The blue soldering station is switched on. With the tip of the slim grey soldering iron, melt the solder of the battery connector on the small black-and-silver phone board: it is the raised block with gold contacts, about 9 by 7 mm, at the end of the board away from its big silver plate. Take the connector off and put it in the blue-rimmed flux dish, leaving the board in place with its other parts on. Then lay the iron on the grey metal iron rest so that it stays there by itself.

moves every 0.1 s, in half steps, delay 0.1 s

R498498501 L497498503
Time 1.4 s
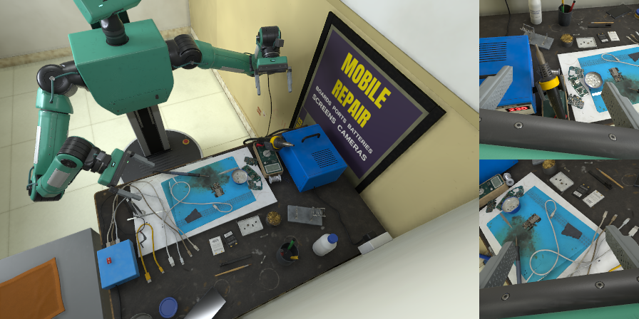C557 R433691347580560491483507402110e329727358 L541669435513554417401508490110e531714536

R498496501 L497496503
R496490501e500492500 L497488500e500488500
R496480501e498482501 L497478500e500478500
R496472501e498474501 L496470501e500472500
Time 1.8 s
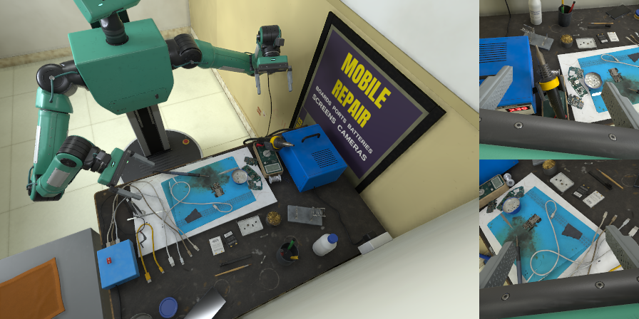C557 R434690347580560491483507402110e329727358 L541667435513554417401508490110e531713536

R498464501e500466500 L497464503e500466500
R498456501e502458499 L498456501e501456502
R497450500e503454497 L497450500e503450500
R496446501e505452496 L496446501e506448501
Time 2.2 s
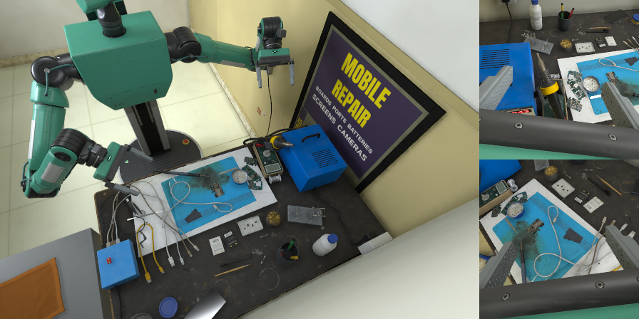C557 R434681347580560491483507402110e329719357 L541659435513554417401508490110e531705536

R497452503e502456499 L496452501e503454500
R498456501e500458500 L497454503e500456500
R497458500e500460500 L497456503e500458500
R496456501e500458500 L497456500e503456500
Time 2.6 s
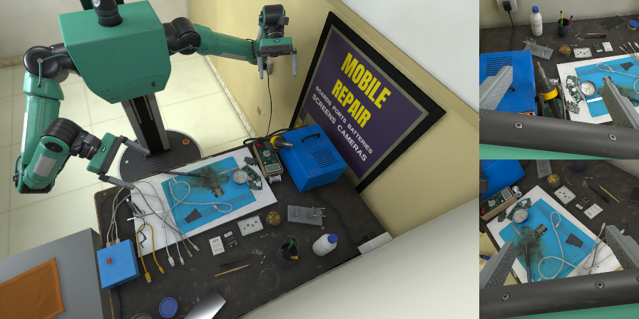C557 R434671347580560491483507402110e330709357 L541648435513554417401508490110e532694536

R496456501e502458499 L497456500e503456500
R497458500e500460500 L497458503e500460500
R498460501e500462503 L497460503e498462501
R497460503e500462503 L496458501e500458500
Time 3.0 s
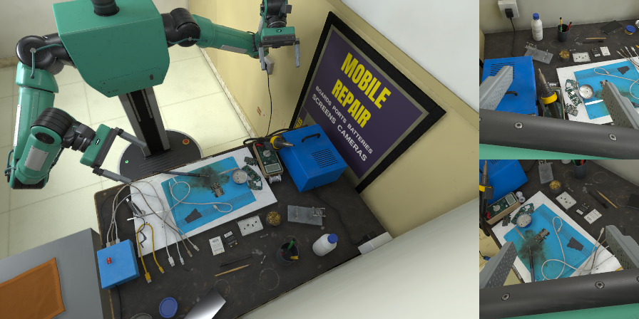C557 R434661347580560491483507402110e330699357 L541639435513554417401508490110e532685536

R497456503e500458500 L496454501e503456500
R497458500e500460500 L496456501e500458500
R497458500e500460500 L498458501e500458500
R496456501e502458499 L498456501e501456502
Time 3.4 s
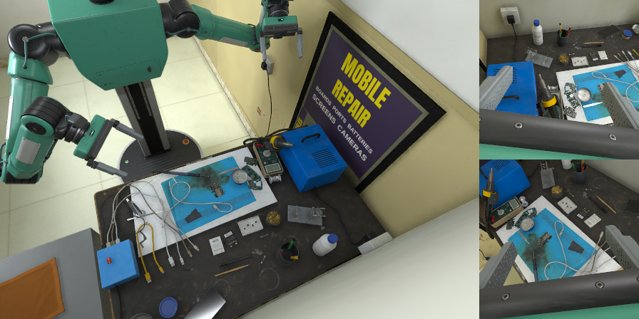C557 R434652347580560491483507402110e330690357 L541630435513554417401508490110e532676536

R497456503e500460500 L496456501e501458502
R497460503e501462502 L496458501e500460500
R496460501e500462500 L496458501e500460500
R497458500e500460500 L497460503e500460500
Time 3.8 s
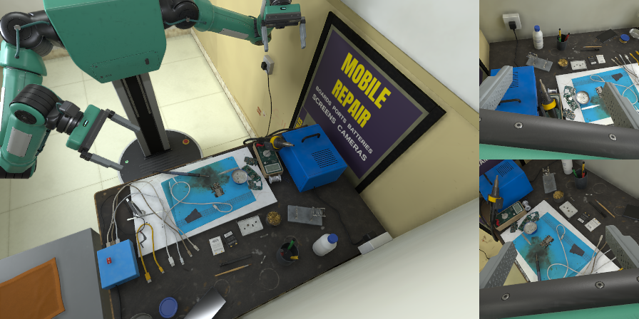C557 R434643347580560491483507402110e330681357 L541621435513554417401508490110e532667536

R497458500e500460500 L497458503e500458500
R497456503e500458500 L497456500e501456502
R497458503e500460500 L496456501e501456502
R496458501e501462502 L496458501e500458500
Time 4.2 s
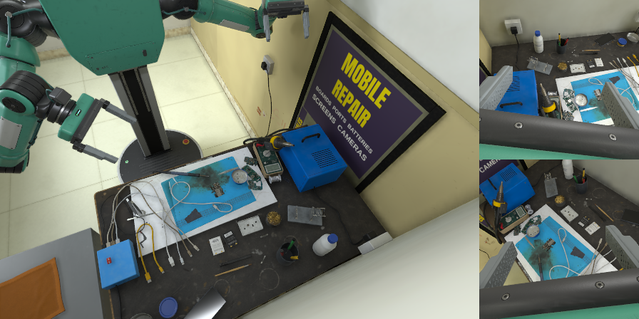C557 R434634347580560491483507402110e330672357 L541612435513554417401508490110e532658536

R497458500e501460502 L497458503e500460500
R498462501e498462501 L497460503e497462500
R497470503e495466507 L496468501e496468501
R496478501e497476505 L496478501e496476501
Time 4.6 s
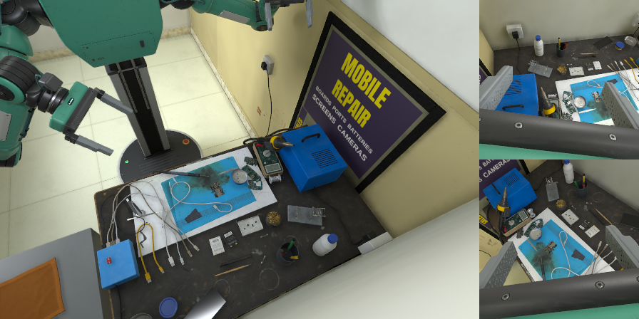C557 R434626347580560491483507402110e330663357 L541603435513554417401508490110e531649536

R496486501e498488501 L496486501
hold
hold
L498496501
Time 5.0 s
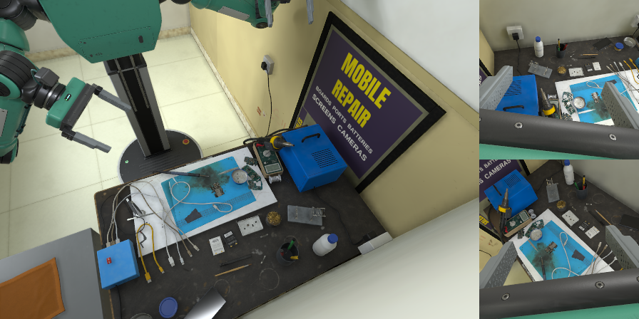C557 R434624347580560491483507402110e329660358 L541602435513554417401508490110e530646536

hold
hold
hold
L495498497498502501500
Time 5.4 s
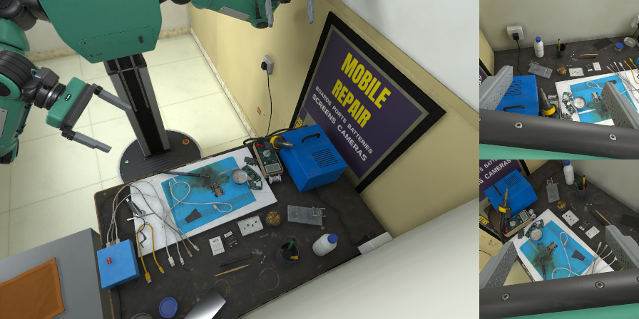C557 R434624347580560491483507402110e329660358 L541602435513554417401508490110e531646536

L491500489497504503500
L487504482494506505500
L484508474491510508500
L479510465488514510500
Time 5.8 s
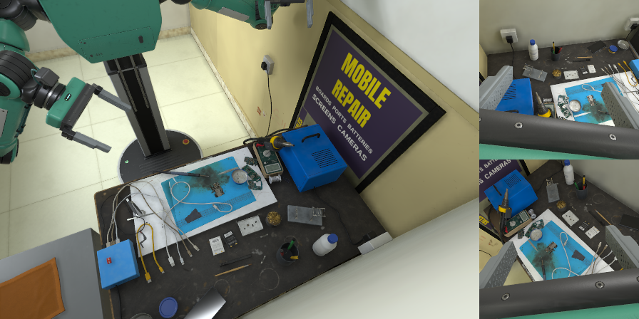C557 R434624347580560491483507402110e329660358 L540603432508551414400505494110e530647536

L476512458485516513500
L472514451480518517500e490526488
L471512446475518520500e487528487
L467512442474518525500e486532483
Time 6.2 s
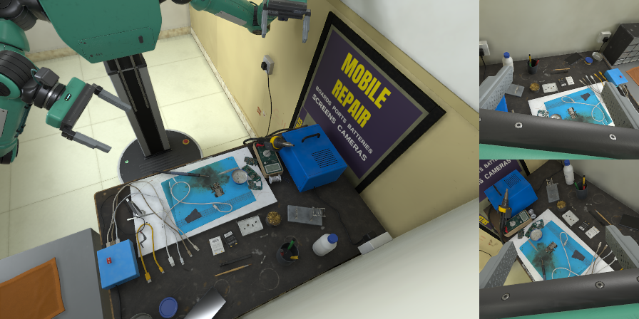C557 R434624347580560491483507402110e329660358 L535606422491540409400494507110e529652533

L463514437470516527500e484538477
L464512434467514530500e484540474
L465512433467512532500e481540471
L470514429467510538500e478544467
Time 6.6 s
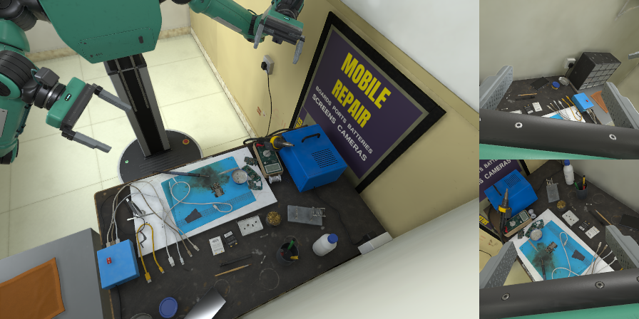C557 R434624347580560491483507402110e329660358 L528609407474514404406476522110e525660529

L471518428466504541500e475546464
L474526425467500545500e474546462
L479534424473494549500e470546457
L479546421477490550500e467546454
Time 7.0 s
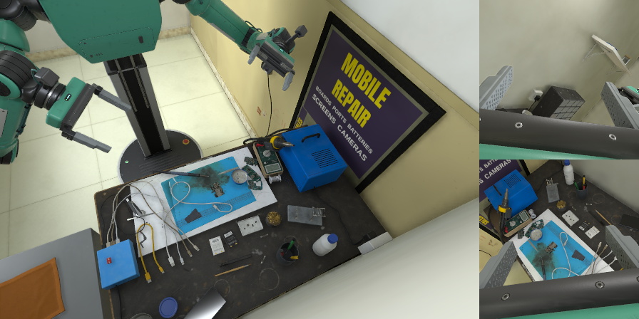C557 R434624347580560491483507402110e329660358 L523614390473481406418453533110e520670522

L476560418482486551500e466544450
L476576418490480550500e463544450
L479588424497472544500
L485596437504464536500e460538458
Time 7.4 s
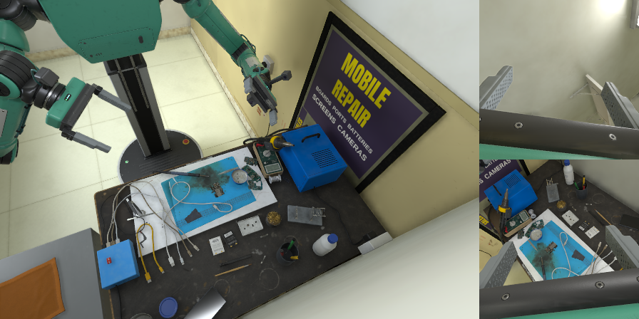C557 R434624347580560491483507402110e329660358 L519629372496464407437429530110e512680511

L490598454509458524500e457536463
L490606466518456516500e458532468
L486610477527454511500e456528469
L479616487535456510500e456526469
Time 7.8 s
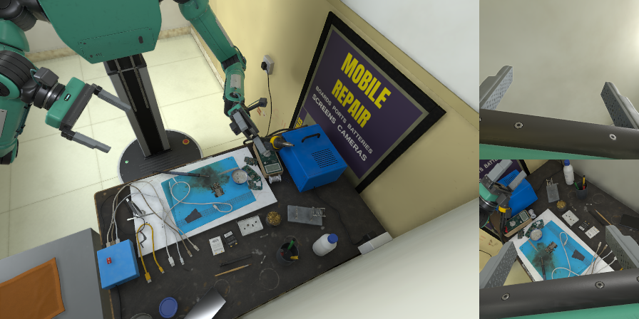C557 R433624347580560491483507402110e329660358 L517652362531475408445417504110e502688503

L466620497540462508500e454526470
L454620504546468506500e453524471
L443616513549472506500e453520469
L434610521552476503500e454518470
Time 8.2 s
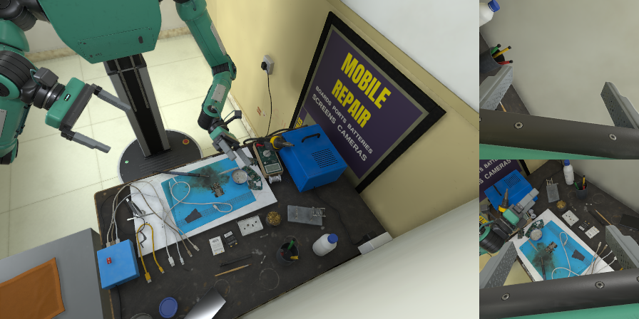C557 R433624347580560491483507402110e329660358 L509679361556506418454420463110e491694497

L425606529554482502500e454518470
L420596532554486502500e456516472
L418586539554490502500e456512472
L418570542552496503500e460510476
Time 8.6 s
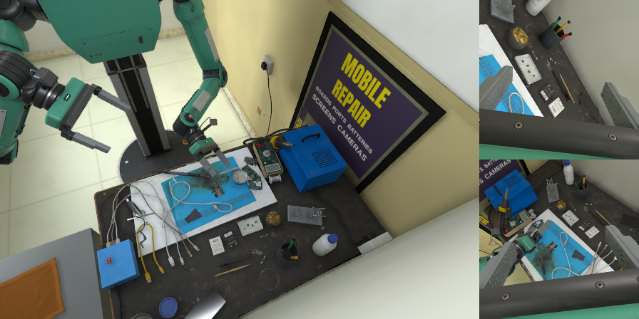C557 R433624347580560491483507402110e329660358 L492702367566537435462442428110e481698492

L419562544551500502500e462508477
L423552545547500500500e464508478
L431540545543502501500e468506480
L436532542538504502500e472504482
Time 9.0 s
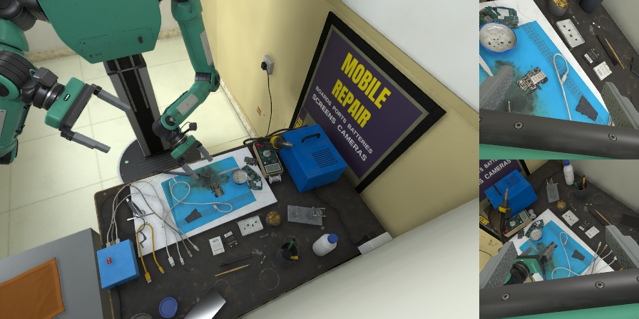C557 R433624347580560491483507402110e329660358 L474715376566559453463472412110e473700487

L445524538533504502500e474504485
L454518533527504501500e479502487
L463512528523504502500e483502488
L472508523518502500500e487500490
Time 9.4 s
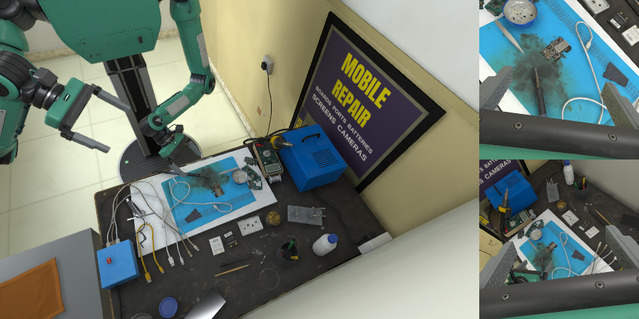C557 R433624347580560491483507402110e329660358 L463720384564569466460493409110e467701485

L480506517513502500500
L489502509
hold
hold
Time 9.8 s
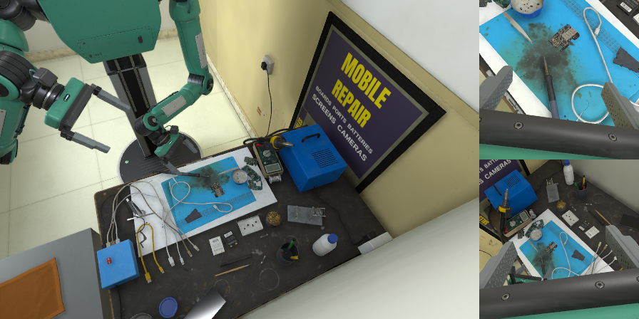C557 R433624347580560491483507402110e329660358 L459722386563572471458500409110e465701484

hold
hold
hold
L501496504
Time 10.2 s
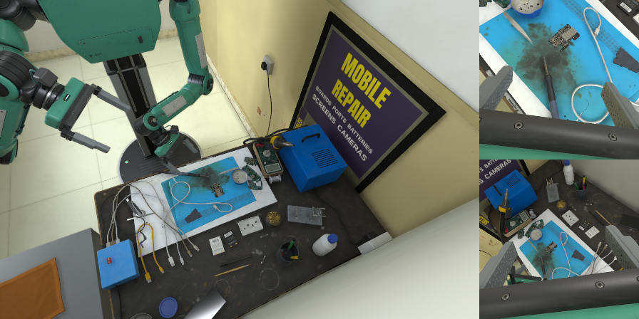C557 R433624347580560491483507402110e329660358 L459722386563572471458500409110e465701484

hold
hold
L501500502500498500487
L501510502500494497500
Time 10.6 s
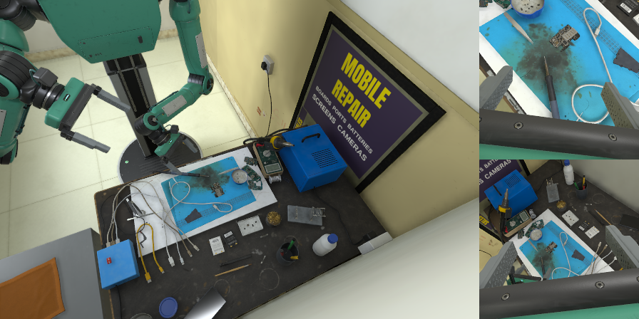C557 R433624347580560491483507402110e329660358 L459721386563572471459500409109e465701484

L500522503499488493471
L501536504497482490500
L501548504496474485463
L499554506494472484500
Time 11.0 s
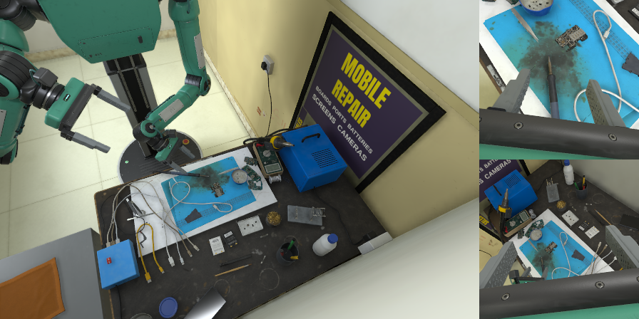C557 R433624347580560491483507402110e329660358 L460728387571567478469501405060e462701483

L499554506494472484477
L499552506497478487500
L500544503498484491500
L500538503
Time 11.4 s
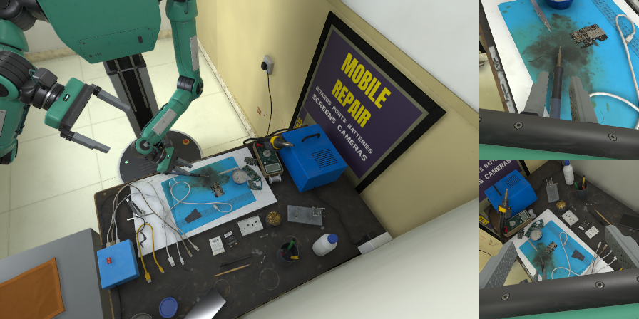C557 R433624347580560491483507402110e329660358 L459740387581558491488501401026e454701478

L500532503
L501518504500500500500
hold
hold
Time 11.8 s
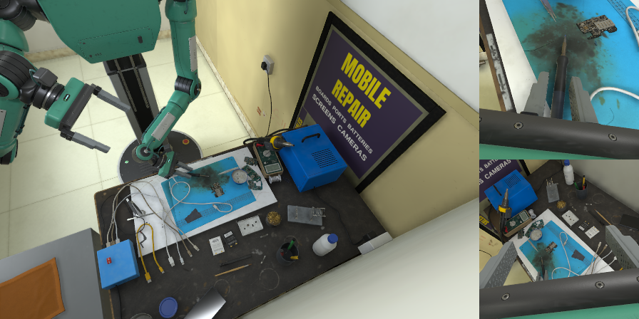C557 R433624347580560491483507402110e329660358 L459746387582557493491501400026e452701476

hold
L501500502
L501504502
L501506502
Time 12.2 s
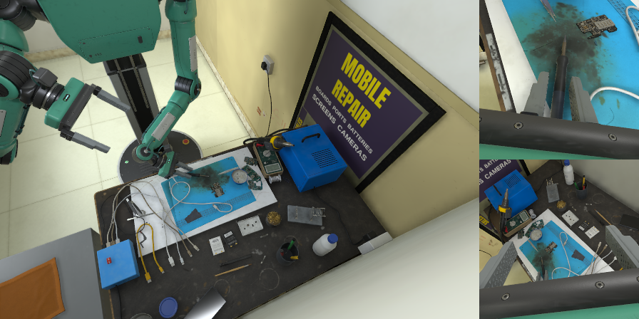C557 R433624347580560491483507402110e329660358 L459746387582557492490501400026e452701476

L501506502
L501504502
L501498502
hold
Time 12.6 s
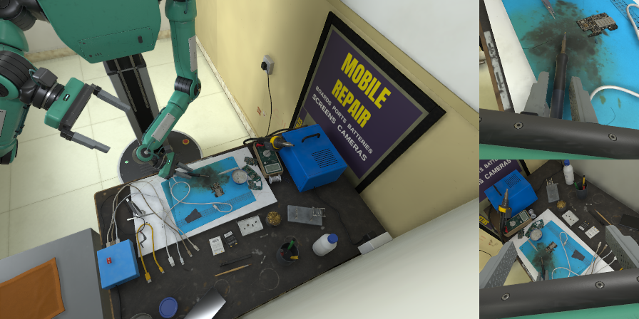C557 R433624347580560491483507402110e329660358 L459747387582557492490500400026e451701476

hold
hold
L500498503
hold
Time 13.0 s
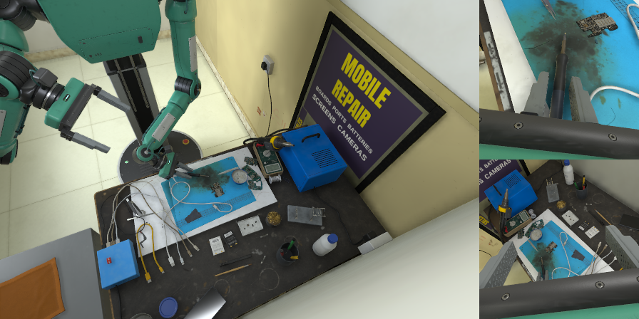C557 R433624347580560491483507402110e329660358 L459747387582557492490501400026e451701476

hold
hold
L500498503498500501474
hold
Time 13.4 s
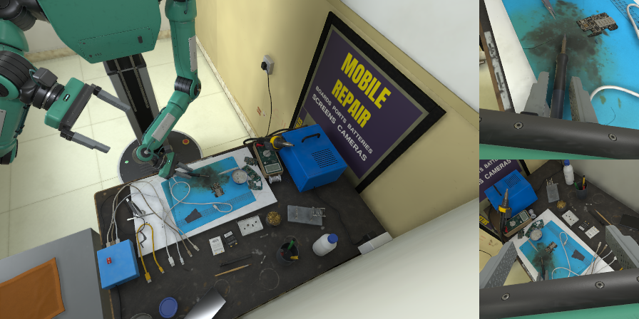C557 R433624347580560491483507402110e329660358 L459747387582557492490501400023e451701476

L501498502500500500500
L501498502
hold
hold
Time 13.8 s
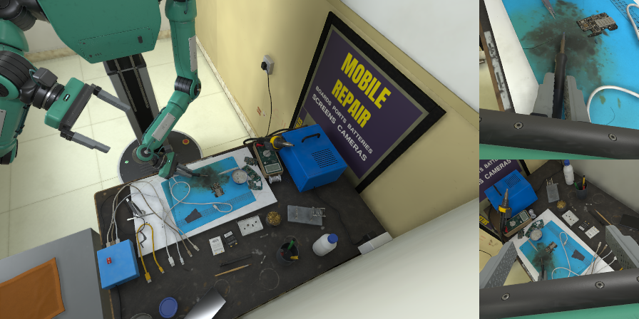C557 R433624347580560491483507402110e329660358 L459747387581558492490500400013e451701476

L500480503
L501462502
L503454503501502502500e495502509
L505452503502506506500e487504516
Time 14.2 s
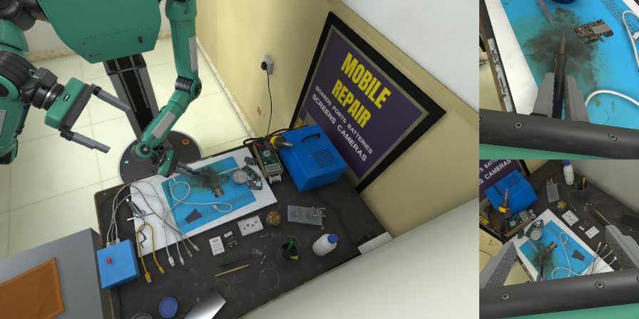C557 R433624347580560491483507402110e329660358 L459742387581558492490500401013e452701476

L508462501506512511500e501504520
L516474500507518515500
L520486502510520518500
L521490503512522521500
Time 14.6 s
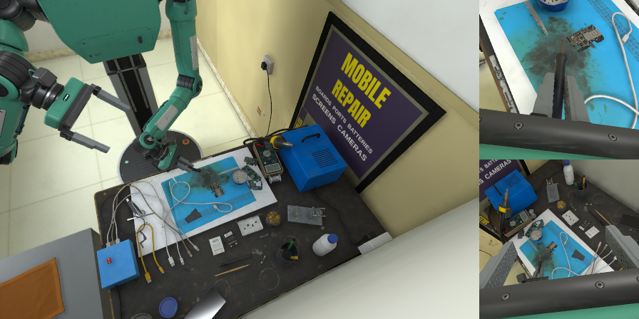C557 R433624347580559491483507402110e329660358 L462735387574566487479504402013e453702481

L520490502512524521500
L520490502511524522500
L518492503511524522500
L518490503512524521500
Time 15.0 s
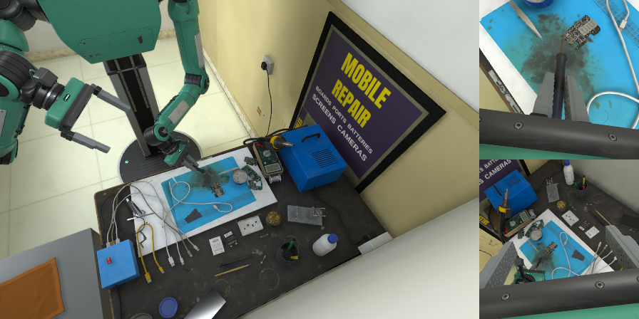C557 R433624347580560491483507402110e329660358 L466733387559578481461507408013e460702485

L518490503512524521500
L518490503511524522500
L518490503511524522500
L518488503512524521500
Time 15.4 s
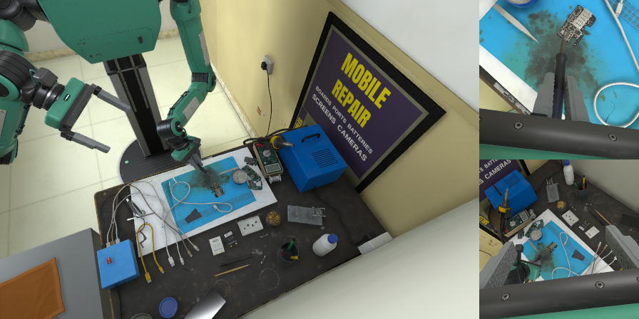C557 R433624347580560491483507402110e329660358 L470731388542588479443507418013e468701488

L517488504512522521500
L517488504511522522500e546486493
L515490506509522521500
L515492506510520518500
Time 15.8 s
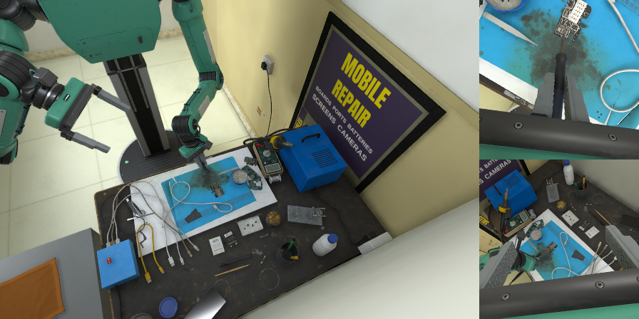C557 R433624347580560491483507402110e329660358 L474729388523595481429503430013e477699488

L509504505507514512500
L505516503504508507500
L503524503
L500524503
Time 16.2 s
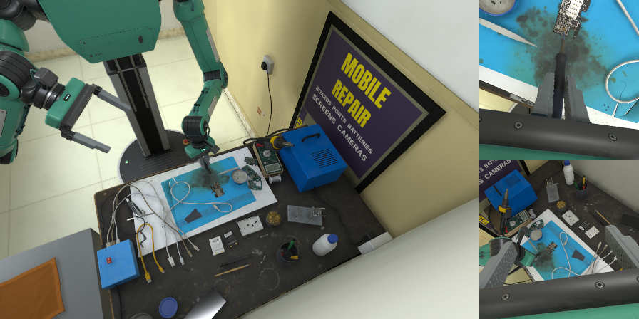C557 R433624347580560491483507402110e329660358 L476731389513598483422500437013e482697488

L500514503500500500500
hold
hold
hold
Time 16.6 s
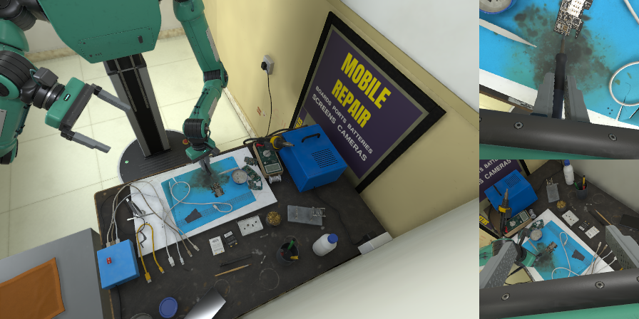C557 R433624347580560491483507402110e329660358 L476734389513598483422500437013e482697488

hold
L498498501
hold
L498498501
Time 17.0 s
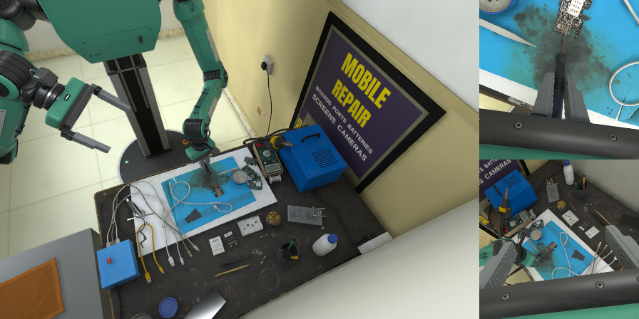C557 R433624347580560491483507402110e329660358 L476734389513598483422500437013e482697488

L498498501
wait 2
L501500502
L501502502
L501504502
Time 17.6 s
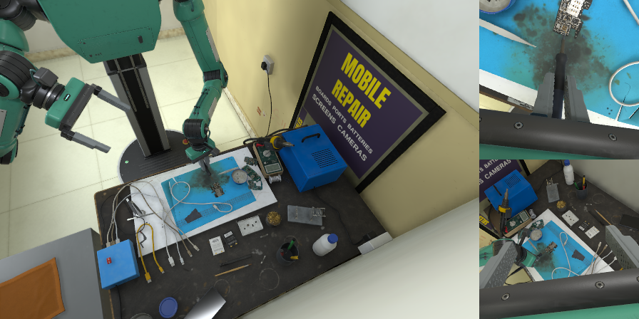C557 R433624347580560491483507402110e329660358 L476734388513598483422500437013e482697488

L501506502
L501504502
hold
hold
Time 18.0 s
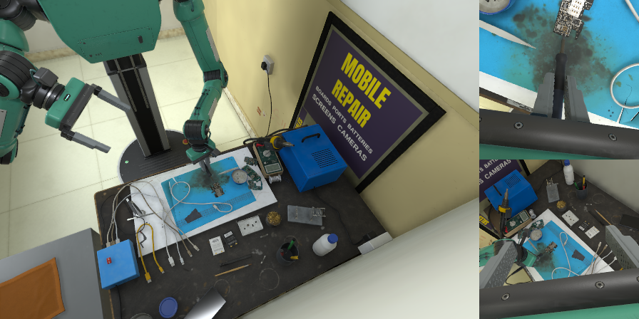C557 R433624347580560491483507402110e329660358 L476735388513598483422500437013e482697488

L498500501
hold
L500500503
L501500502
hold
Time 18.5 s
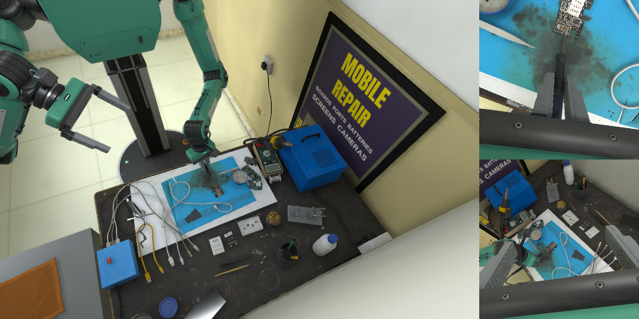C557 R433624347580560491483507402110e329660358 L476736388513598483422500437013e482697489

L498500501
L498502501
hold
L500496503
hold
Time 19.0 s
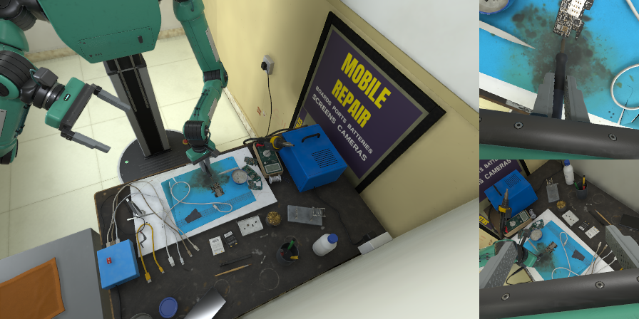C557 R433624347580560491483507402110e329660358 L476736388514598483422500437013e482697489

hold
hold
hold
hold
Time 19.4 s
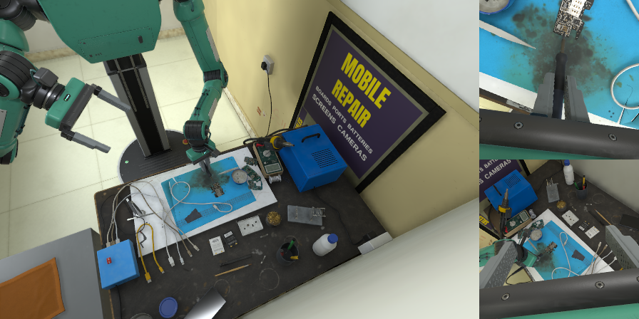C557 R433624347580560491483507402110e329660358 L476736388513598483422500437013e482697489

L498500501
hold
hold
hold
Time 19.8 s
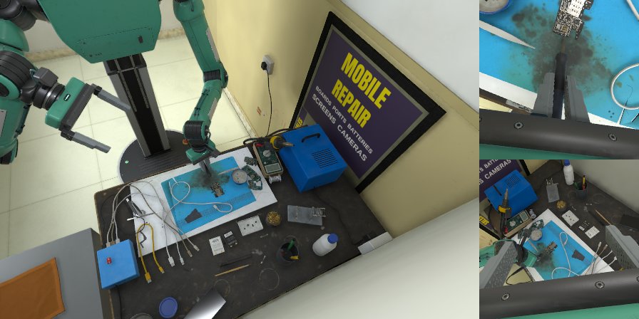C557 R433624347580560491483507402110e329660358 L476736388513598483422500437013e482697488

hold
hold
hold
hold
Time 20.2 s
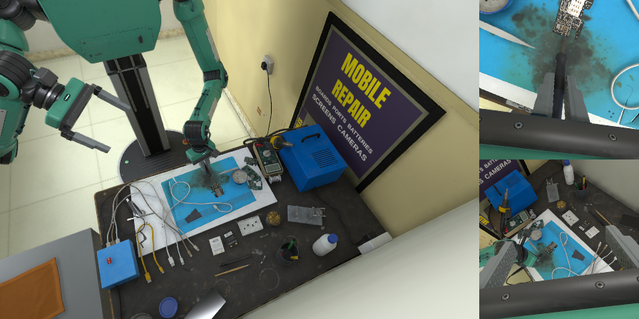C557 R433624347580560491483507402110e329660358 L476736388513598483422500437013e482697488

hold
hold
hold
hold
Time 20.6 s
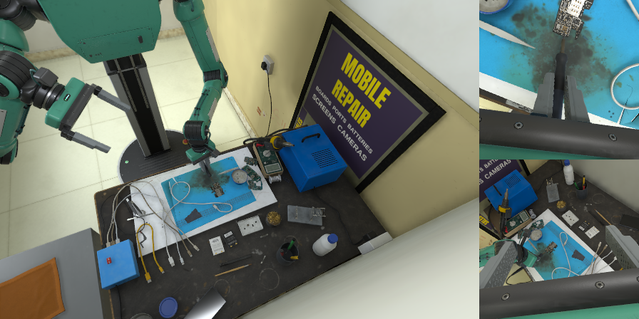C557 R433624347580560491483507402110e329660358 L476736388513598483422500437013e482697488

hold
hold
hold
hold
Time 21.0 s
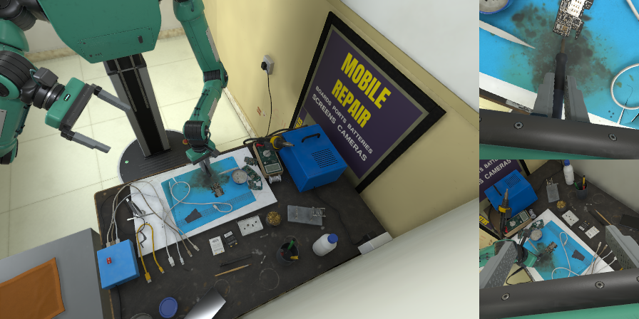C557 R433624347580560491483507402110e329660358 L476736388513598483422500437013e482697488

hold
hold
hold
hold
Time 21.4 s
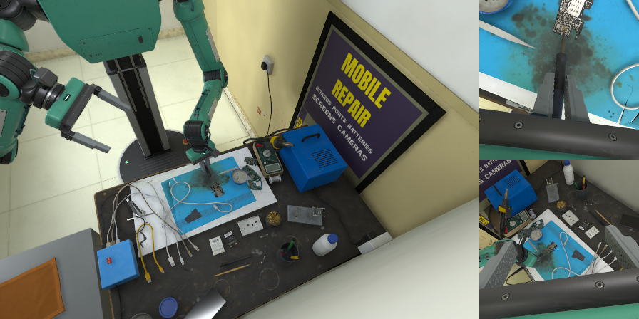C557 R433624347580560491483507402110e329660358 L476736388513598483422500437013e482697488

hold
hold
hold
L501500502
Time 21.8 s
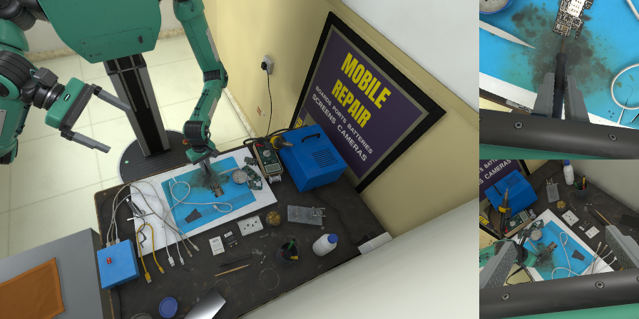C557 R433624347580560491483507402110e329660358 L476736388513598483422500437013e482697488

hold
L500500503
hold
hold
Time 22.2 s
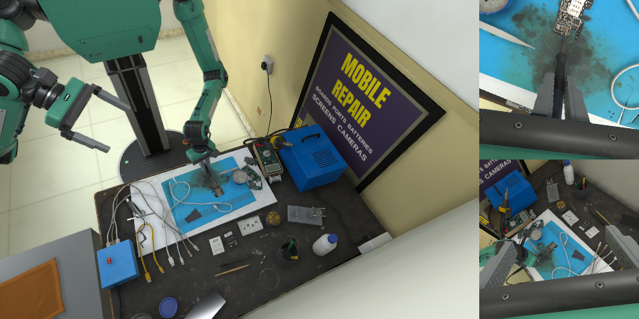C557 R433624347580560491483507402110e329660358 L476736388513598483422500437013e482697489

hold
hold
hold
hold
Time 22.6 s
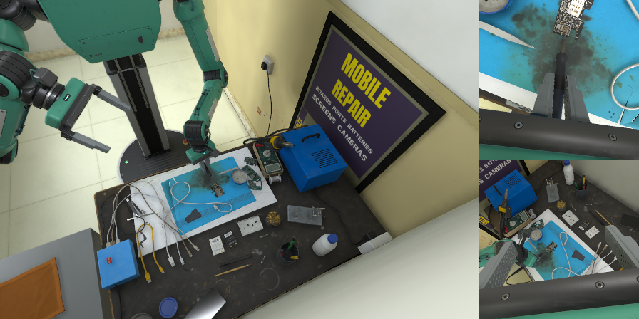C557 R433624347580560491483507402110e329660358 L476736388514598483422500437013e482697489

hold
hold
hold
hold
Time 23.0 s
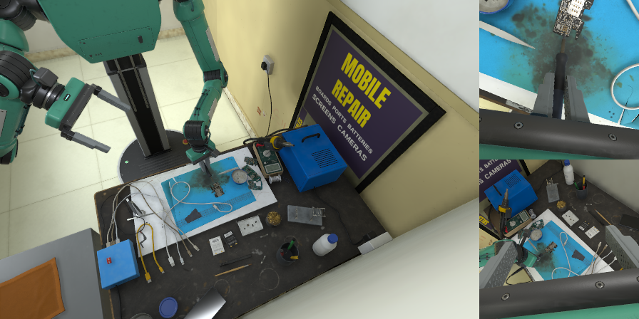C557 R433624347580560491483507402110e329660358 L476736388514598483422500437013e482697489

hold
hold
hold
hold
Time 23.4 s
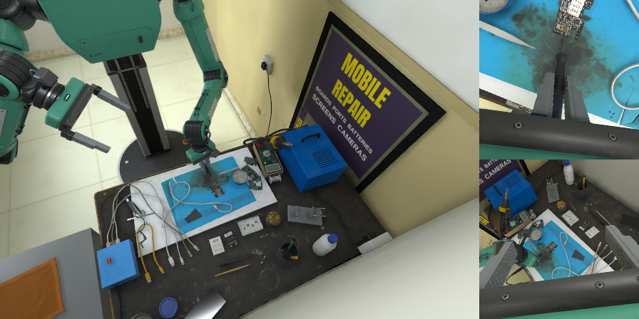C557 R433624347580560491483507402110e329660358 L476736388514598483422500437013e482697489

hold
hold
hold
hold
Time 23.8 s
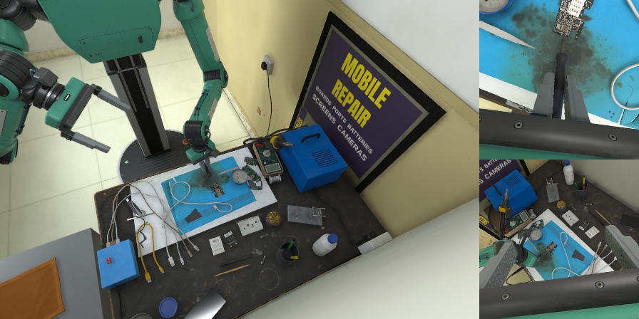C557 R433624347580560491483507402110e329660358 L476736388514598483422500437013e482697489

L501500502
hold
hold
hold
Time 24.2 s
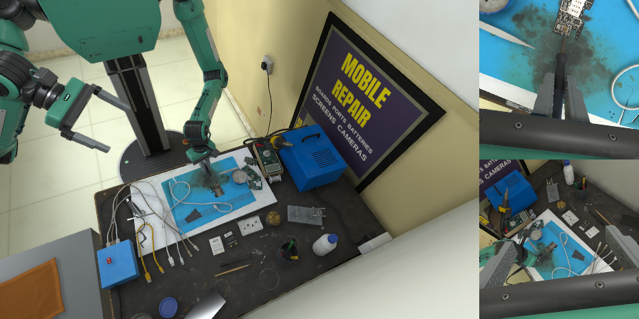C557 R433624347580560491483507402110e329660358 L476736388513598483422500437013e482697489

L501500502
hold
L502498499
hold
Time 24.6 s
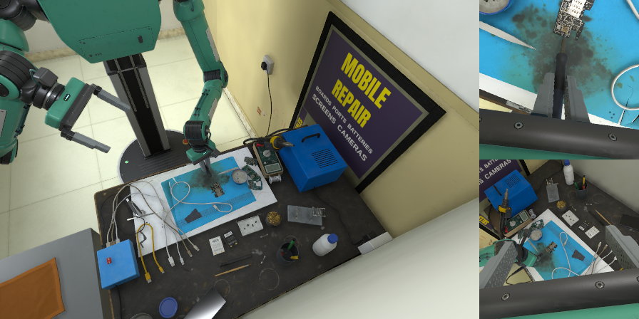C557 R433624347580560491483507402110e329660358 L476736388513598483422500437013e482697489

hold
hold
L500496500
hold
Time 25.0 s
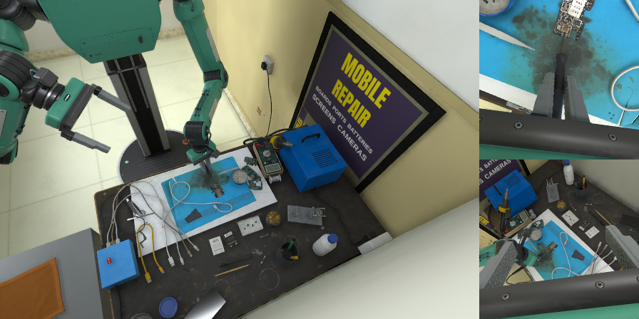C557 R433624347580560491483507402110e329660358 L476736388513598483422500437013e482697488

L500496500
hold
L501496502
L501496502
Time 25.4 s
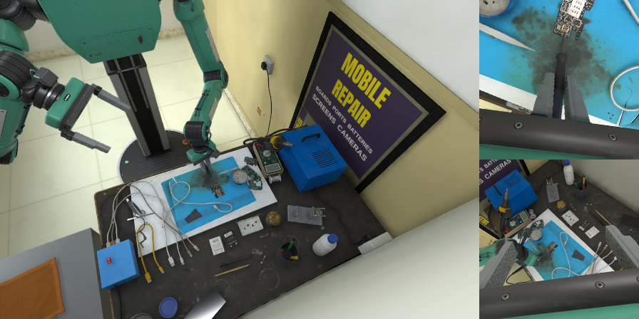C557 R433624347580560491483507402110e329660358 L477736387513598483422500437013e482697488

L500496500
L500496500
L500496500
hold
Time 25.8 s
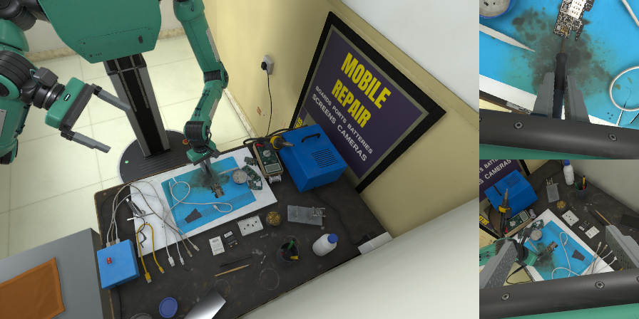C557 R433624347580560491483507402110e329660358 L477735387513598483422500437013e482697488

L500496500
hold
L500496500
L502498499
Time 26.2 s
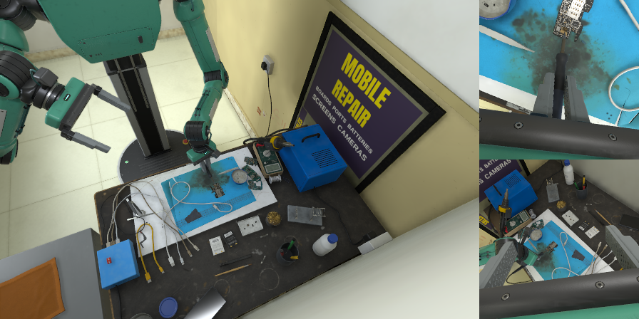C557 R433624347580560491483507402110e329660358 L477735387513598483422500437013e483697487

hold
L501496502
L500496500
hold
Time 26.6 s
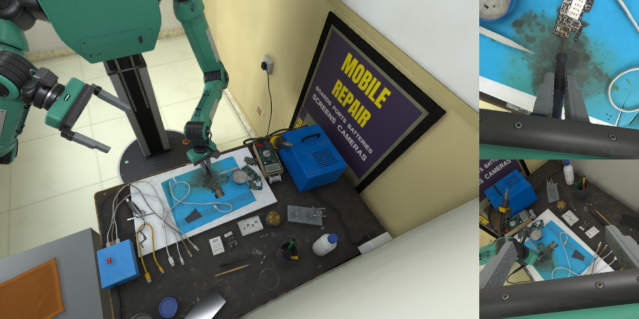C557 R433624347580560491483507402110e329660358 L477735387513598483422500437013e483697487

L500498500
L503498500
L502498499
hold
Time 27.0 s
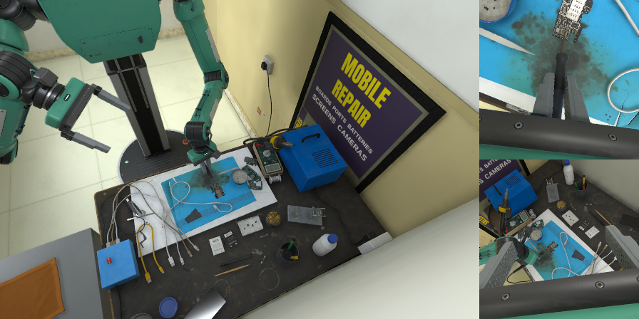C557 R433624347580560491483507402110e329660358 L477735386513598483422500437013e483697486

L500498500
L503500500
L502500499
L502500499
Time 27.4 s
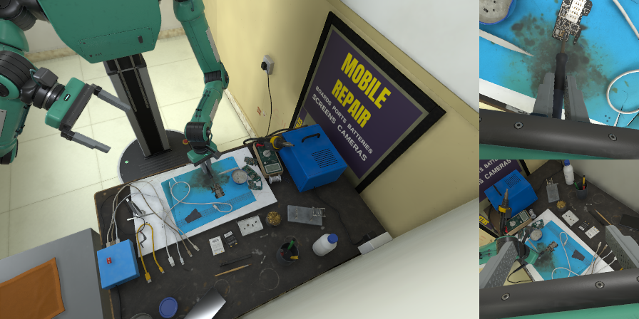C557 R433624347580560491483507402110e329660358 L478735386513598483422500437013e483697486

hold
L500500500
L500498500
L502496499
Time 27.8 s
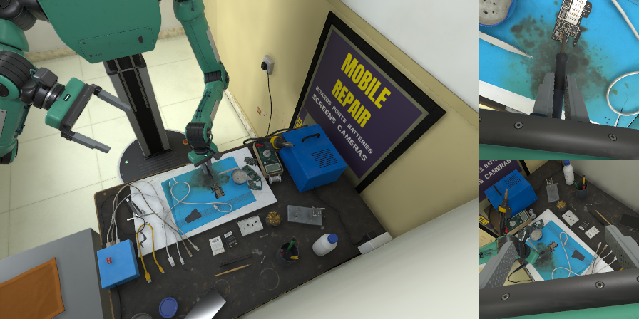C557 R433624347580560491483507402110e329660358 L478735385513598483422500437013e483697485

L502494499
L501494502
L500494503
hold
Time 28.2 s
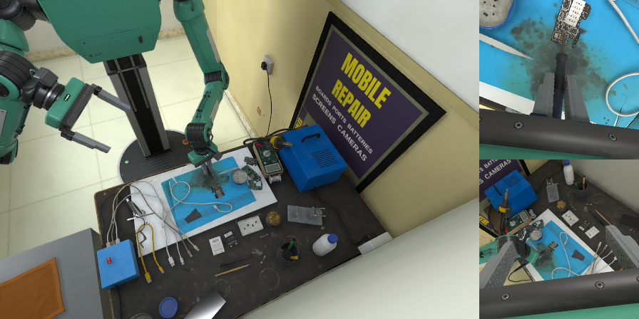C557 R433624347580560491483507402110e329660358 L478734384513598483422500437013e483697485

hold
hold
R508514506501504502496 L498482501
R519532510503510503488 L501464502
R531554516501516504500 L507450505
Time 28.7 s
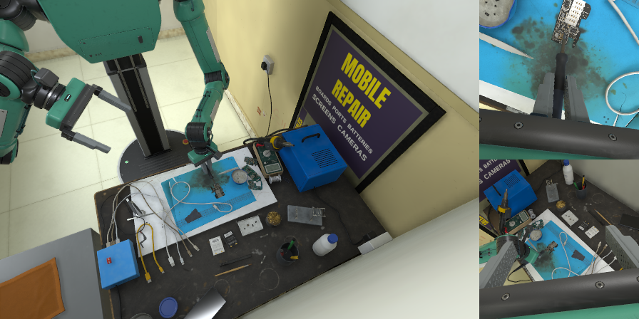C557 R434625347579560490482507402106e329660358 L478733385513598483422500437013e484696485

R539570519502520506491 L516444513499502498500e512496498
R546580524504524507500 L533444524493502495500
R548582523504526507490 L552450537492504494500
R549584524504526507500 L564454546491506492500
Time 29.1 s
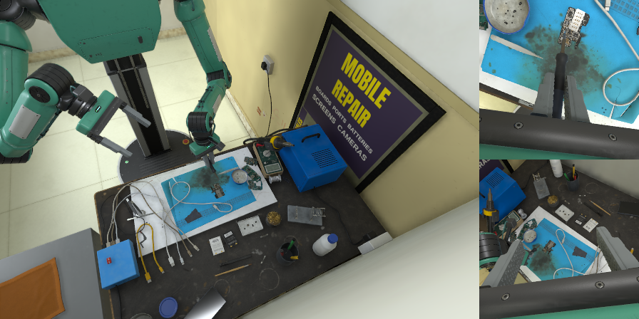C557 R442640351574564480467509406089e334667363 L482721387515597481421500438013e487695486

R549586524504524507491e543544542 L571456551488504492500e545480564
R546586524504524507500 L571458551488504492500e542478569
R543586524504526507491 L569456549488506492500e545472569
R545586523504526507500e539520528 L571456548488506492500e545466569
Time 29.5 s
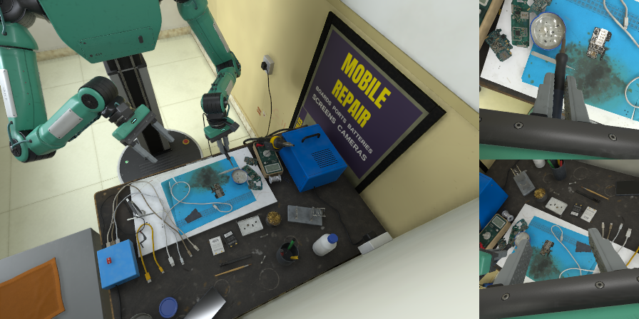C557 R453659356565569469450509414070e343677372 L497712398520594472419500441013e497691500

R545584523504524507490e528488490 L572456549488504492500e542462572
R546584524504524507500e522446445 L571456551488504492500e540458576
R543584521504526507491e532422426 L566456549490506491500e536454574
R542586520504526507500e551424439 L564458546490504491500e529454569
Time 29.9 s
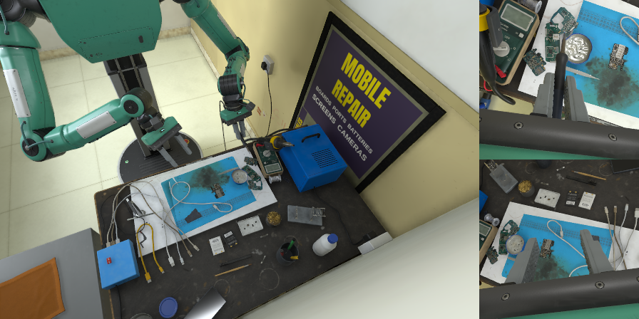C557 R464679362554573459434507426051e350674370 L513702409524589462417499445013e507682517

R542586522504526507491e567444468 L556464539491504492500e521460560
R540584524505524506500e575466493 L540474529493502495500
R542584525505524506490e580484515 L525482521495502497500
R543586524506526508500e584494529 L510488509
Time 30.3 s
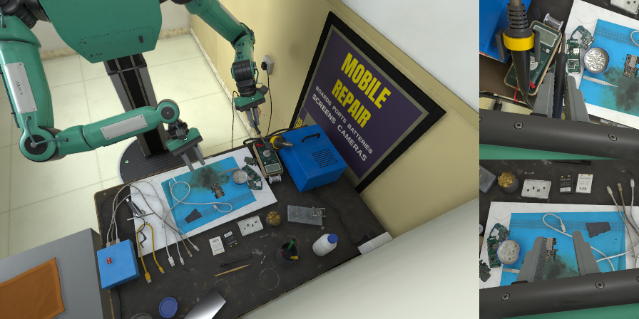C557 R474698366541577451420505440033e364662363 L526695417527585456415500447013e511673531

R542582525505524506492e587486529
R538582523504520507500e583476525
R531580519502518506500e576472526
R520572515503514503500e563474523 L497498503
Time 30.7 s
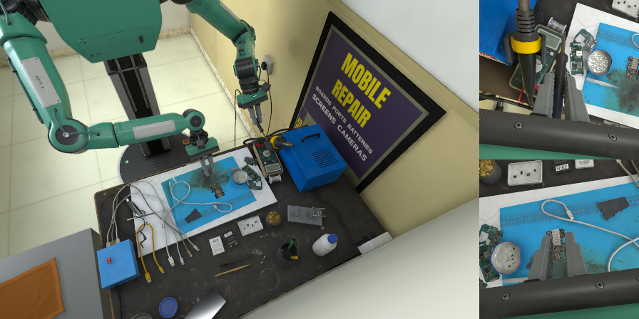C557 R484718372527581447410501456015e382659369 L527694418528584454415500448013e512672533

R510560509503508500500e547478519
R505560506e540482516
R501558502501502502500e534488519
R500548500e524500519
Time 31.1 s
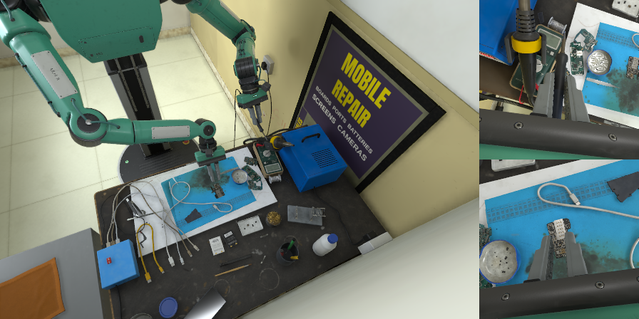C557 R487734374522582446407500463015e394654374 L527694418528584454415500448013e512672533

R498534501
R497518503
hold
hold
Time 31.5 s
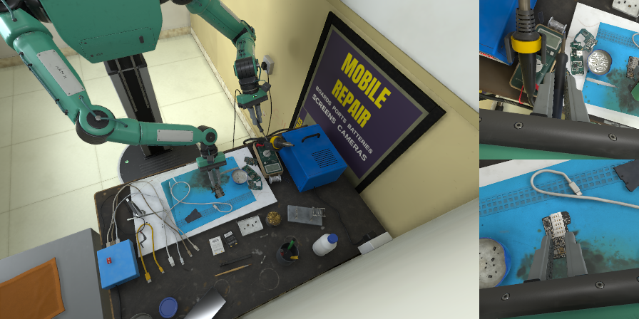C557 R487742374520582447407499464015e397655377 L527694418528584454415500448013e512672533

hold
hold
hold
R496496501
R494496502 L496498501
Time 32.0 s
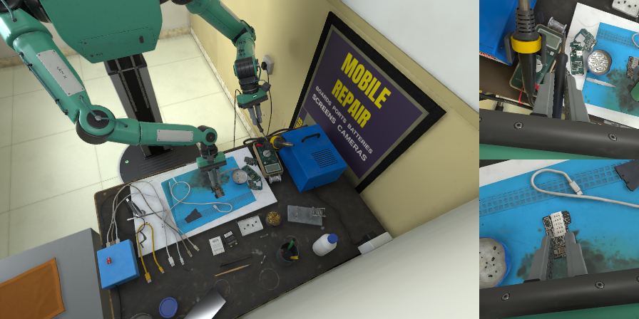C557 R487742374520582447407499463015e397655377 L527694418528584454415500448013e512672533

hold
hold
hold
R500510503499500498500
R501524504500502497500
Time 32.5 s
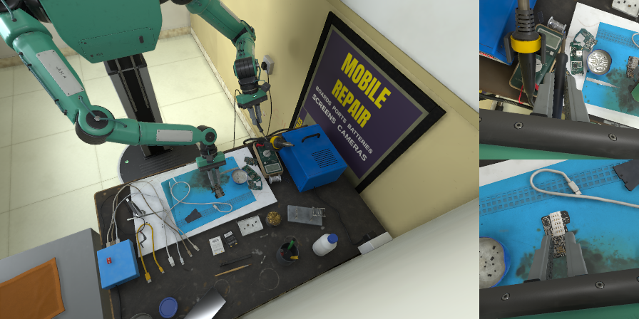C557 R487742374520582447407499463015e397655376 L527694418528584454415500448013e512672533

R498526504
R497518503
R497508500
hold
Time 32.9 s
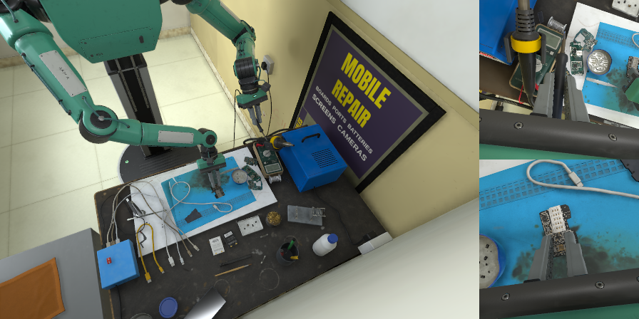C557 R487747374521582447407500464015e397658379 L527694418528584454415500448013e512672533

hold
R497498503
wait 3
R498500501
R498502501
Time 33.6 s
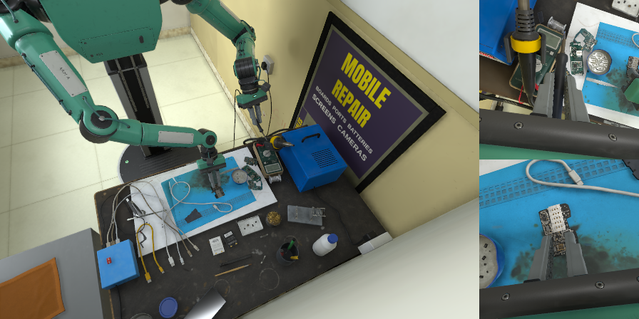C557 R487748375521582447407500464015e397658380 L527694418528584454415500448013e512672533

R497502500
R497500500
R498500501
R498502501
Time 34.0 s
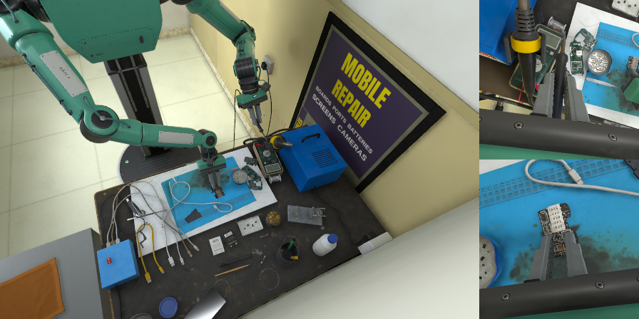C557 R487748374521582447407500464015e397658380 L527694418528584454415500448013e512672533

hold
R498500501
R498502501
R498498501
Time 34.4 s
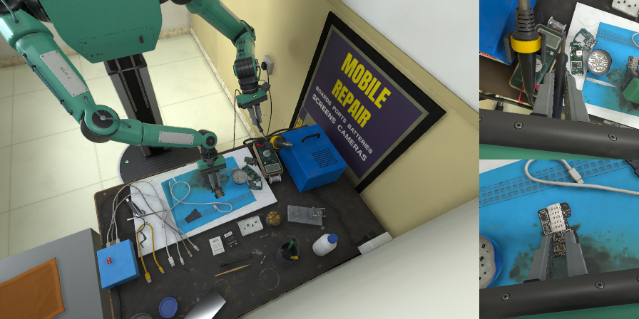C557 R487749374521582446407500464015e397659381 L527694418528584454415500448013e512672533

hold
hold
R497498500
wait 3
R498500501
hold
hold
R497500503500500500493
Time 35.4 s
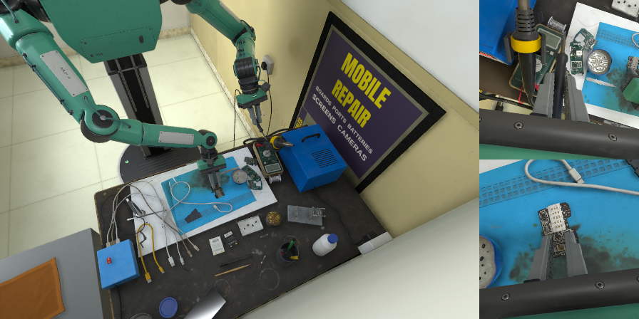C557 R487749374521582446407500464015e398659381 L527694418528584454415500448013e512672533

hold
hold
hold
hold
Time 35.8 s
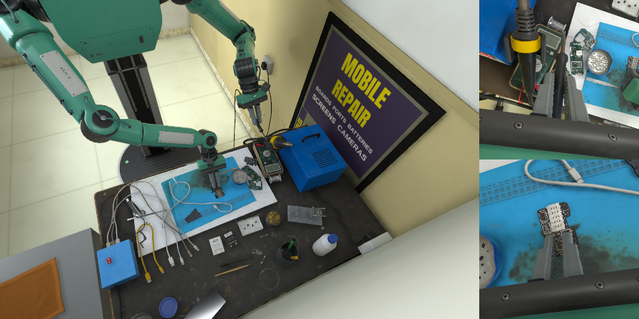C557 R487749375521582446407500464009e398659381 L527694418528584454415500448013e512672533

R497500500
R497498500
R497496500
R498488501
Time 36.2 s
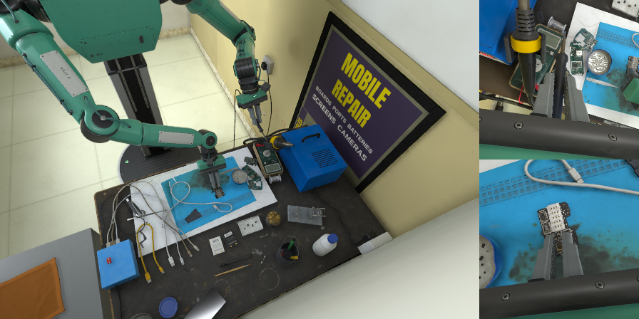C557 R487749375521582446407500464009e397659381 L527694418528584454415500448013e512672533

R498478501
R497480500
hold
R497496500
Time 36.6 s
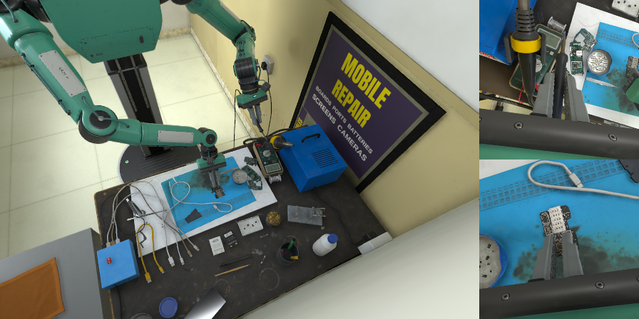C557 R487746375521582447407500464009e397657379 L527694418528584454415500448013e512672533

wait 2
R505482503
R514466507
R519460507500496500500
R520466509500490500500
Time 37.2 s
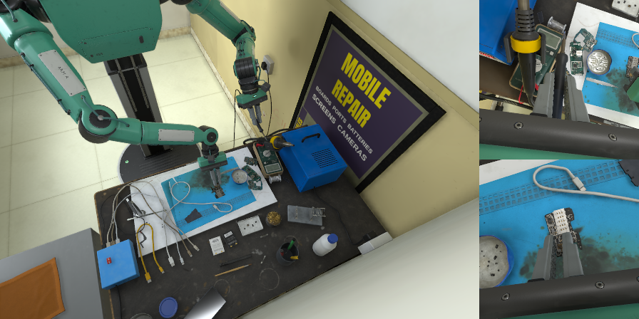C557 R489742375521582447407500464009e398656378 L527694418528584454415500448013e512672533

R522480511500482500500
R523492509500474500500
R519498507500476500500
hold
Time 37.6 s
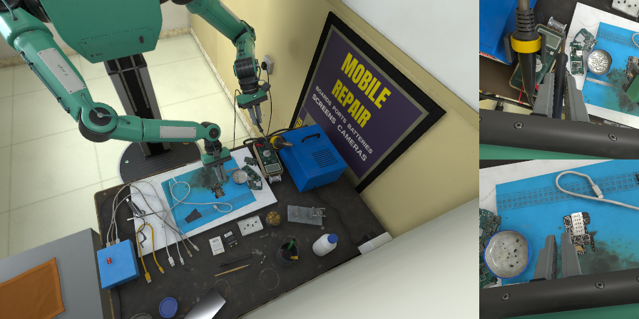C557 R494738377527582450412500452006e399653377 L527694418528584454415500448013e512672533

hold
R498498501500500500506
R497498500500494500500
R498500501500488500500
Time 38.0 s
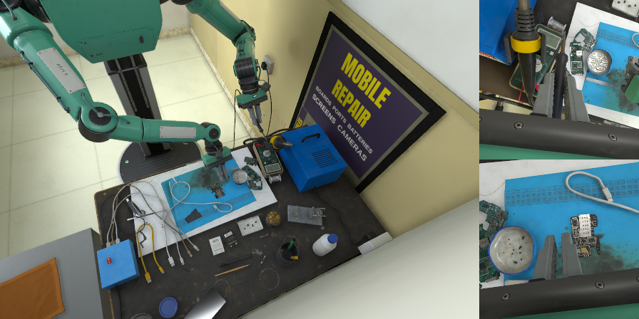C557 R496738377530582451415500448013e400652377 L527694418528584454415500448013e512672533

R497502500500480500500
R498504501500474500500
R497504500500470500500
R498506501501468502500
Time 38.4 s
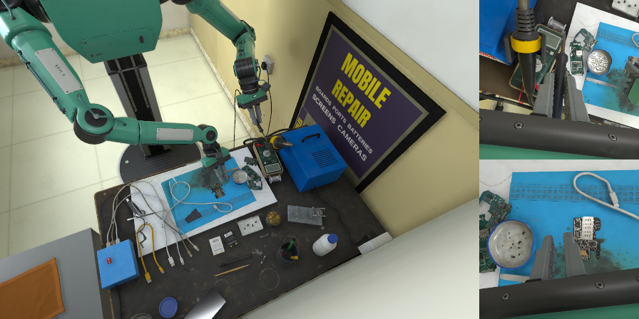C557 R496739377536582456423500436012e397651374 L527694418528584454415500448013e512672533

R498506501501466502500
R498504501500466500500
R498504501500466500500
R497506503500466500500e496482485
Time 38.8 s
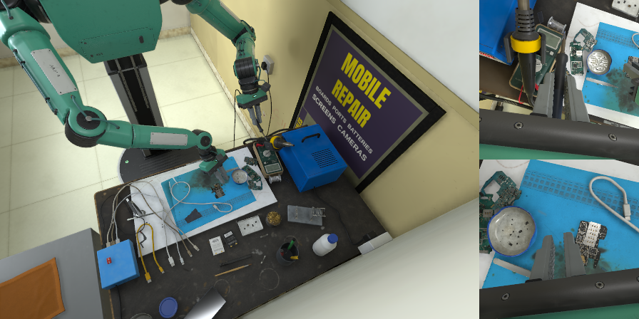C557 R496740377546583467442500419012e393649370 L527694418528584454415500448013e512672533

R497506503501466502500
R496504501501468502500
R497506503500468500500
R497506503500466500500
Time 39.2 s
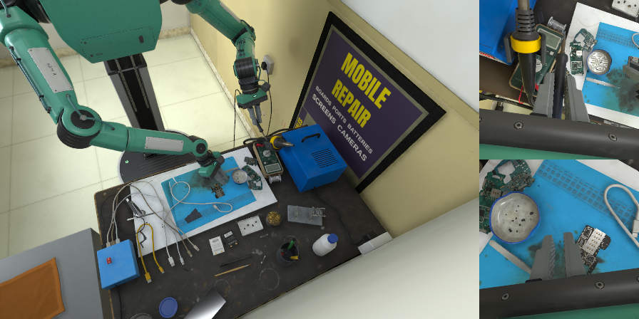C557 R496742378552583480464500407012e392645366 L527694418528584454415500448013e512672533

R496504501501466502500
R494504502501466502500
R495506504500466503500e509486498
R495506504500468503500e503496500
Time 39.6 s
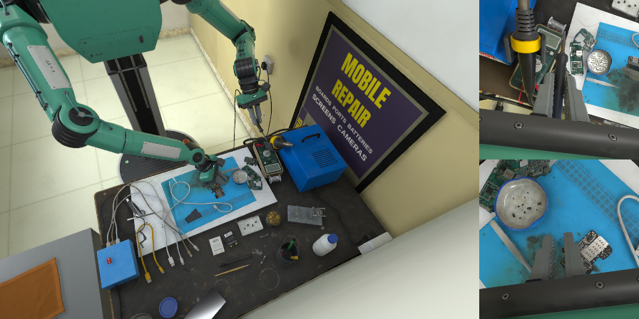C557 R496744378555583494490500401012e393641364 L527694418528584454415500448013e512672533

R494504502500470500500e501500502
R494502502500474500500e497508503
R495502504500480500500
R495500504500486500500e490520503
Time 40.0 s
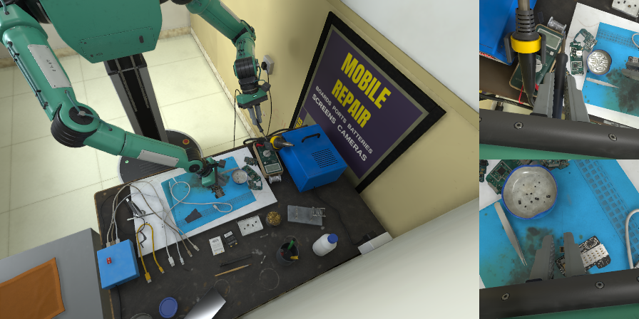C557 R495745378554584506512500401012e393641364 L527694418528584454415500448013e512672533

hold
hold
hold
hold
R496508501
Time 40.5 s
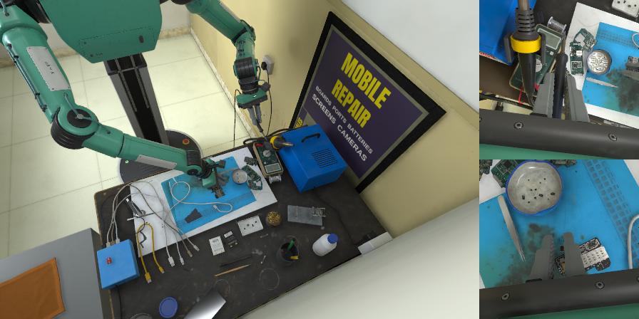C557 R495746378553584510518500402012e391643364 L527694418528584454415500448013e512672533

R494516499500498500500
R494512499
hold
hold
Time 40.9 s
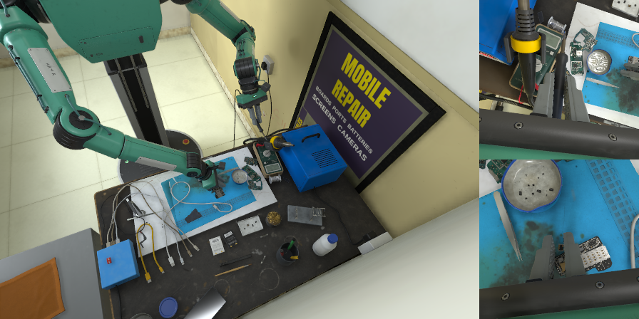C557 R495748378553584510519500402012e391645365 L527694418528584454415500448013e512672533

hold
R498498501
R498500501
hold
R497500503
R497502503
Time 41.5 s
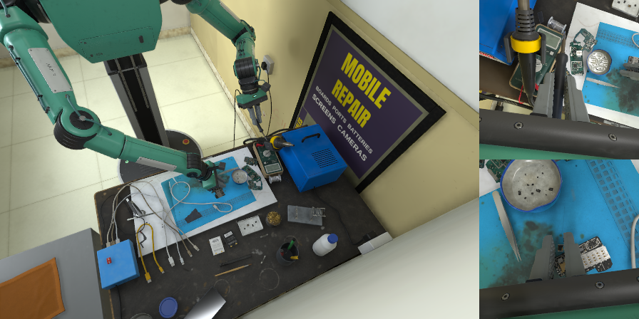C557 R495749378553584510519500402012e391646366 L527694418528584454415500448013e512672533

hold
R497500500
R496500501
R497498503
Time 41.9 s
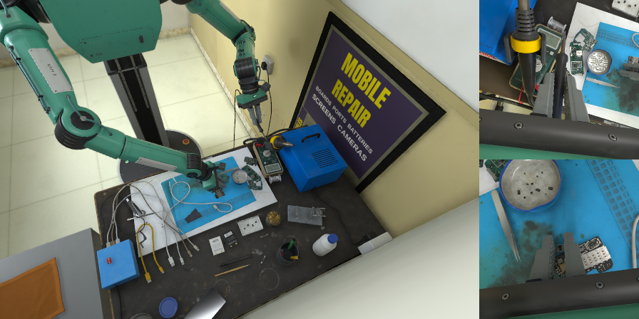C557 R495749378553584510519500402013e391646366 L527694418528584454415500448013e512672533

hold
hold
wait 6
R496500501500500500495
hold
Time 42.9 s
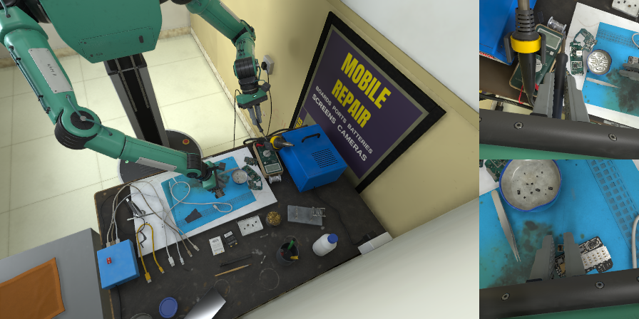C557 R495749378553584510519500402012e391646366 L527694418528584454415500448013e512672533

hold
R499500498500500500497
R498500501
hold
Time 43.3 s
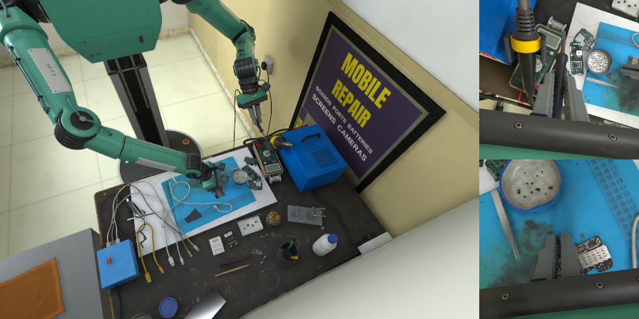C557 R495749378553584511519501402006e391647366 L527694418528584454415500448013e512672533

R497500503499500498507
hold
hold
hold
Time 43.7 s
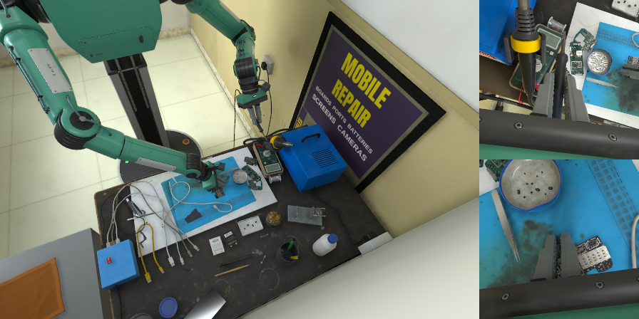C557 R495749378554584510519500402006e391646366 L527694418528584454415500448013e512672533

hold
R497496503
R497490503
R498482501
R498478501
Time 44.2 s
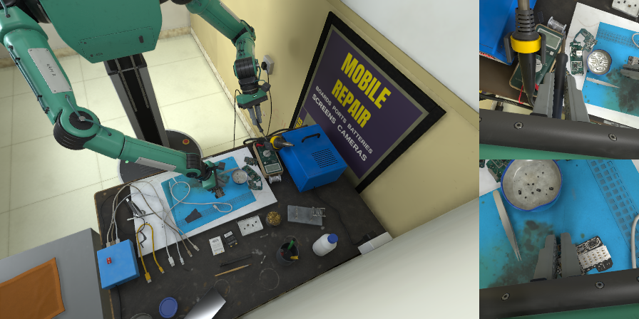C557 R495749378554584510519500402006e391646366 L527694418528584454415500448013e512672533

R497484503500500500500
hold
hold
hold
R504482505
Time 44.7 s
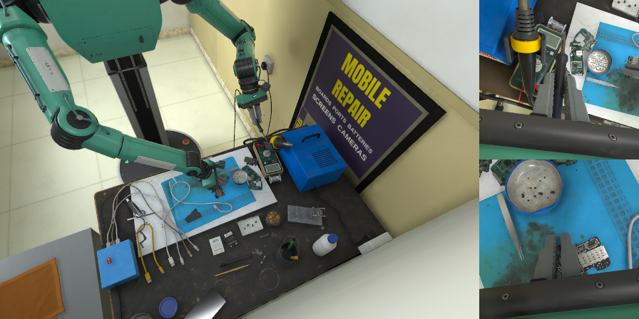C557 R495746378554584510519500402006e391644364 L527694418528584454415500448013e512672533

R512468508
R524464514500502500500
R534468519500506497500
R549480524499510493500
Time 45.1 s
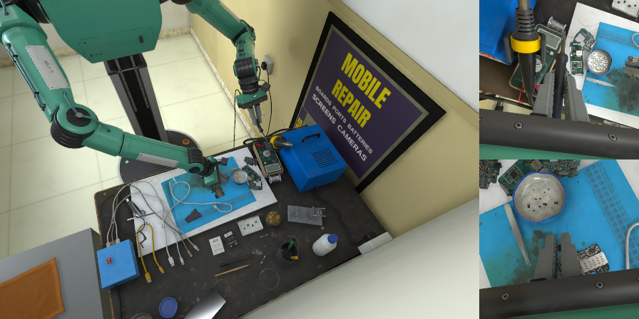C557 R498741379554584510518500402006e393641364 L527694418528584454415500448013e512672533

R560492528501512492500
R559498527501512492500e532538548
R546502521499510493500
R532504517
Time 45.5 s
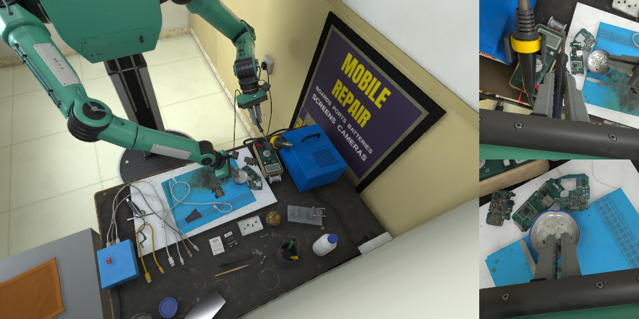C557 R511739385558581506510500401006e400644372 L527694418528584454415500448013e512672533

R523504512
R511502507
hold
hold
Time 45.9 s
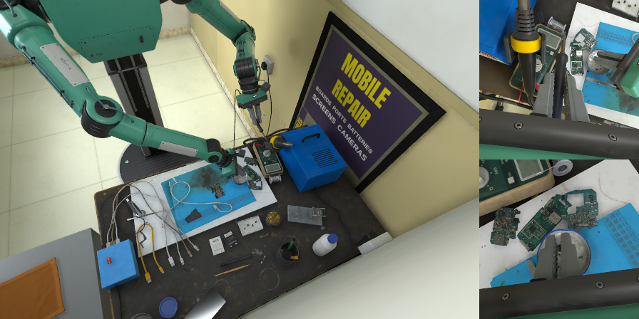C557 R517741388560580505508500400006e404647378 L527694418528584454415500448013e512672533

hold
R494510499
R494522499
R494524502
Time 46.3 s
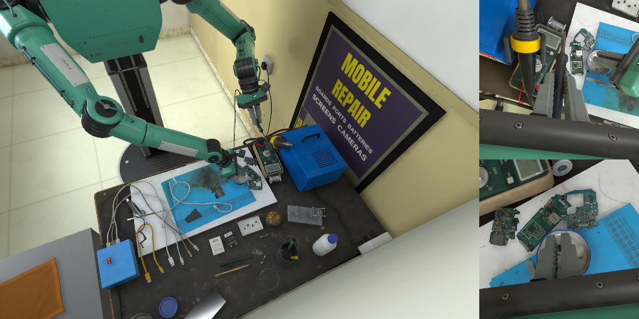C557 R516742387560580505508500400006e404648379 L527694418528584454415500448013e512672533

R496518501
R497510503
hold
hold
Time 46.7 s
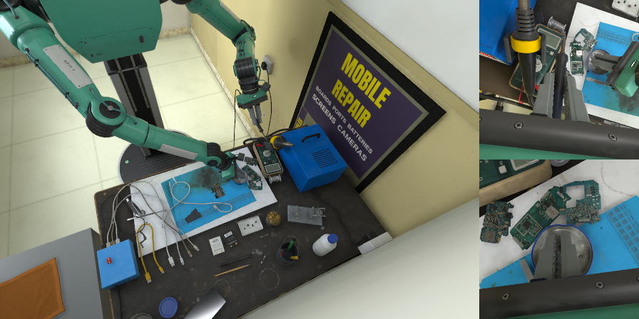C557 R516746387560580505508500400006e405651382 L527694418528584454415500448013e512672533

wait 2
R496498501
R496500501
hold
R497500503
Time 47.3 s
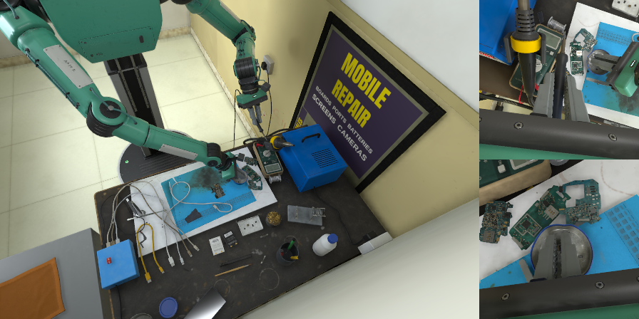C557 R516747387560580505508500400006e405652382 L527694418528584454415500448013e512672533

R497500503
R497500503
R496502501
R496496501
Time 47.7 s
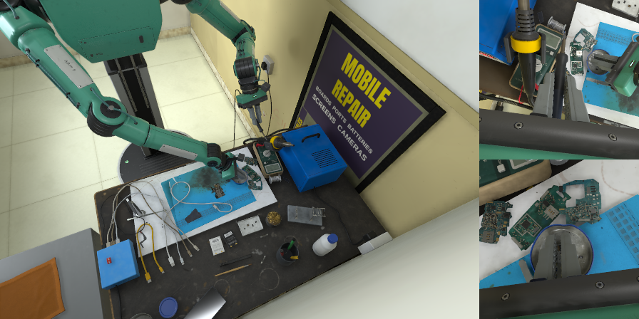C557 R516747387560580505508500400006e405652383 L527694418528584454415500448013e512672533

hold
hold
hold
hold
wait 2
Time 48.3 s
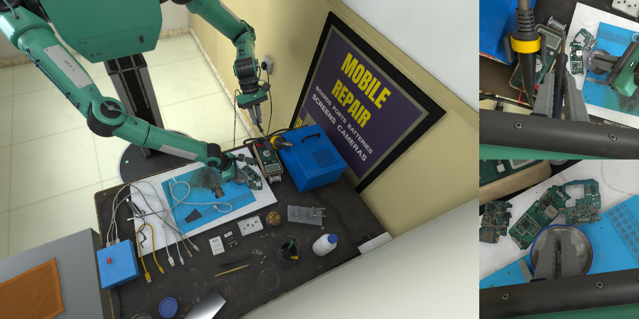C557 R516747387560580505508500400006e405652382 L527694418528584454415500448013e512672533

R497496503500500500510
R497496503500500500506
hold
hold
hold
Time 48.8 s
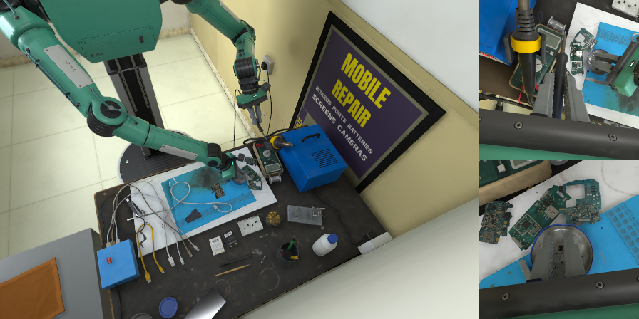C557 R516747387560580505508500400012e405652383 L527694418528584454415500448013e512672533

hold
R496496501
R496490501
R496486501
hold
R497494503
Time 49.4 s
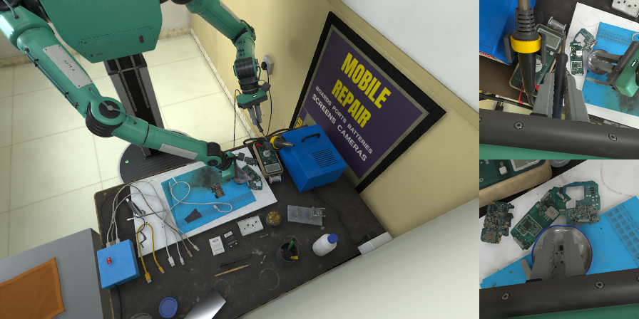C557 R516746387560580505508500400012e404651381 L527694418528584454415500448013e512672533

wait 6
R497496503
hold
hold
hold
R491478502
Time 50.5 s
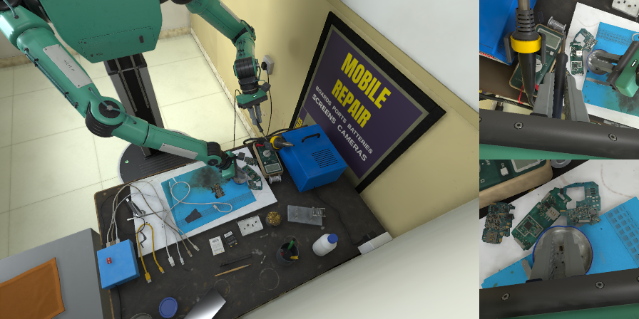C557 R516745387560580505508500400012e404651381 L527694418528584454415500448013e512672533

R487458500
R480448498502502499500
R471448496502504499503 L496498498
R450448490499506498500 L499500483
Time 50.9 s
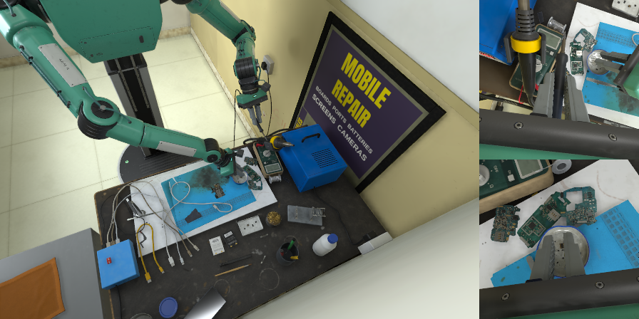C557 R514739387560580505507500400012e402645374 L527694418528584454415500448013e512672533

R429452483500508497507 L501504463
R416456477500508497500 L499510439e503526432
R407458476500510497504 L500514419e498534413
R406458474500512497500 L501516408e496532402
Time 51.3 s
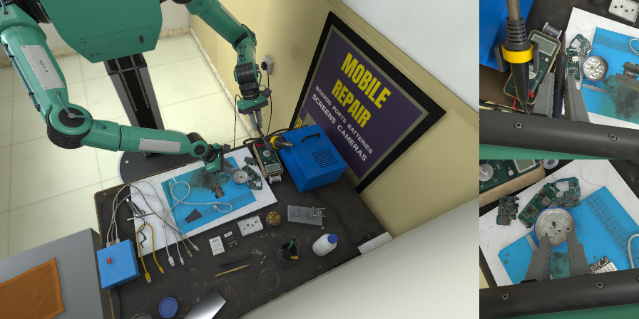C557 R500728383561579501502499400020e388639360 L528696410528585454415500448013e512675524

R407460476500510497504 L503516407e495526400
R407460476500510497500 L504516411499496498500e492522405
R406460474500512497504 L505518415496494495500e485520413
R404460475500512497500 L507518424495490494500e480518423
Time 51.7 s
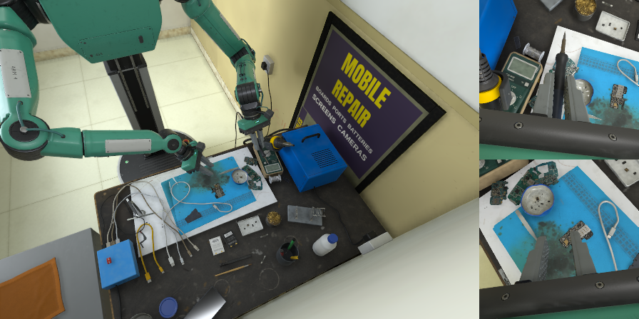C557 R480719377563577495493500400028e366638350 L529700390529585455415500447013e511681503

R406460477499510496504 L510516434495486491500e477516431
R406460474499510496500 L512518443494480489500
R409460474502512496503 L514518452493476488500
R414462478500510497500e408480496 L515518462491474486500
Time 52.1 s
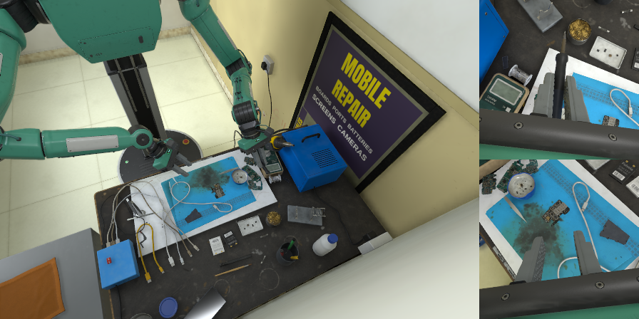C557 R459710371565575489484499401036e342636345 L532705374538581456422503438013e507685488

R421466480500508497500e419476500 L517520468490472485500
R443474485500506497500e442482502 L517518470489470483500
R464484491500506500500 L517520470489470483500
R482492497 L517520470489470483500
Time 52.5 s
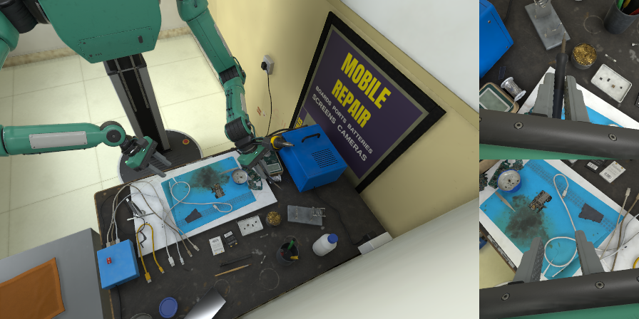C557 R443702366566574485478500403039e324632345 L536709365556573460437506422013e500688478

L520518471490470485500
L517518470490470485500
L515518472490470485500
L514518473490470485500
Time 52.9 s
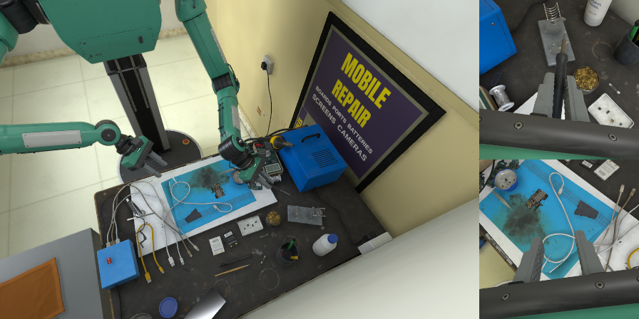C557 R441702365565574484476500403039e322631345 L540714358572562470458506410013e492689467

L515518472490470485500
L512516474490472485500
L511514478491476486500
L508510485495482491500
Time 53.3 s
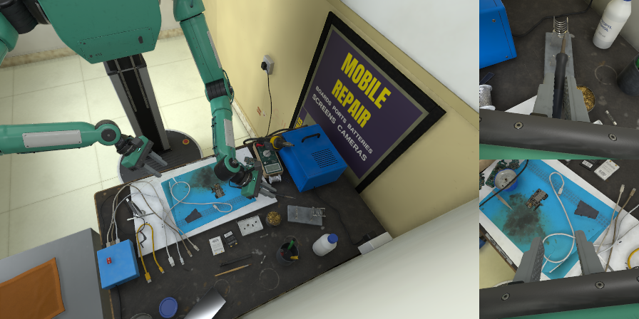C557 R441702365565574484476500403039e322631345 L544719351584551484480503402013e486686453

L505504491496488495500
L502500496
hold
hold
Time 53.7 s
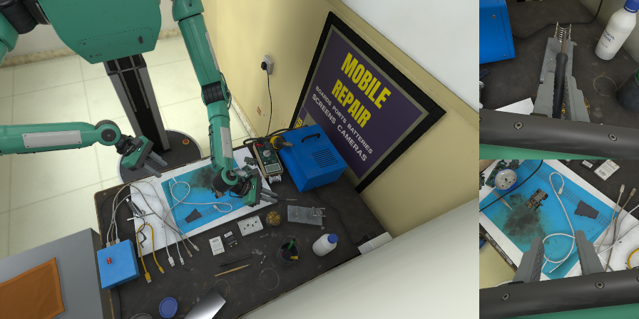C557 R441702365565574484476500403039e322631345 L545721348588547491489500401013e484683446

hold
L500498503
R501500502 L501498504
hold
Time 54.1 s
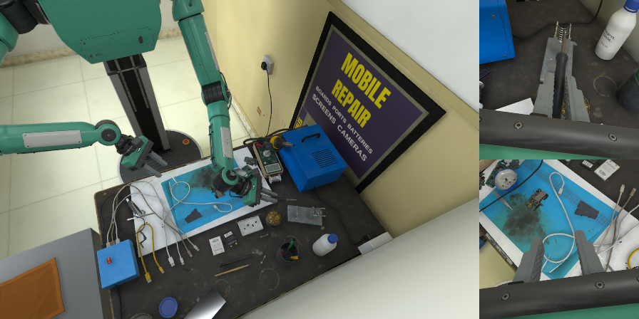C557 R441702365565574484476500403039e322631345 L545721348588547491489500401013e484683446

R503500503 L501498504499500498500
hold
hold
R498498501
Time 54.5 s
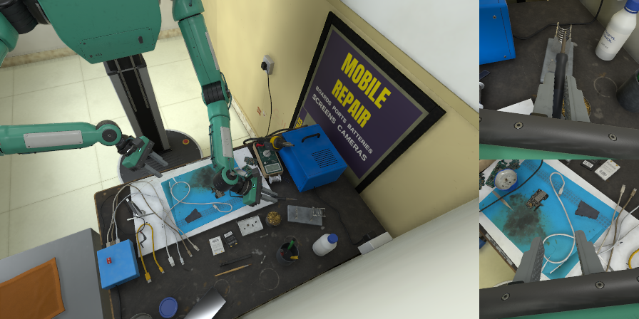C557 R441702365565574484476500403039e322632345 L546721349588546490489500401013e484683446

hold
hold
hold
hold
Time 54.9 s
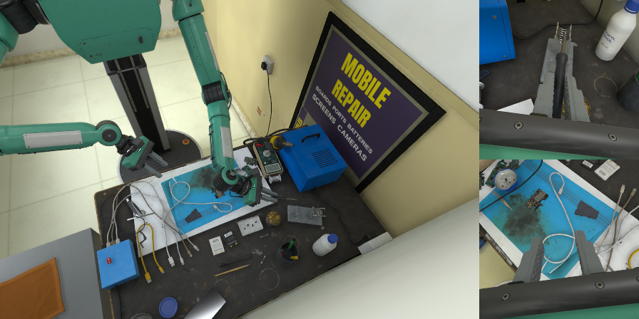C557 R441702365565574484476500403039e322632345 L546721349588546490489500401013e484683446

hold
hold
hold
hold
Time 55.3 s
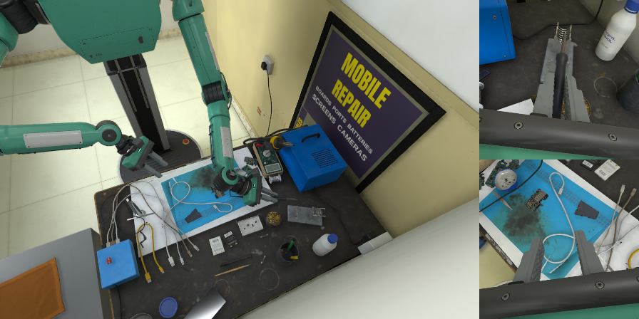C557 R441702365565574484476500403039e322632345 L546721349588546490489500401013e484683446

hold
hold
hold
hold
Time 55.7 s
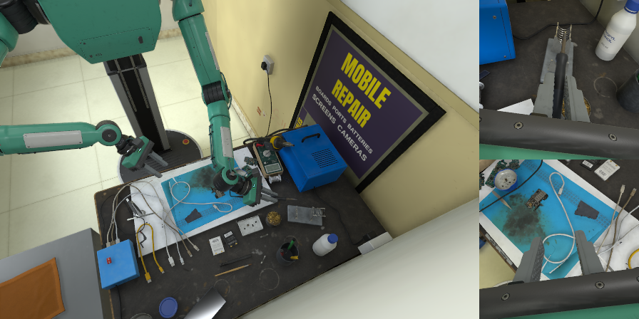C557 R441702365565574484476500403039e322632345 L546721349588546490489500401013e484683446

hold
hold
hold
hold
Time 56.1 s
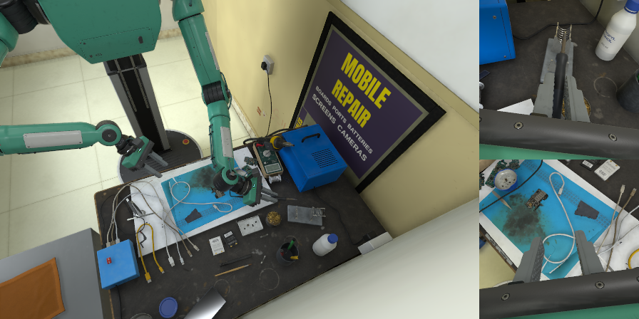C557 R441702365565574484476500403039e322632345 L546721349588546490489500401013e484683446

hold
hold
L517496499
L536494496
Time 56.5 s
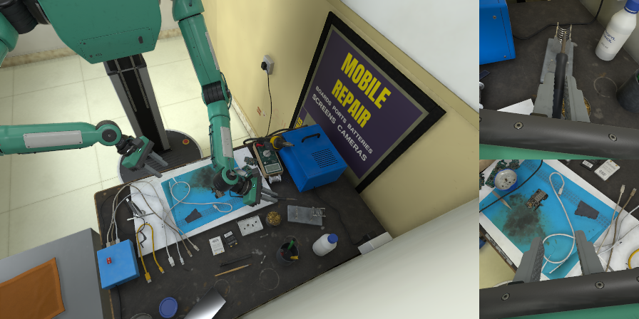C557 R441702365565574484476500403039e322632345 L546721349588546490489500401013e484683446

L557490494
L572490492
L579488489
L579488489
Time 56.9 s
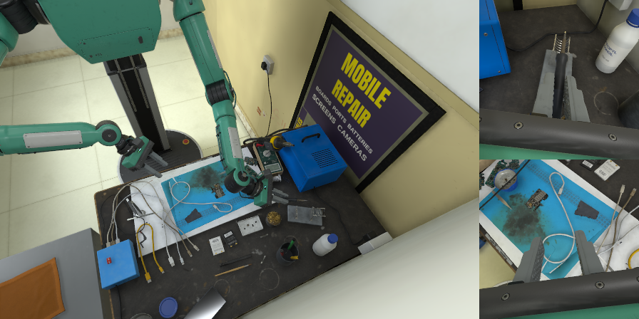C557 R441702365565574484476500403039e322632345 L558719347588546491489500401013e489679443

L578488490
L569488492
L553490495
L534492498
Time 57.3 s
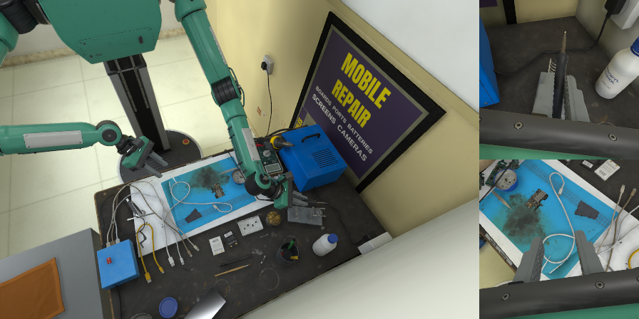C557 R441702365565574484476500403039e322632345 L575718344588546491489500401013e496669435

L516494500
hold
hold
hold
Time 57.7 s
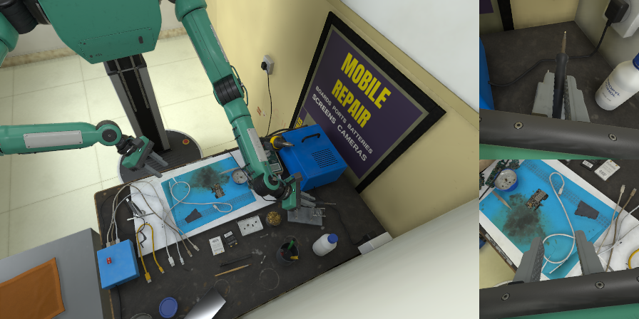C557 R441702365565574484476500403039e322632345 L580717344588546490489500401013e497665432

hold
hold
hold
L497494503
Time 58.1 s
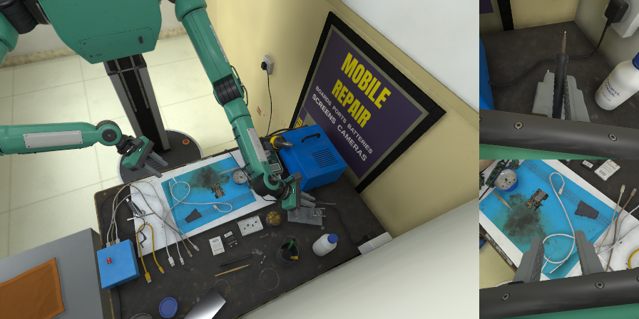C557 R441702365565574484476500403039e322632345 L580717344588546490489500401013e497665432

hold
L498496504
hold
hold
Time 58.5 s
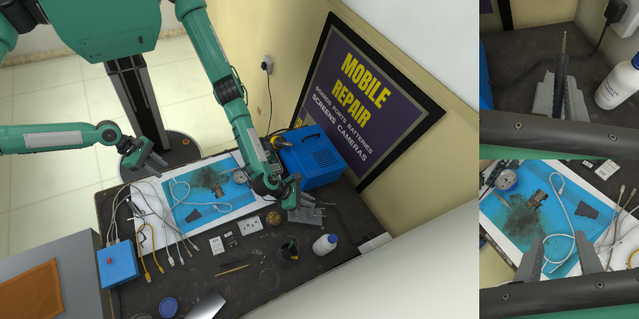C557 R441702365565574484476500403039e322632345 L580717343588546490489500401013e497665432

hold
R500504503 L498504504e494496487
R500520503e502520499 L498518504e495512488
R498536501e502536499 L497534503e497526487
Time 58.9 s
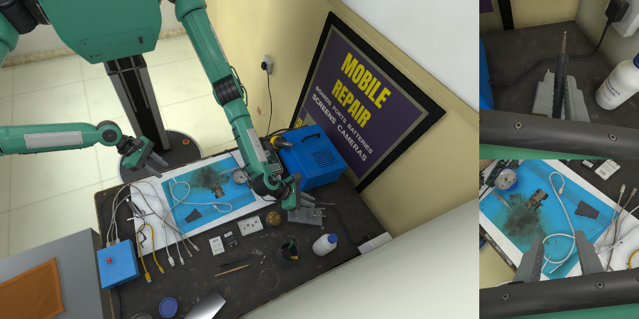C557 R441703365565574484476500403039e322632345 L580718344588546490489500401013e497665432

R498548501e501544502 L500544503e497528484
R500548500e501544502 L498546501e496526483
R498540501e503542500 L498540504e498530488
R498534501e502538499 L498534504e499534493
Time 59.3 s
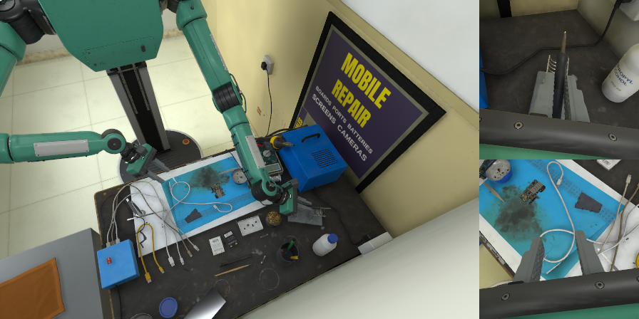C557 R441714365565574484476500403039e322641345 L580729343588546490489500401013e496673431

R500536503e502538499 L499534506e499534493
R500534503e503534497 L498530504e501536494
R498518501e502522496 L498516504e502530499
R498504501 Le501512494
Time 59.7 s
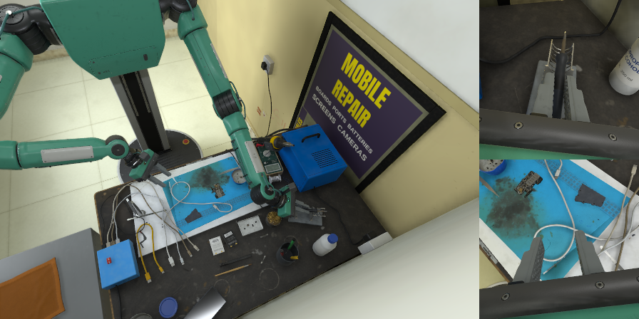C557 R441722365565574484476500403039e322650345 L580736343588546490489500401013e496682431

hold
hold
L497498503
hold
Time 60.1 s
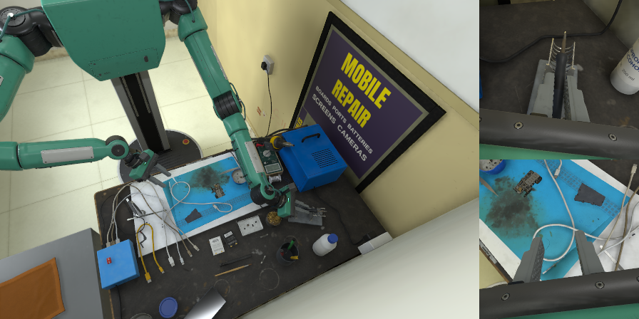C557 R441721365565574484476500403039e322651345 L580736344588546490489500401013e497685432

hold
hold
hold
hold
L498500504
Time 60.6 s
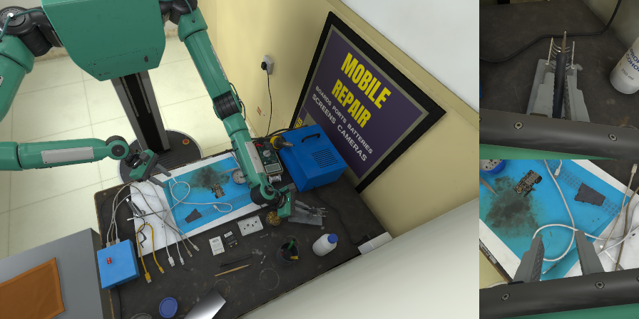C557 R441722365565574484476500403039e322651345 L580736344588546490489500401013e497685432

L498502504
L498502501
L500502503
L498504504
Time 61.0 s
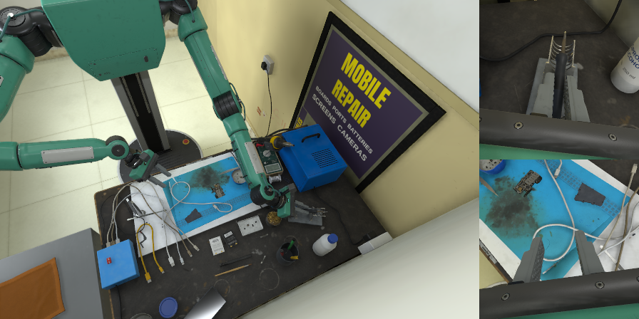C557 R441722365565574484476500403039e322651345 L580737343588546490489500401013e496684431

L498504504
L498504504
L498504504
L498502504
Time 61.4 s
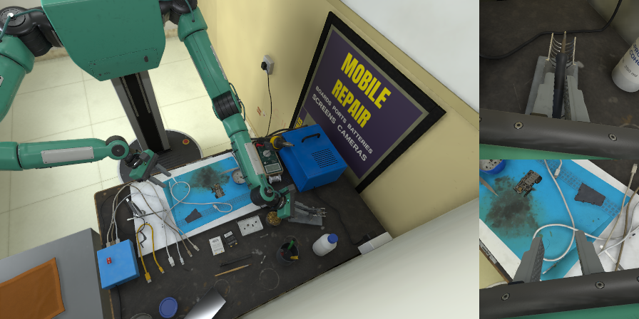C557 R441722365565574484476500403039e322651345 L580739344588546490489500401013e496683430

L498502504
L498504504
L498496504
hold
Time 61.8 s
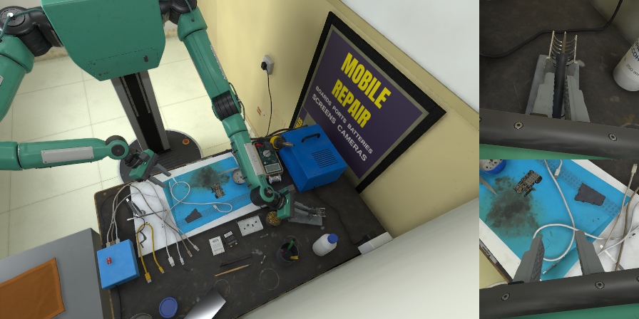C557 R441721365565574484476500403039e322651345 L580740344588546490489500401013e496682429

hold
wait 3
L497496503
hold
hold
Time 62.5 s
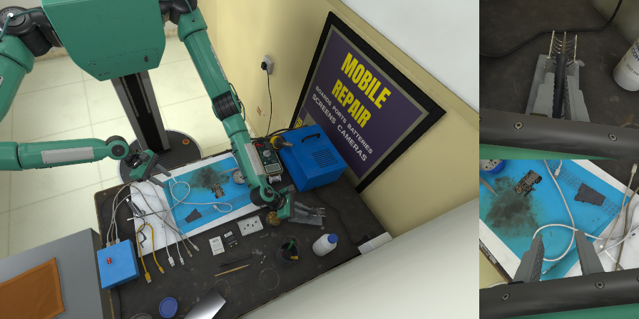C557 R441722365565574484476500403039e322651345 L580740344588546490489500401013e496683430

hold
L498496504500500500511
hold
hold
hold
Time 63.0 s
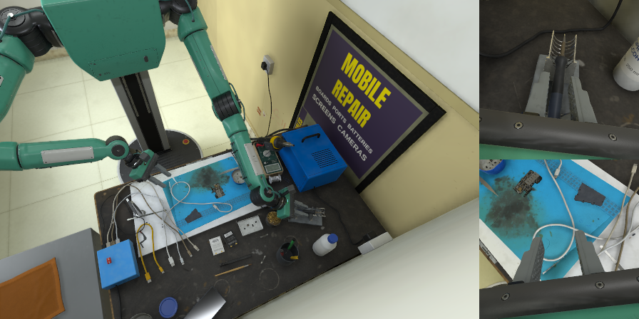C557 R441722365565574484476500403039e322651345 L580740344588546491489500401024e496683430

hold
hold
hold
hold
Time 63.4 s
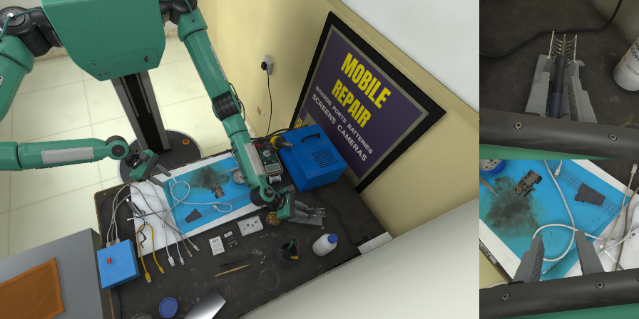C557 R441722365565574484476500403039e322651345 L580740344588546491489500401024e496683430

L493492504
L484480506
L475470508
L472464507
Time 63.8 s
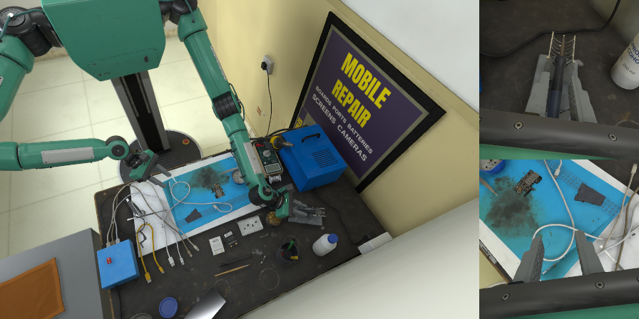C557 R441722365565574484476500403039e322651345 L578737344588546490489500401024e496685432

L467456507500500500508
L461444506
L458434506500500500505
L461434506
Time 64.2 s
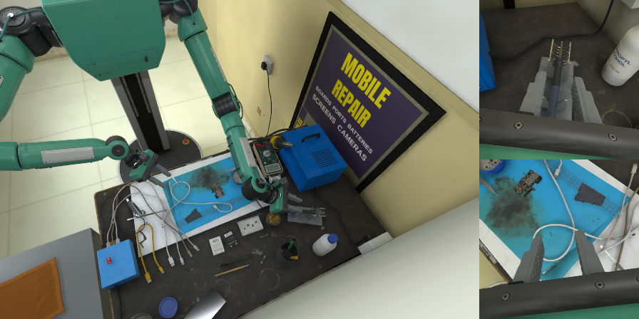C557 R441722365565574484476500403039e322651345 L570727345588547490489500401037e495692439

L468446506500498500503
L477460504
L486476502
hold
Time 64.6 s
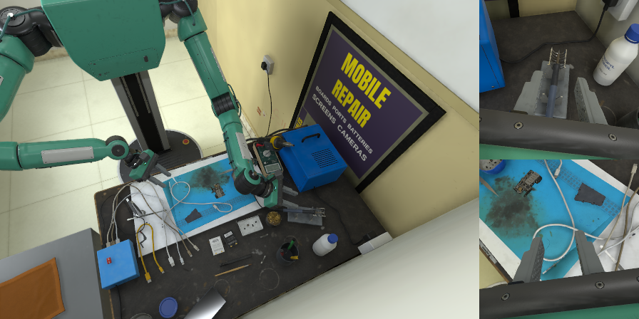C557 R441722365565574484476500403039e322651345 L563716345588547491489500401040e494694442

hold
L500498503
hold
hold
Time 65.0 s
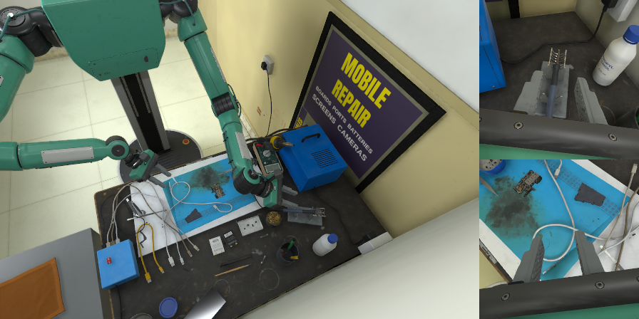C557 R441722365565574484476500403039e322651345 L563716345588547491490500401040e494694442

hold
hold
hold
hold
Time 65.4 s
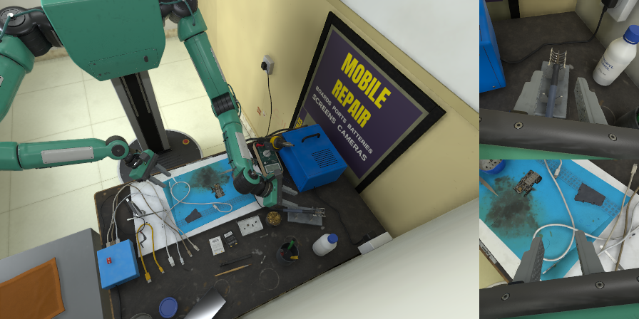C557 R441722365565574484476500403039e322651345 L563716345588547491490500401040e494695442

done
